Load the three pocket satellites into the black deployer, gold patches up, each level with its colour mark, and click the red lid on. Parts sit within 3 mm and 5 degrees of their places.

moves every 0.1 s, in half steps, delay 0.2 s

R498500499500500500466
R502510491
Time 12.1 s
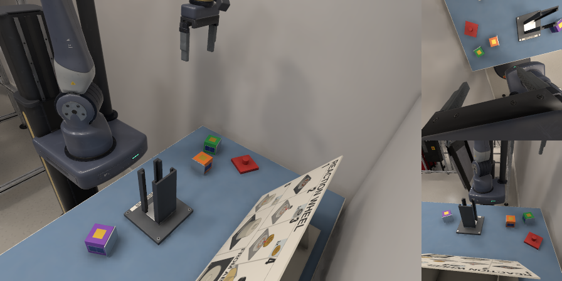C537 R497560431499600501444500417110e413508420

R509528481500502500500
R512556474498516499500
R514586472498536499500
R512598474501556498500
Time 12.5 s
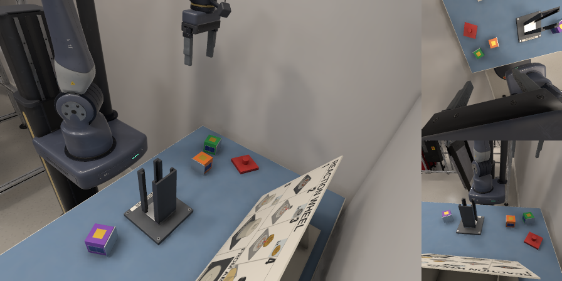C537 R498567428500600500440500420082e414508420

R511598478501572498500
R509592481500578500500
R507590482500578500500
R507590482500578497500
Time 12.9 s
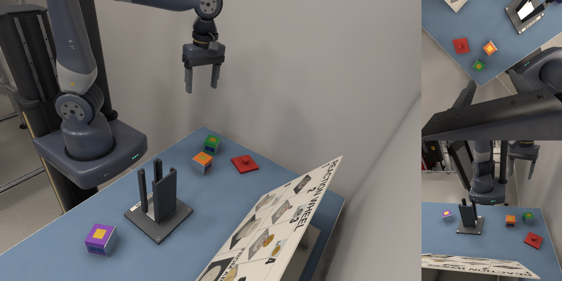C537 R501591423499600500406499466076e419508420

R506590484500580497500
R506590484498580499500
R509592484500580500500
R509598481501572498500
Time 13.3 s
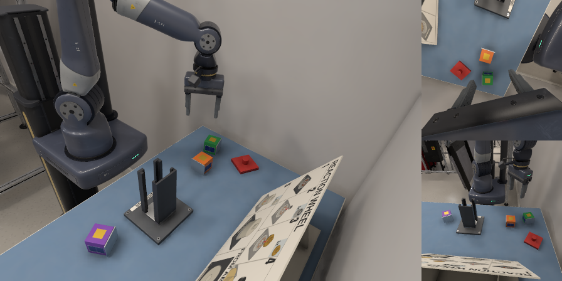C537 R503608420500600500402500518076e428510419

R510600479500556497500
R509586481498536499500
R506564484500516500500
R504534490
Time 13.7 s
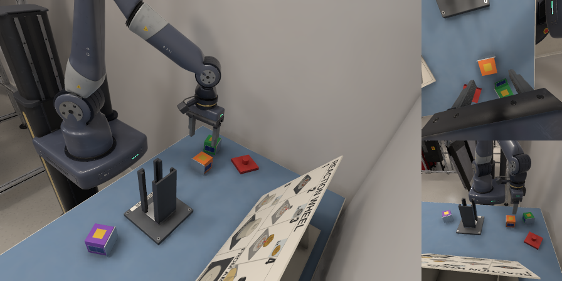C537 R505629416500600500418500558076e442514418

hold
hold
hold
hold
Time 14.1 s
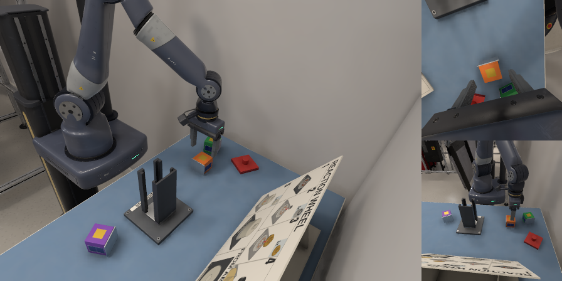C537 R506634415500600500419500559076e446515417

hold
R497498497
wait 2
R498500499
R498512499
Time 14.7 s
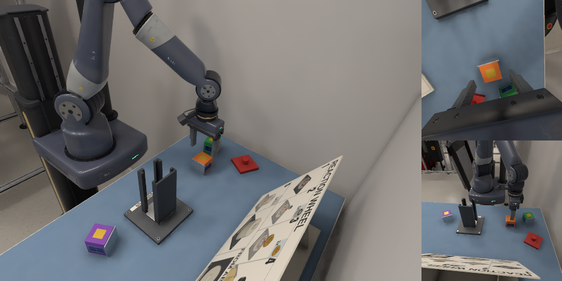C537 R506634414500600500419500559076e445515417

R500526497
R500534497
R500534497
R498528499
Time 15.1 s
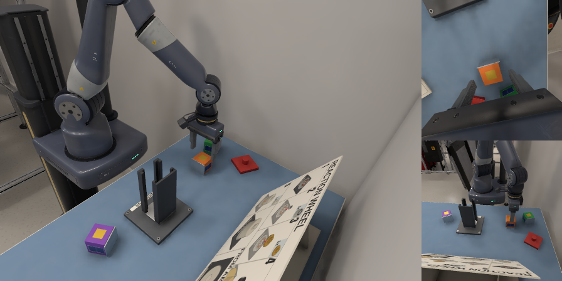C537 R506640414500600500419500559076e449517417

R498520499
hold
hold
R498498499501500498462
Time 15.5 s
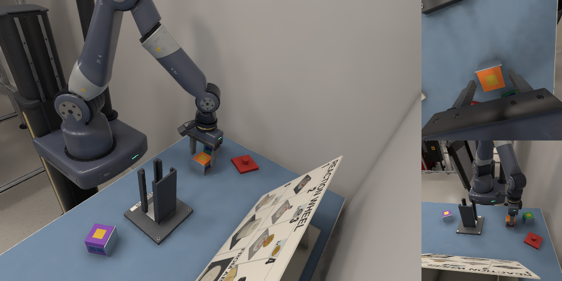C537 R506643414500600500419500559076e453519417

hold
hold
hold
hold
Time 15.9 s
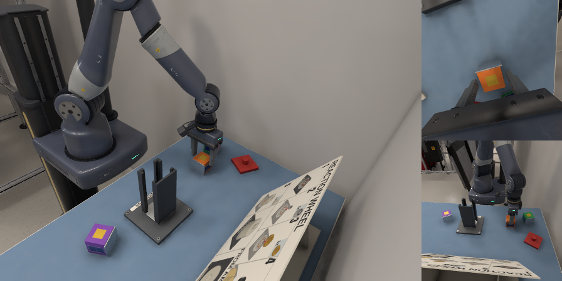C537 R506643414500600500419500559052e452519416

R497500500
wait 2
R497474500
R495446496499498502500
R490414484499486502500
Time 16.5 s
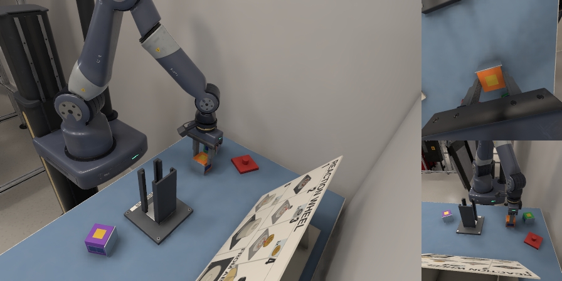C537 R506643414500600500419500559049e451518417

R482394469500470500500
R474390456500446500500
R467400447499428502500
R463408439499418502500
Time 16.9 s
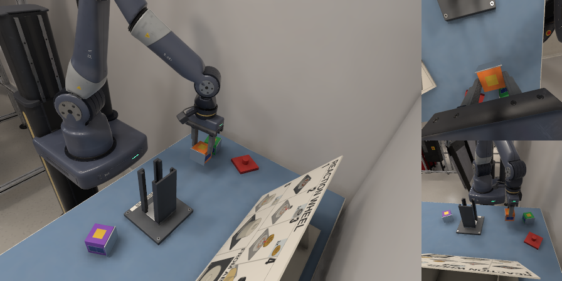C537 R504623410500600500411500545049e435512416

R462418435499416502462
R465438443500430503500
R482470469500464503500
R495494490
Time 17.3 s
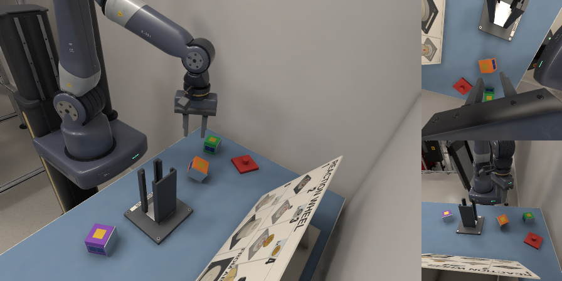C537 R495603396500600500402500482028e421509416

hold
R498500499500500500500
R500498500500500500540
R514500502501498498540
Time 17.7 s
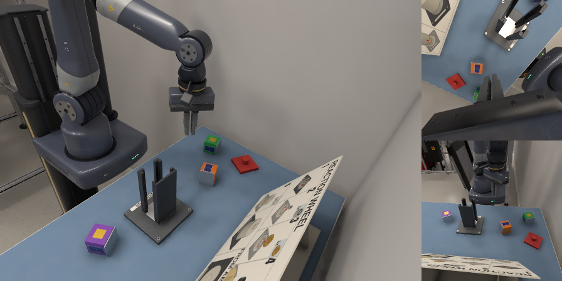C537 R495603395499600500402499478000e421509416

R533502505504494498540
R552508508513482503540
R566516513522466508540
R566526513529456512540
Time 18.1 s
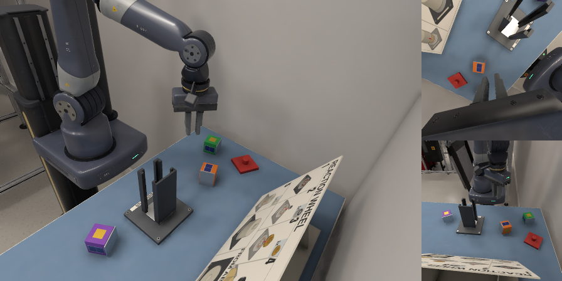C537 R500603395500600503403500474025e428510414

R555532510532452515540
R542538510530452518538
R533544511528450519500
R525548508526450522500
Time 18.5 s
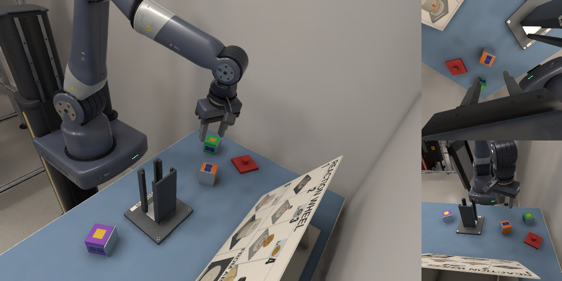C537 R513609398485597521417500444061e450518407

R519550503523452525500
R511554502520452528500
R506556500519452530500
R503562500515454529500
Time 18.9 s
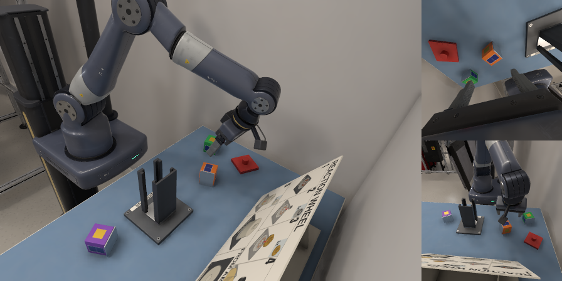C537 R519620400459587528443500418085e471534402

R500570497510458528500
R498564496506468521500
R498548499502484510500
R497526500
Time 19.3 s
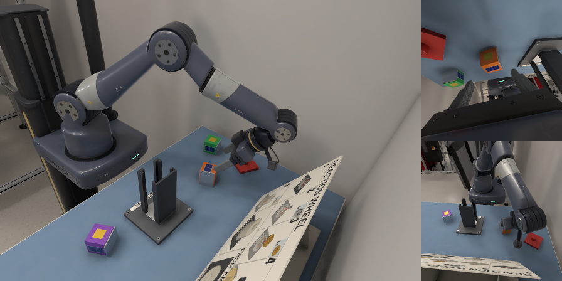C537 R519634399433572518474500404085e486552403

R497510500
R498502499500500500500
hold
hold
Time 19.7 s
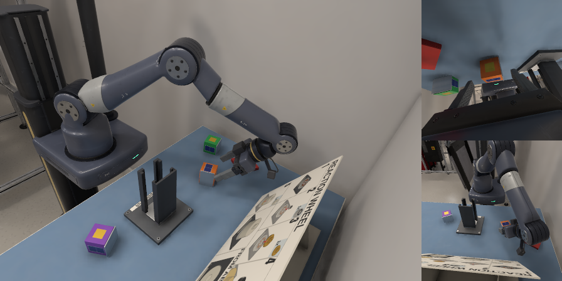C537 R519639399431570516478500403085e488555403

R487506502
R475520505501500498500
R465530507
R462534507
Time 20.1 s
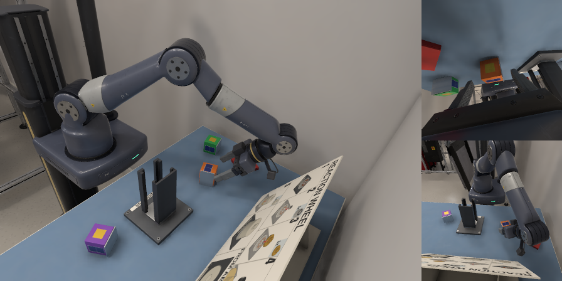C537 R517642400431570516478500402085e488554404

R465532507
R468528506498500499460
R478518504498500499460
R490506502500500500460
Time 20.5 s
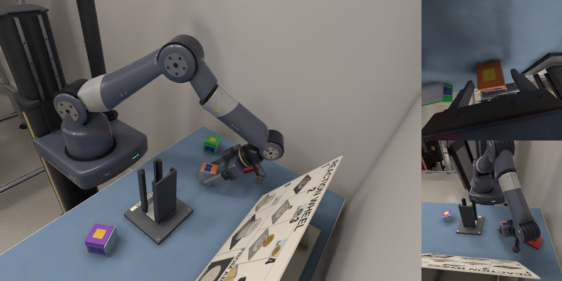C537 R510649401431571516478500403082e487553404

R497500500500500500460
R498498499500500500460
R497498500501500498490
R497498500501500498490
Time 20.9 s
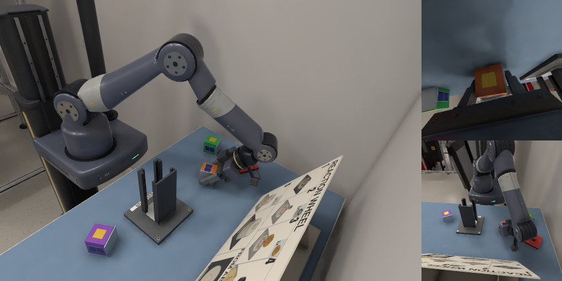C537 R509650401431571516478500403053e487553404

R497498500500500500490
R497500500500500500490
hold
hold
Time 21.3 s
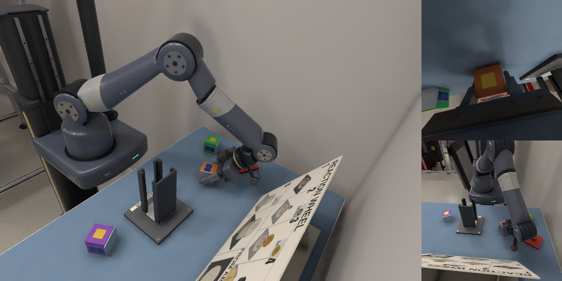C537 R509650401431571516478500402052e486552404

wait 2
R497484500
R494468500
R489460501501502498500
R486460501500504494500
R486468501494514479500
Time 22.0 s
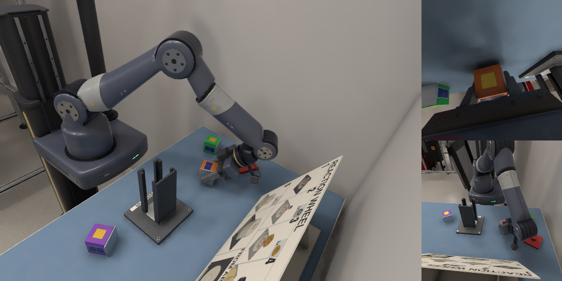C537 R508646401431571516478500403052e484549404

R487476499488526463500
R489484498483534453500
R493490499480534450500
R494494498477534453500
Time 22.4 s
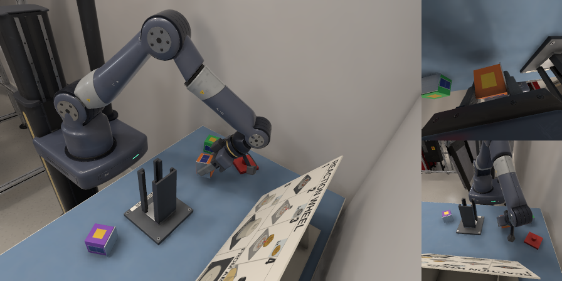C537 R506640402454587520461500408052e471533404

R493494496473534455500
R492494493469534457500
R491494492467534458500
R489496491465534461500
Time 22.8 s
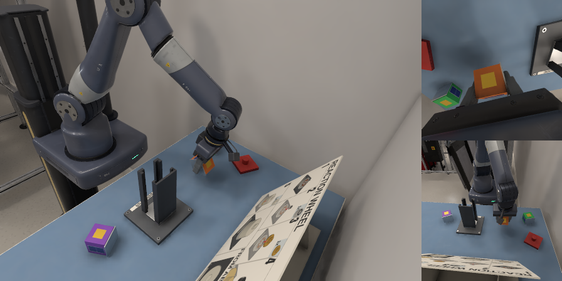C537 R505640401486598510441500419052e453520409

R489498488462534464500
R489500491465530470500
R491500492467526474500
R491500492467526477500
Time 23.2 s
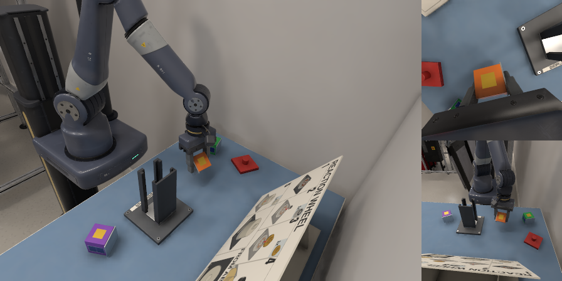C537 R502640398515597480421500439052e443514415

R489502491467528480500
R488502489463528481500
R485506490460528481500
R482514490460530481500
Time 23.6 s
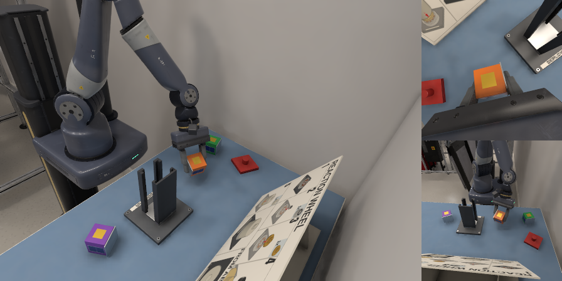C537 R500640397522587457411499454052e446516421

R482522493469522486500
R484530497
R487534497497502497500
R491534498
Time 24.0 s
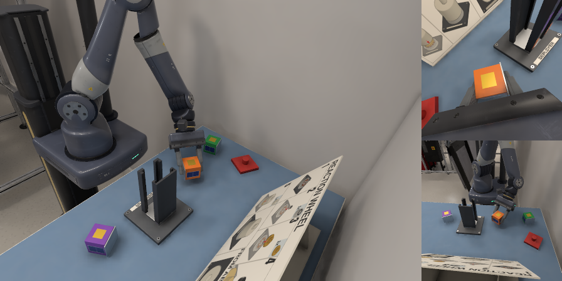C537 R497644395521571433405499470052e459523429

R496522499
hold
hold
R498500499500500500533
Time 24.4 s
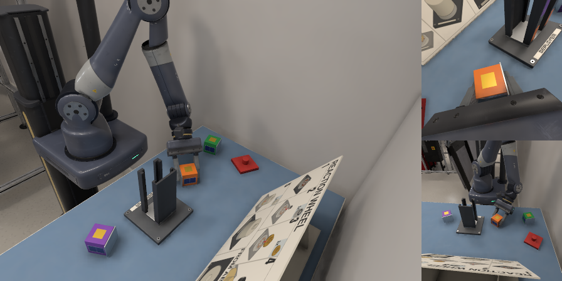C537 R495650395521571432405500470052e463526430

hold
hold
hold
hold
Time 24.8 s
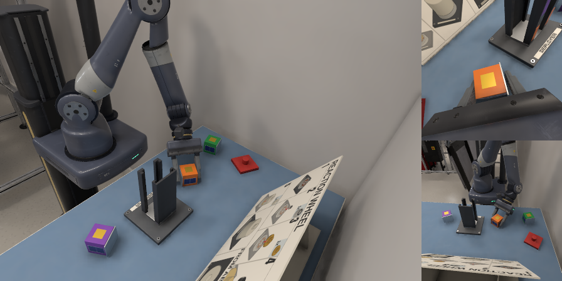C537 R495650395521571432405500470068e464526430

hold
hold
hold
R492482512500502500491
R488464526501502498500
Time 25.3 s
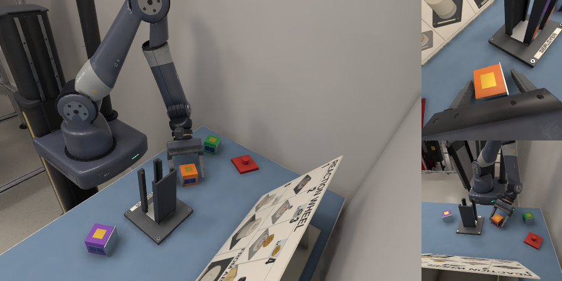C537 R495650395521571432405500470084e464526430

R487442533
R489430530506500502500
R490432521523500510500
R492440509545502515500
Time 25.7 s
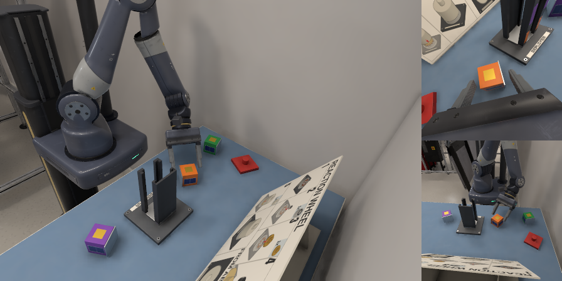C537 R493639401521572434404500471076e450518431

R497450497556502517500
R501460490561500519500
R504486483561500519500
R507510477559500517500
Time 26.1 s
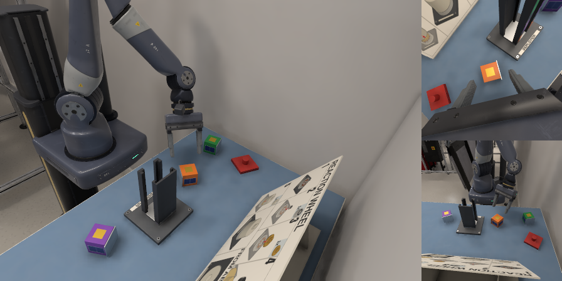C537 R493628402508595471404499471076e430510420

R507528480545498513500
R505534486527498505500
R501524493513500503500
hold
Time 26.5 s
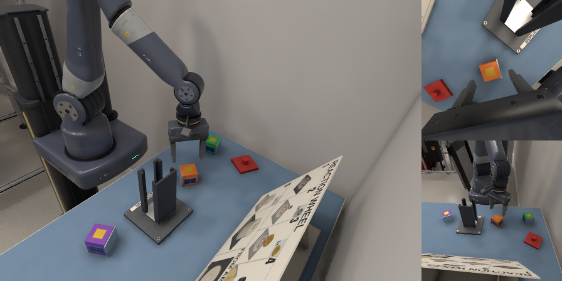C537 R494633398501600499404500471076e437512412

hold
hold
hold
R499498502500528500500
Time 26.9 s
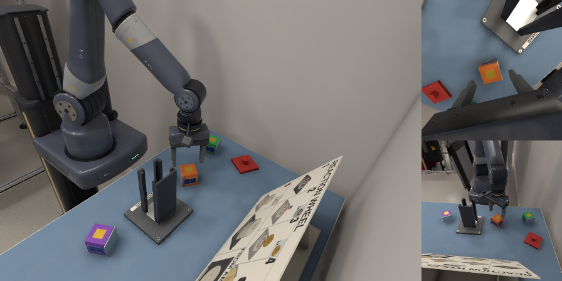C537 R494634398500600500404500471076e438513412

R500498503500556500500
R502500501500568500500
R500500500500570500500
R500500500500570500500
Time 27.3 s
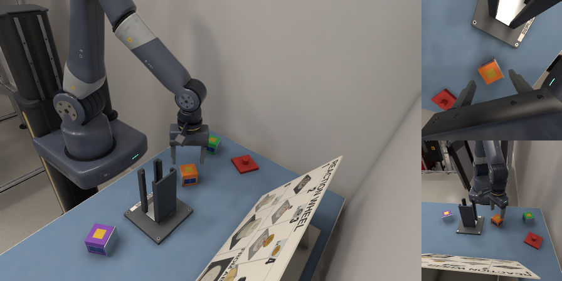C537 R495634398500600500400500504076e439513412

R500498500498570499500
R500500500498570499500
R499500502501570498500
R499500502501570498500
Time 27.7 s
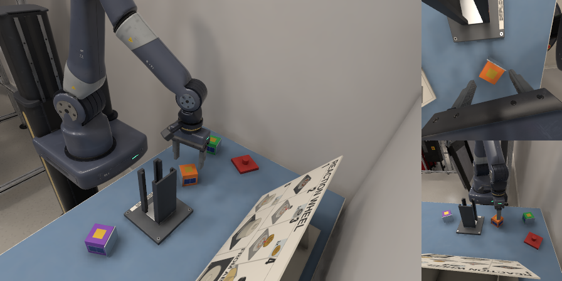C537 R495634398500600500420500560076e439513412

R498498499500570500500
R500498500500568500500
R502500501500564500500
R500500500500538500500
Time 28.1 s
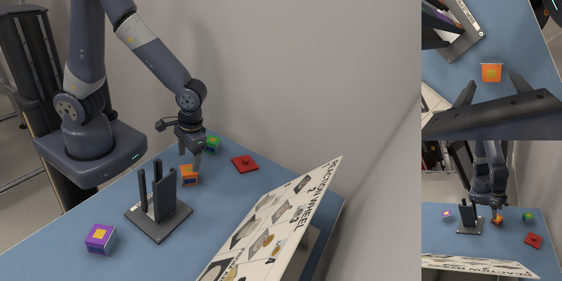C537 R495634398500600500455500589076e439513412

R498500499500514500500
hold
hold
R500512500
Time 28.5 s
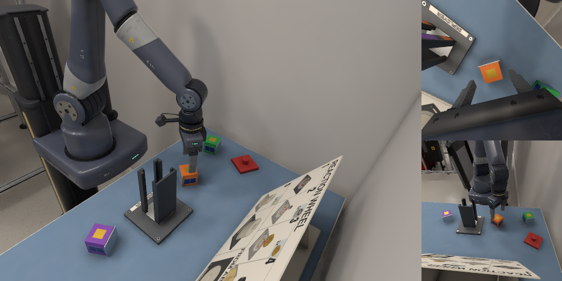C537 R495634398500600500472500596076e439513412

R500526500
R498534499
R498534499501500498500
R498528499
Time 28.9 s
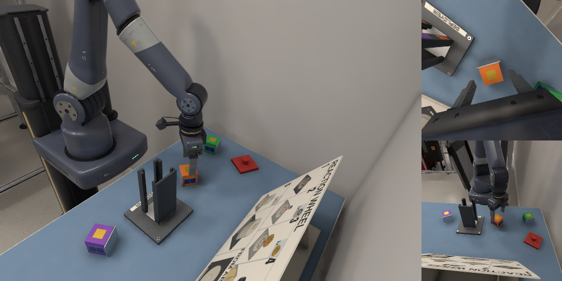C537 R495639398500600500471500596076e443515411

R499518502
R499508502
hold
hold
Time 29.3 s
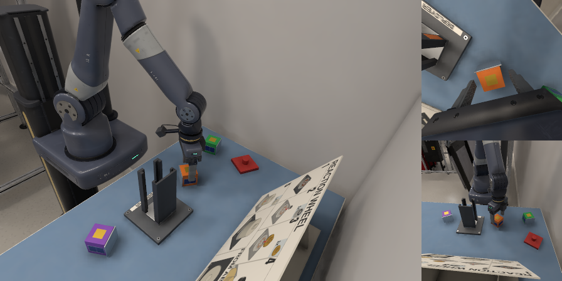C537 R495643399500600501471500596076e446516410

R498498499500500500462
hold
hold
R498500499
hold
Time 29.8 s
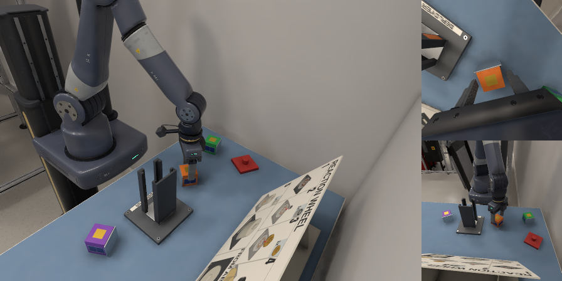C537 R495643399500600501471500596053e446516410

hold
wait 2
R498476499
R498452499497496500500
R497430495498472499500
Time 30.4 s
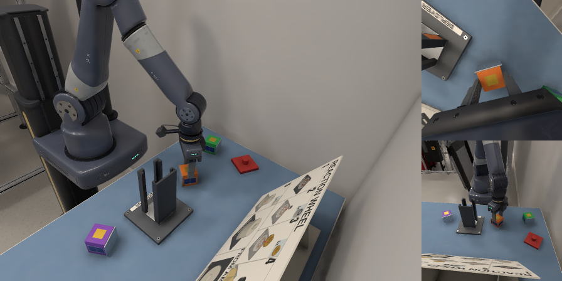C537 R495642398500600501471499596049e445515410

R495422493500446500500
R492428491500430500500
R495442490499422502500
R494452489499420502500
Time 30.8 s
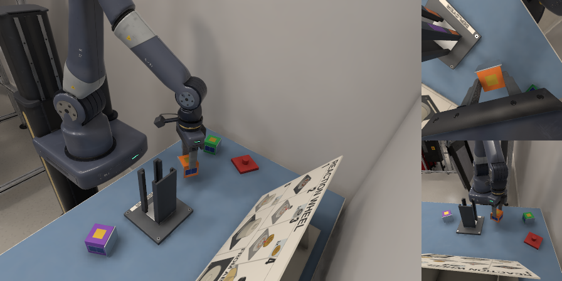C537 R495628397501600500447500585049e433511413

R494454489502420501500
R492456488502420501500
R492456485500420500500
R492456485500420500500
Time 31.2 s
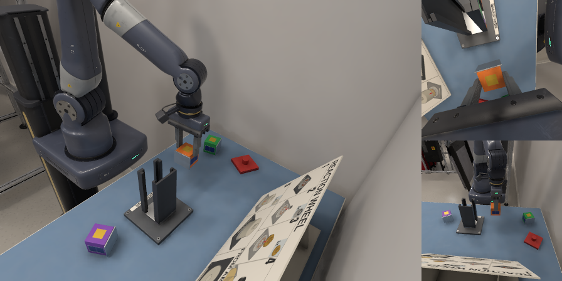C537 R493616395500600500405500532049e426510414

R490456484500418500500
R490458481500420500500
R489458480499418502500
R486456477499418502500
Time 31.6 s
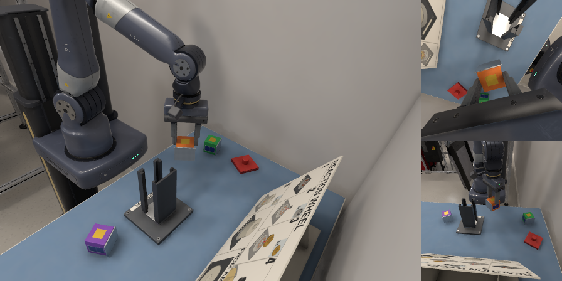C537 R492607391500600501404501472049e421509415

R482452469500422500500
R472446449500438500500
R463442430499458502500
R455462415499478502500
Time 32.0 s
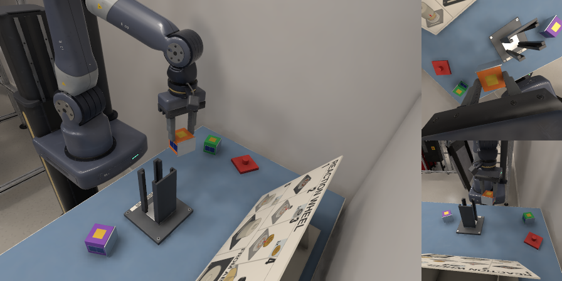C537 R488597384500600501433501426049e415508416

R451490410
R461510429
R474516454
R487512478
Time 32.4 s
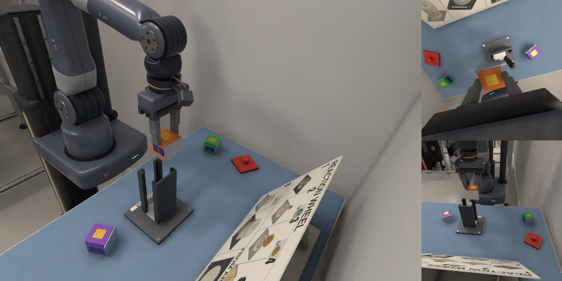C537 R480592368500600501441501420049e415508415

R495504493
R498500499
hold
hold
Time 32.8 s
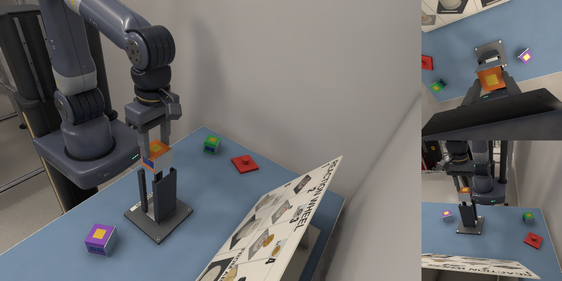C537 R477595364500600500440500420049e415508414

hold
hold
R500500500
hold
R500498500
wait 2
R500510497
R500522497
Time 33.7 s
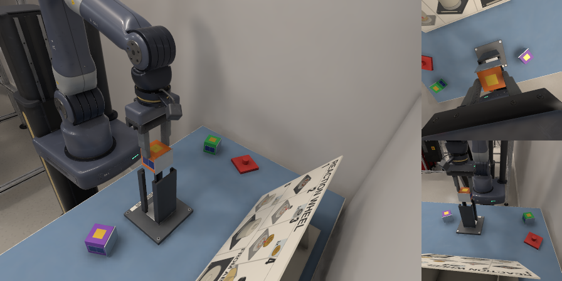C537 R478595364500600500440500420049e415508414

R500526497502500501500
R500524500
R499532502
R499542502
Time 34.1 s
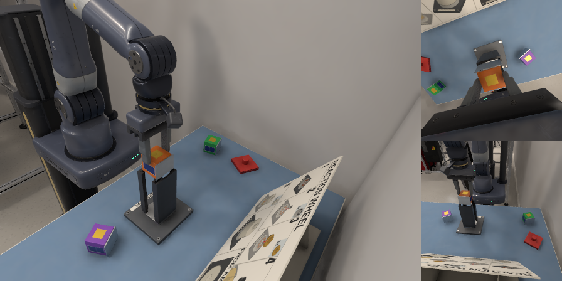C537 R478601363499600501440500420049e418508412

R500554500
R500562500
R500568500
R500566500
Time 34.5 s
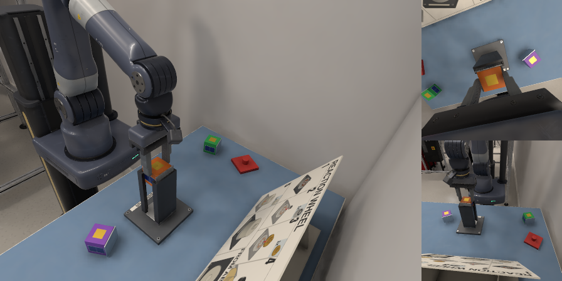C537 R478612363499600501440500420049e422509409

R500566500
R500564500
R500548500
R500530500
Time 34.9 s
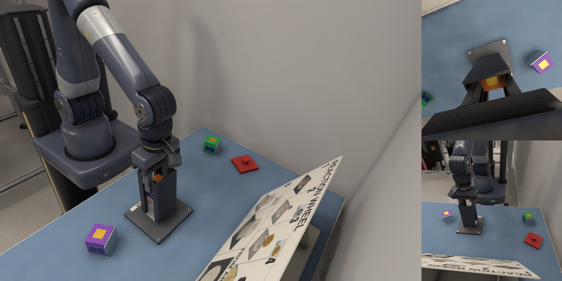C537 R478627363499600501440500420049e429512403

R500512500
hold
hold
hold
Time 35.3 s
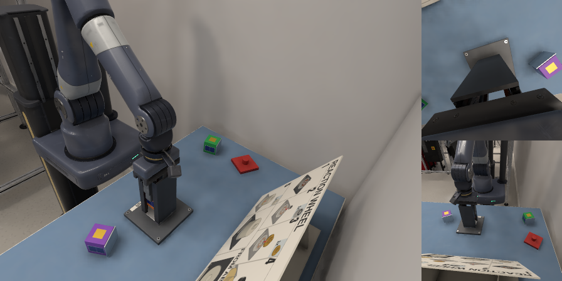C537 R478631363499600500440500420049e432512401

R500498500501500498514
R500498500501500498513
hold
hold
hold
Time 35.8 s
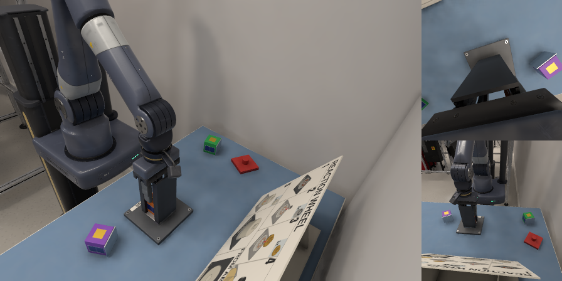C537 R478631363500600501440501420062e431512401

hold
R497478500497500500514
R497450500
R499420502
R498398499
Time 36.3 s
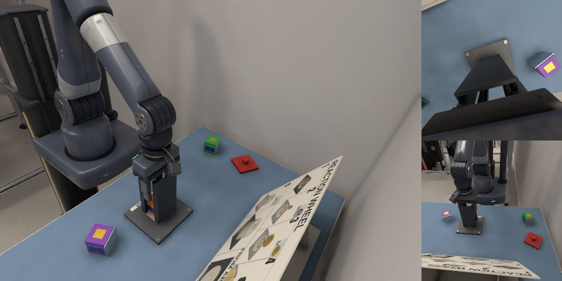C537 R478624363500600500440500420075e428511404

R496384499500498500500
R489386498500496500500
R463400494500490500500
R435428486502482501500
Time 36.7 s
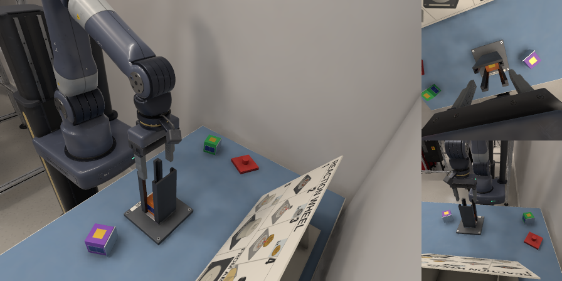C537 R477602363500600499441500419076e417508413

R416484474502474501500
R410538466500468503500
R418574460500468503500
R431588458500468500500
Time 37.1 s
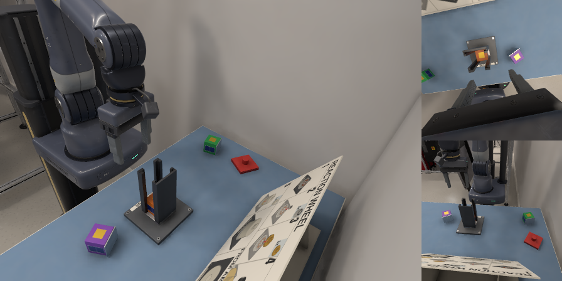C537 R461597358500600500457500410076e410508419

R446598453500468500500
R457602449499468502500
R468600445499476502500
R479590448499484502500
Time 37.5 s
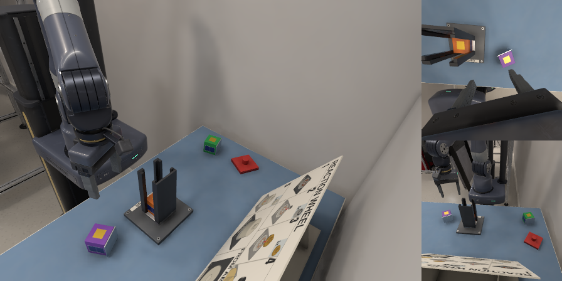C537 R449617348500600500479500402076e416509408

R489572458
R495550469499496502500
R498524485
hold
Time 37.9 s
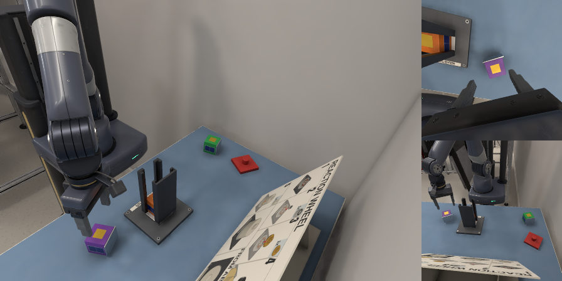C537 R446634338500600500487500401076e422513392

hold
R503516497501502498500
R505534491
R502546491
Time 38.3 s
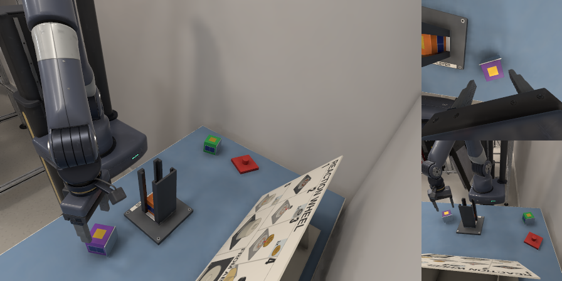C537 R446635338500600500487500401076e423514390

R500548497498502499500
R500538500
R500524500
R502512501
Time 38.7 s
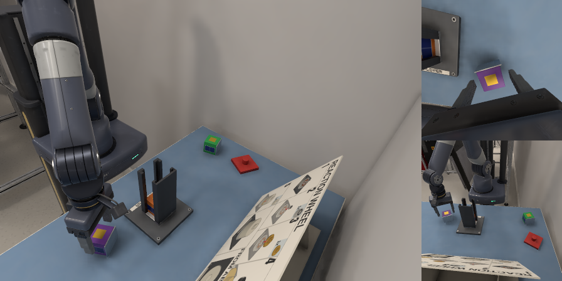C537 R446645337500600500485500401076e426517382

hold
hold
R497498500500500500462
hold
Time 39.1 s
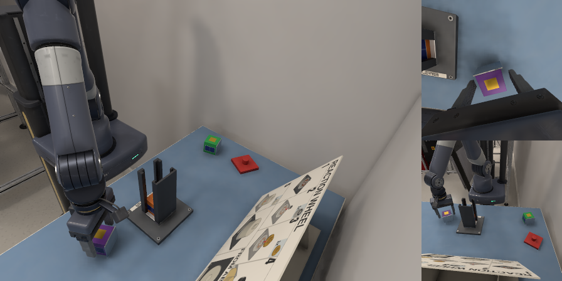C537 R447646337501600500485500401076e426518381

hold
hold
hold
hold
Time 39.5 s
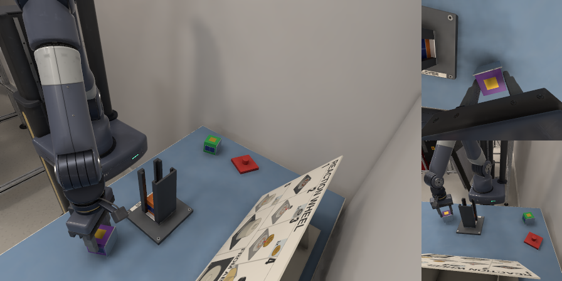C537 R446646337500600500485500401050e426518381

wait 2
R500476500
R502448501502500501500
R505416507502506501500
R512390511500512500500
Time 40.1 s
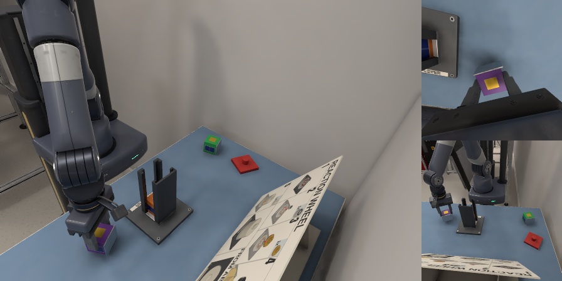C537 R447641337500600500485500401049e425516385

R520380517500522500500
R527380524500530500500
R538386533500532500500
R547394541500534500500
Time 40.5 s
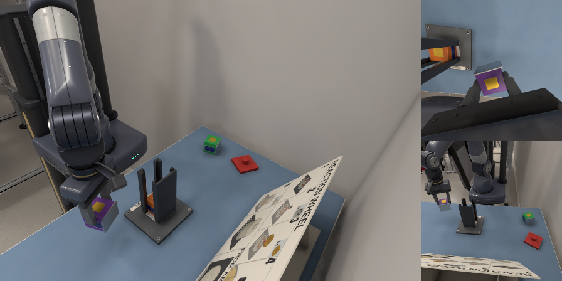C537 R452613341500600500467500405049e418510402

R560408550500534500500
R572426558501532498500
R581458565501526498500
R582490567501520498500
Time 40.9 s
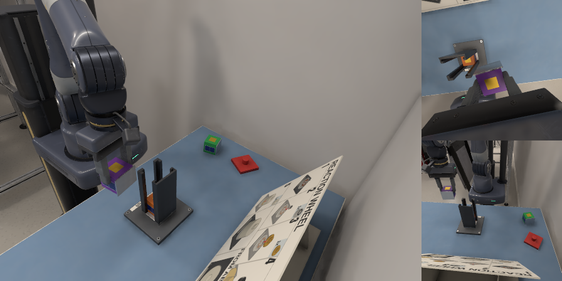C537 R465595353500600500446500416049e414508414

R565510554
R543516535
R521512516
hold
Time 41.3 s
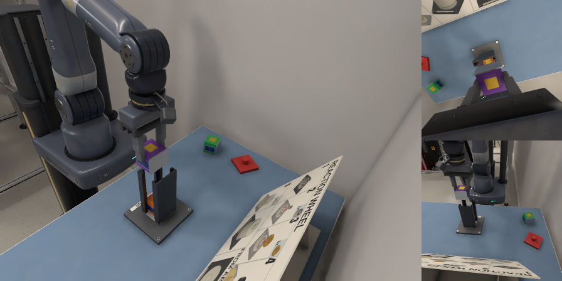C537 R477597363500600500441500420049e416508414

R500500500
hold
R500500500
R500510500499502502500
R498520499
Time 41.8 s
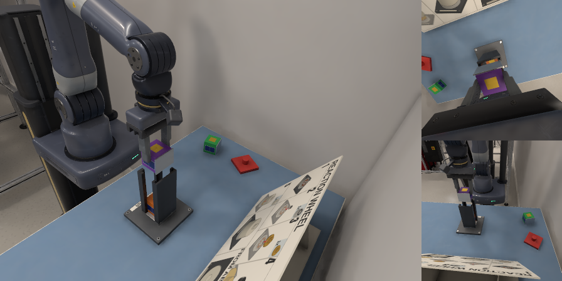C537 R478598363500600500440500420049e417508413

R498524499
R498522499498500499500
R497522500
R497526500
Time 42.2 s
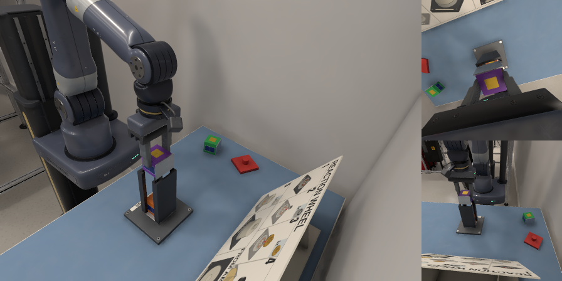C537 R478602363500600500440499420049e418509412

R500540500
R500552500
R500560500
R500562500
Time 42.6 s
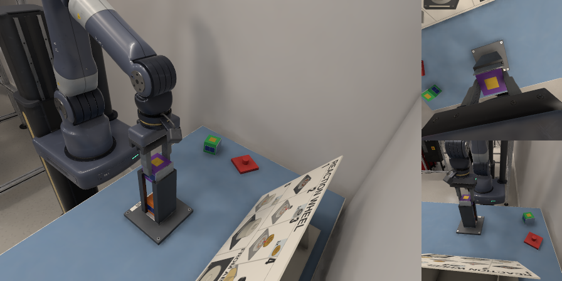C537 R478611363500600499440499420049e421509409

R500560500
R500556500
R500544500
R500528500
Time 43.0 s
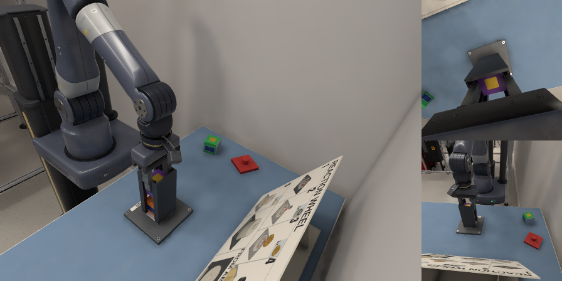C537 R478625363500600499440499420049e428511404

R499510502
R499502502
hold
hold
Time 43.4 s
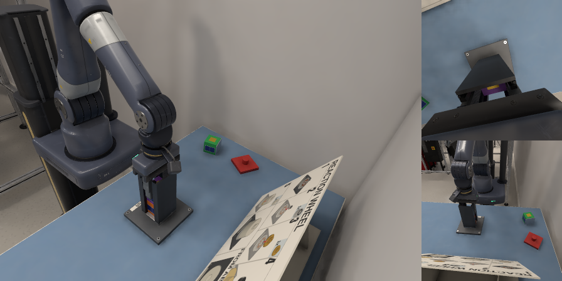C537 R478629363500600499440499420049e430512403

R500500500500500500514
R500500500500500500513
hold
hold
hold
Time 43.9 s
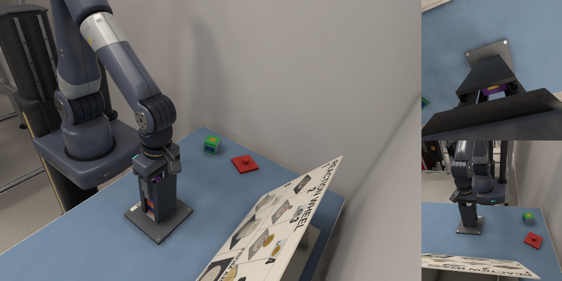C537 R478629363500600499440499420062e430512402

hold
R497474500500500500514
R499446502503500500500
R499414502
R502394504
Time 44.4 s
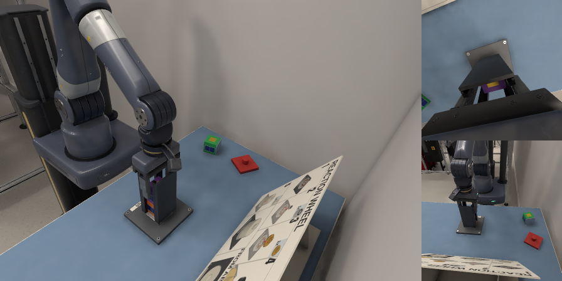C537 R478621363500600500440500420076e427511405

R512394526
R525416554500498500500
R540456582500494500500
R548498603500492500500
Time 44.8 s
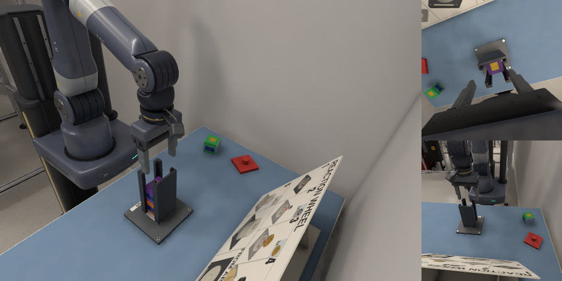C537 R481602369500600500440500420076e417508414

R551528609502488501500
R553540610503486500500
R551548606501486498500
R550552604501484498500
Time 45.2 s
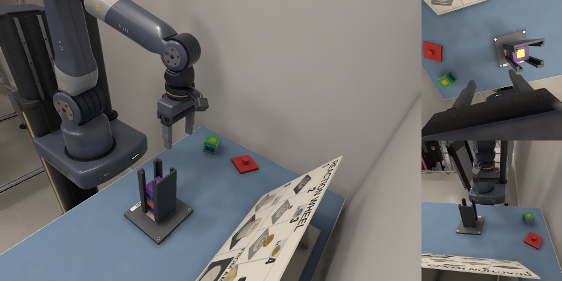C537 R491605392499600500447500415076e420508416

R550556604501484498500
R548558603501486498500
R548562603503486500500
R548562603503486500500
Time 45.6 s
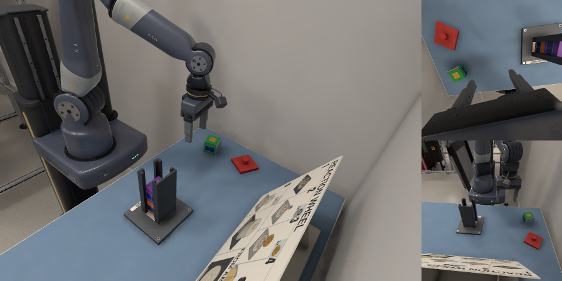C537 R503618417500600499458499409076e431511418

R545562598501490498500
R543558591501494498500
R532546570501496498500
R520532547
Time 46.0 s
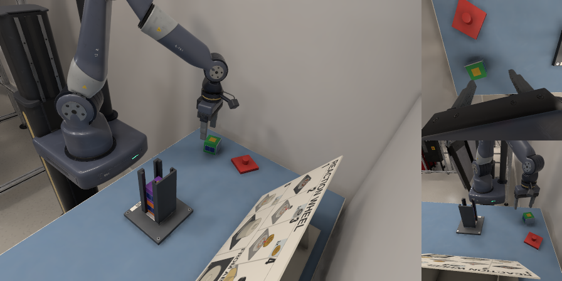C537 R512631437499600499464499407076e447516425

R509516524
hold
R500500500
hold
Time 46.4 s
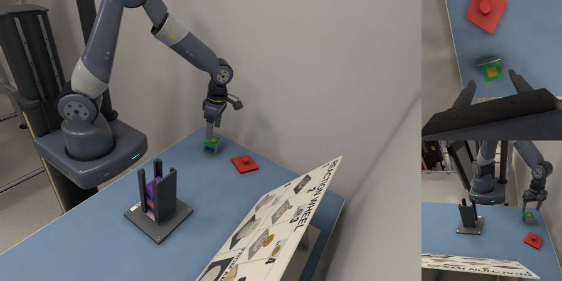C537 R514634442500600500464500407076e452519428

R498502499
R498516496
R500532494
R501542496503500500500
R500546497
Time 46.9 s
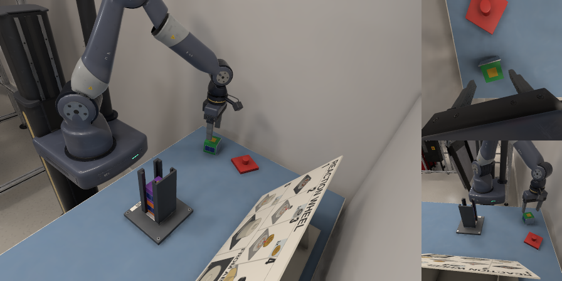C537 R514637441500600500464500407076e454520428

R497536497
R498524499
R498510499
hold
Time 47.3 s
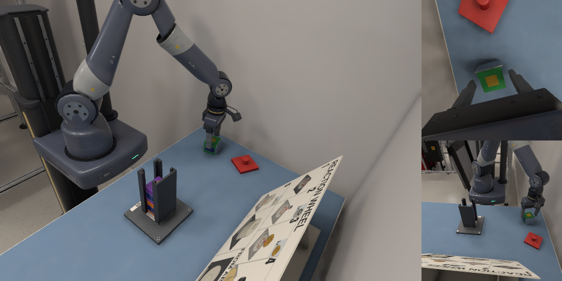C537 R514645441500600501464501407076e459523429

hold
R498498499500500500462
hold
hold
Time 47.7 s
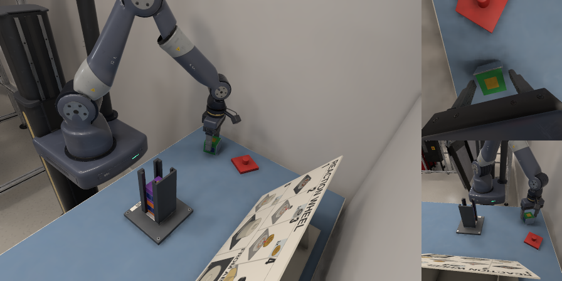C537 R514646441500600501464501407072e460523429

hold
hold
hold
hold
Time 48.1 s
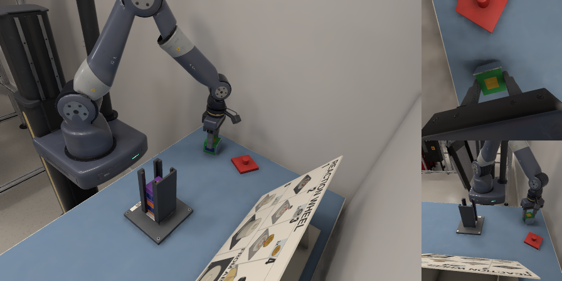C537 R514646441500600501464501407050e460523429

hold
R498478499498500499500
R497452495
R492424482498502499500
R482406466
R474402448500506500500
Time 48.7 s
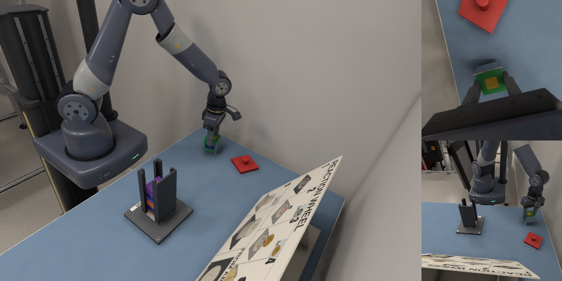C537 R514637439500600500464500407049e453519427

R467408434500508500500
R462416425499510502500
R459424419499512502500
R456430414500512500500
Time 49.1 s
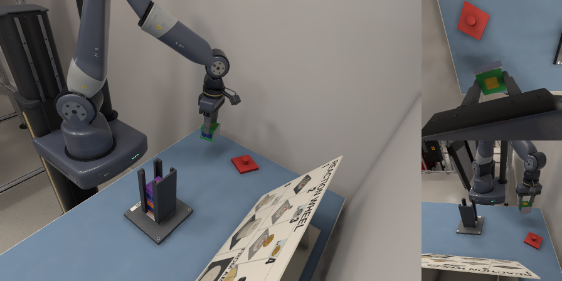C537 R509619428501600500460501408049e436512421

R454436410500512500500
R453442405499512502500
R451448404499512502500
R451454401499512502500
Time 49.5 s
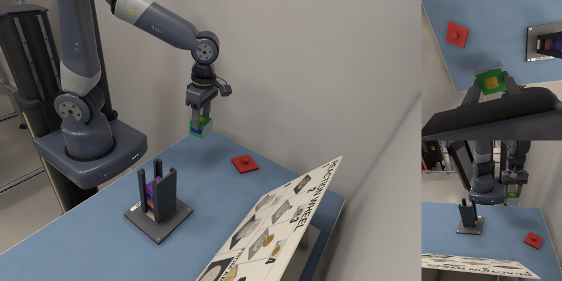C537 R500604409501600501452501412049e422509417

R451462398499512502500
R450472396499512502500
R449482394497510500500
R449496397499508502500
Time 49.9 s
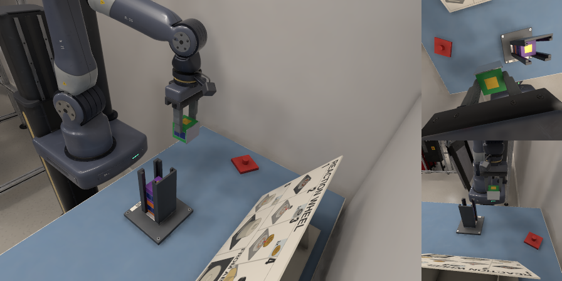C537 R488595385500600500443500418049e415508417

R454510407
R467516429
R478516452
R489510477
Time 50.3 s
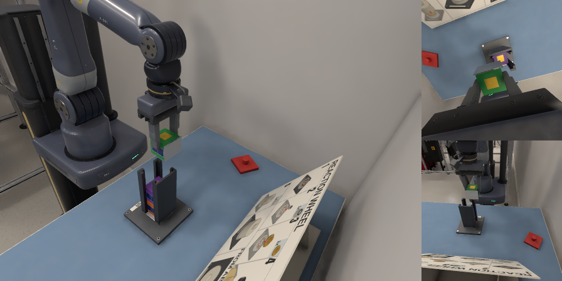C537 R479596366500600500440500420049e416508414

hold
hold
hold
R498512499501500498500
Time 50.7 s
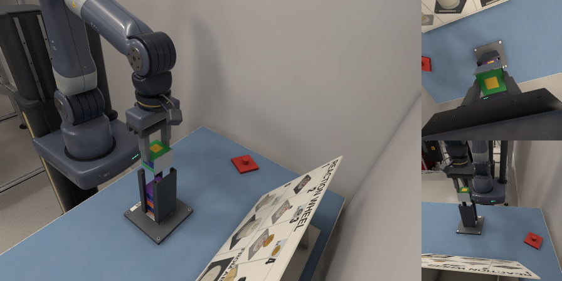C537 R478597363500600500440500420049e416508413

R498522499
R500524500
R500522500
R499526502
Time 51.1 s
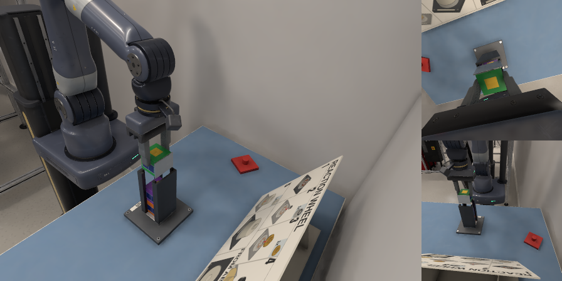C537 R478602363500600500440500420049e418508412

R499532502
R498544499
R498552499
R500544500
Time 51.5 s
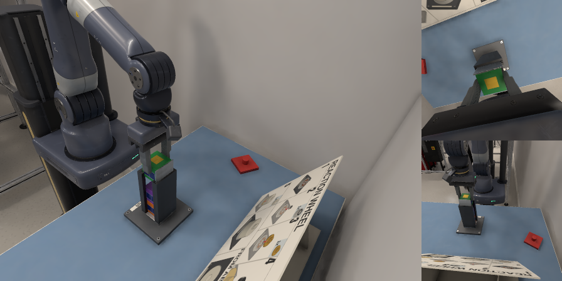C537 R478609363500600500440500420049e420509410

R500528500
R500512500
hold
hold
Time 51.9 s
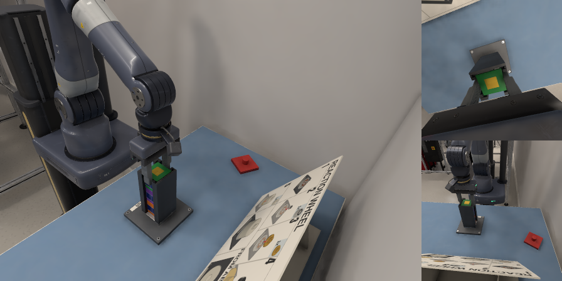C537 R478616363500600501440501420049e424510407

R497500500500500500515
R497500500500500500513
hold
hold
hold
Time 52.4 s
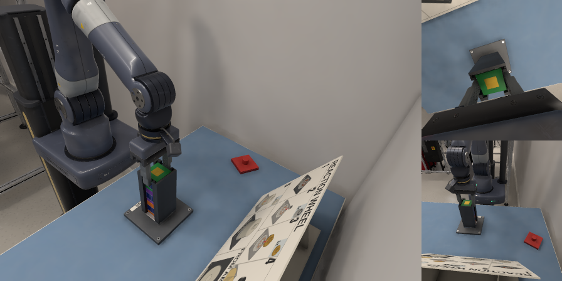C537 R478616363500600501440501420062e424510408

hold
R500478500
R502454501
R515432513498502499500
R532424528
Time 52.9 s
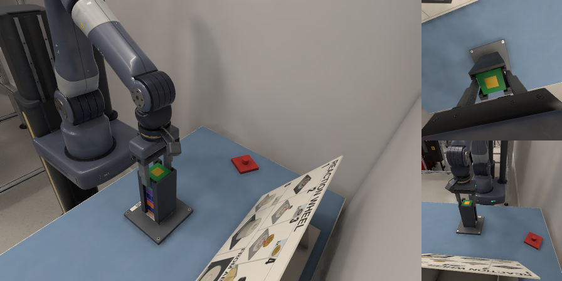C537 R478611363500600501440500420062e421509409

R556454549500506500500
R577494567500512500490
R586522575500518500500
R586536575501522498500
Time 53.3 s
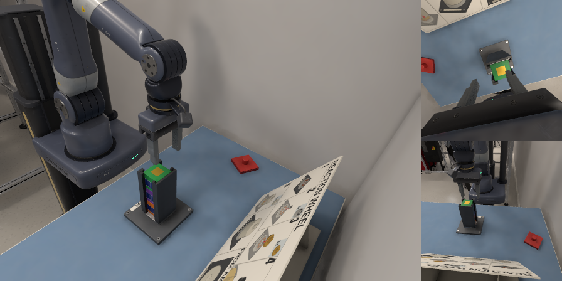C537 R489602373500600500436500423062e422509412

R584546571501524498500
R583550570501524498500
R580552570501524498500
R580556570501524498500
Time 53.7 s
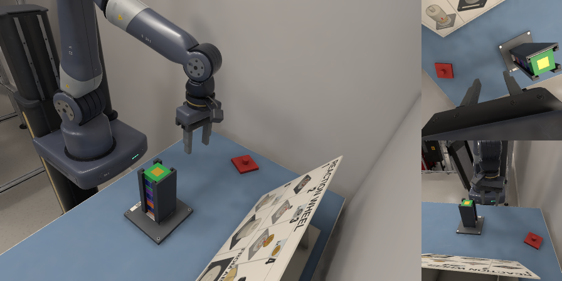C537 R507610389500600499424499435052e436512411

R578556568501524498500
R577558567501524498500
R577558567501522498500
R577560567500520497500
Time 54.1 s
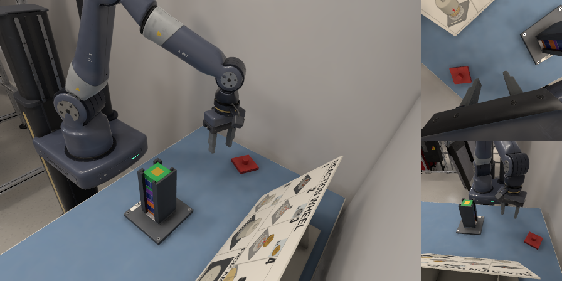C537 R524622404499600500414499449052e453519413

R574558564500514497500
R568554559501508498500
R551542545
R533528529
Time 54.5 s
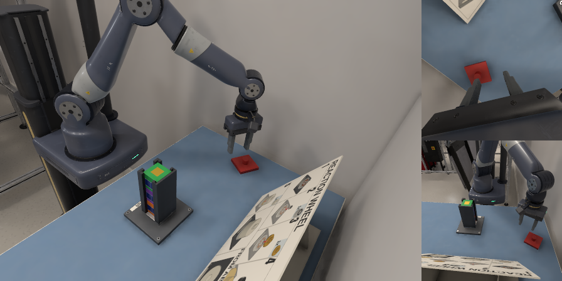C537 R540634419500600499409499459052e469530419

R515512513
hold
hold
hold
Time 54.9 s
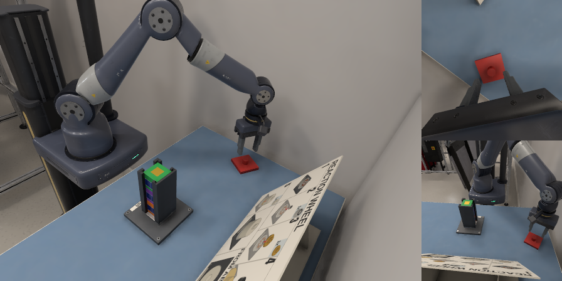C537 R545638423500600500409500459052e473534421

hold
hold
R497498500
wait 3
R497514497
R498532496500502500500
R498544496
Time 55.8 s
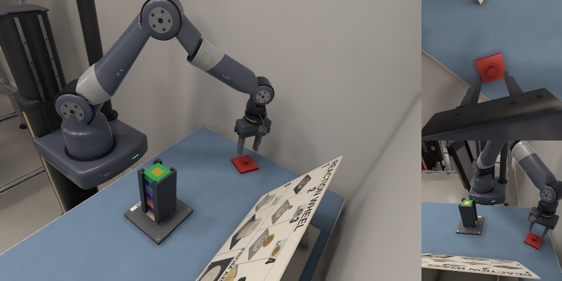C537 R545641423500600500409500459052e474534421

R497546497
R497536500501500498500
R497524500
R498510499
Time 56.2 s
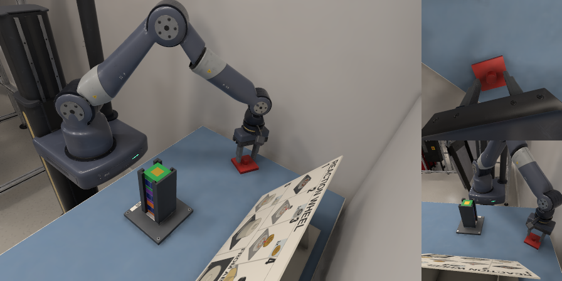C537 R545649422500600500408500460052e477538420

R498502499
hold
R497498500500500500460
hold
hold
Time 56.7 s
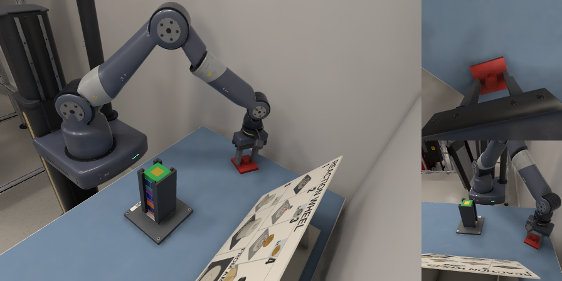C537 R545651422500600500408500460051e478539420

hold
hold
hold
hold
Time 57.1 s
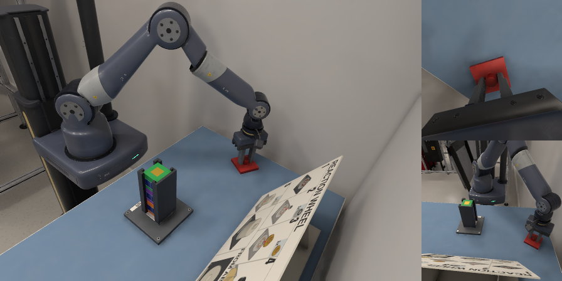C537 R545650422500600500408500460023e478539420

hold
R498476499
R495450496
R482422484500498500500
R466404473500496500500
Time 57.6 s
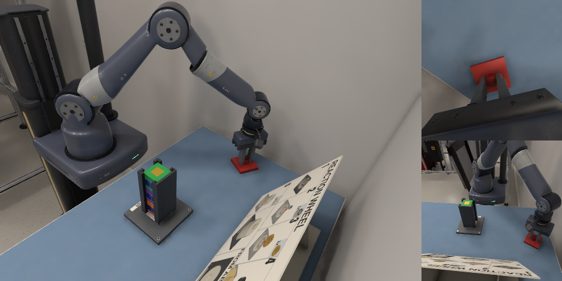C537 R545647422500600500408500460022e476537420

R450402459500490500500
R440408450499486502500
R431416442499482502500
R426422438499478502500
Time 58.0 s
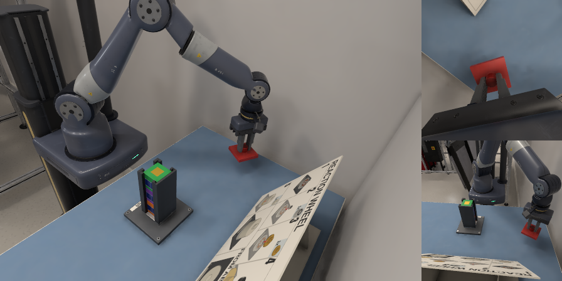C537 R536626414500600500411501454022e462524417

R422428434500476500500
R419436432500476503500
R417444430500478503500
R417450428499478502500
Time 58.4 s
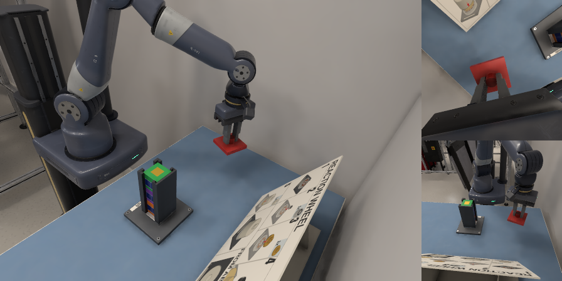C537 R519610400500600500420501440022e444515413

R413456424499478502500
R410464424499478502500
R408472423499478502500
R411482422499482502500
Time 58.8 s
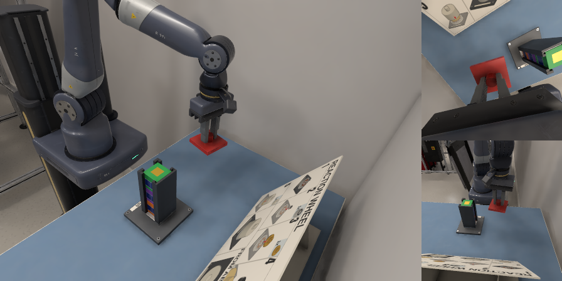C537 R504602386500600500430500429022e428510412

R413498424499488502500
R416510429499492502500
R435516446
R461516466
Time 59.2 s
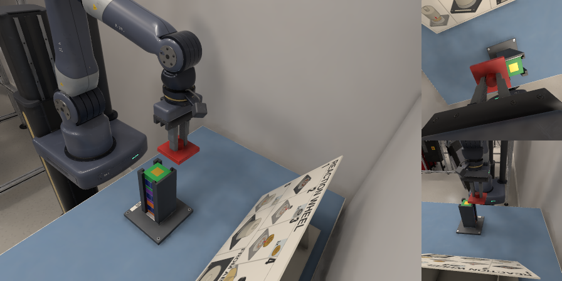C537 R483600368500600500439500421022e418509413

R482510481
hold
hold
hold
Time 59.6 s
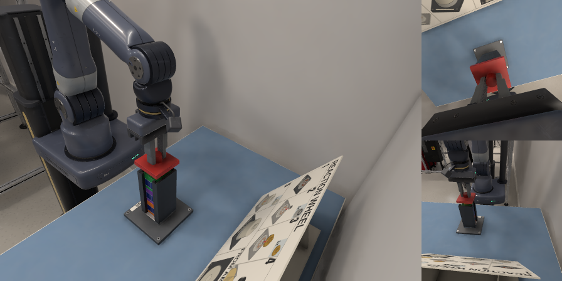C537 R478602363500600500440500420022e418508412

hold
hold
R500500500
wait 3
R498512499503498500500
R497524500
R499526502
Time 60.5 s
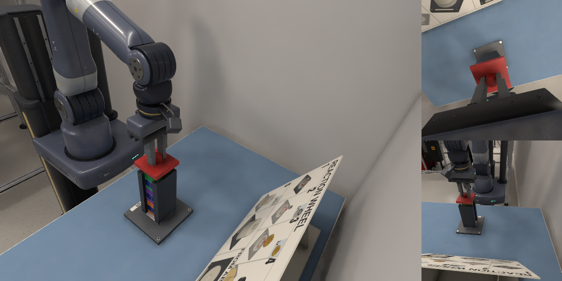C537 R478603363500600500440500420022e418509412

R500522500
R500520500
R500520500
R500518500
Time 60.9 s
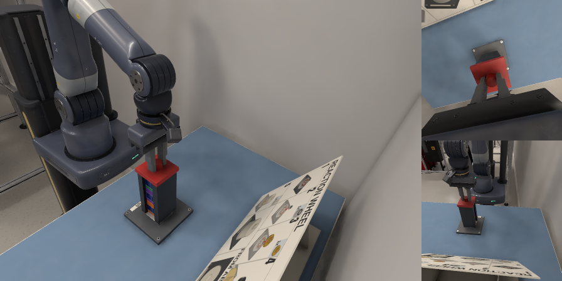C537 R478608363500600501440501420022e420509410

R500522500
hold
R500524500
hold
hold
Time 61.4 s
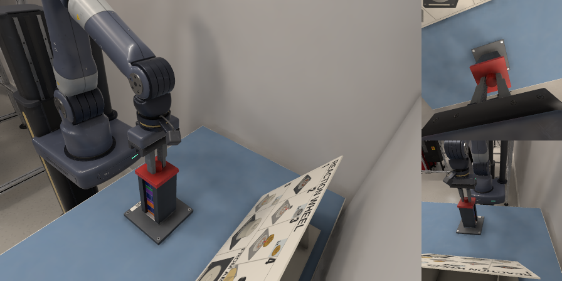C537 R477609363500600501440501420022e421509410

R500512500
R500502500
R500498500
hold
R500496500
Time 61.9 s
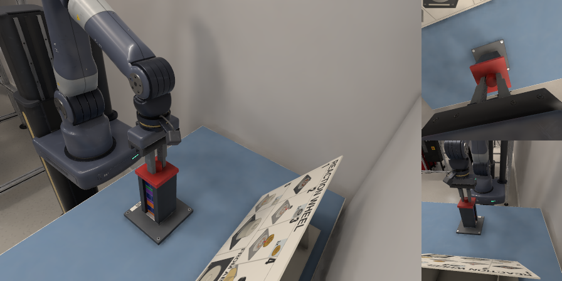C537 R477609363500600501440501420022e420509410

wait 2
R500498500500500500514
R500500500
hold
R500496500500500500540
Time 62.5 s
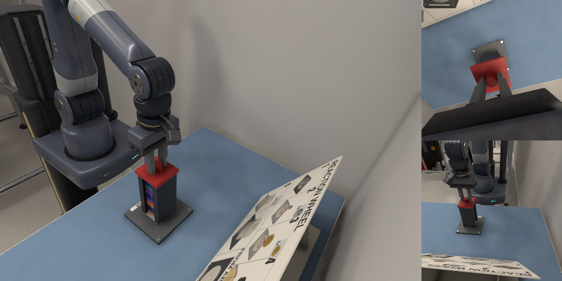C537 R478609363500600500440501420036e420509410

R497476500
R495452503
R480434514
R464426529
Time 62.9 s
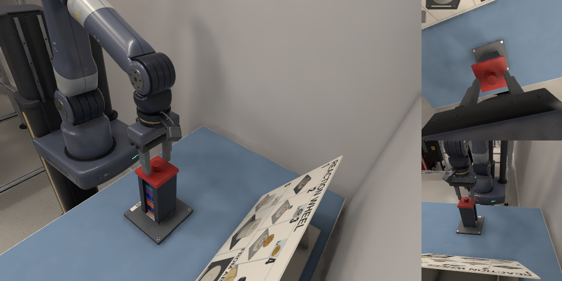C537 R477603364500600500440501420063e418509412

R448432542
R439444548
R446462543
R461476532
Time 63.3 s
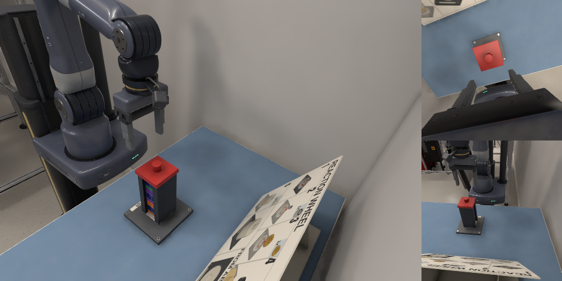C537 R466588373501600500440501420076e404508424

R478488516
hold
hold
hold
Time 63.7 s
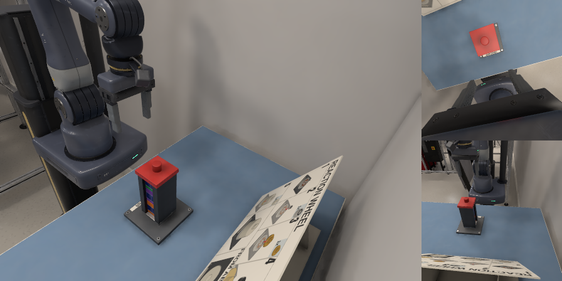C537 R462586376500600500440501420076e398509429

R500500500
hold
hold
hold
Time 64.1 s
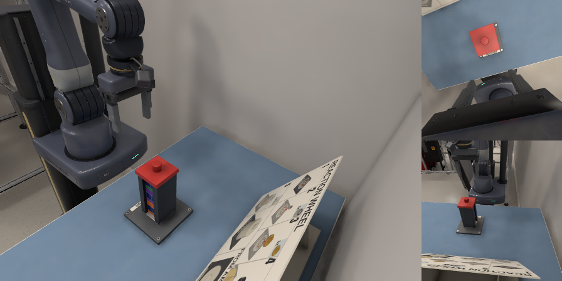C537 R462586376500600500440501420076e398509429

hold
hold
hold
hold
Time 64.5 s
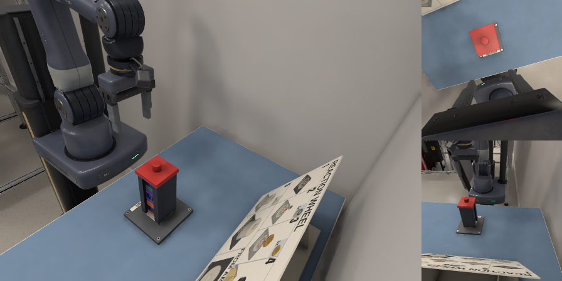C537 R462586376500600500440501420076e398509429

done
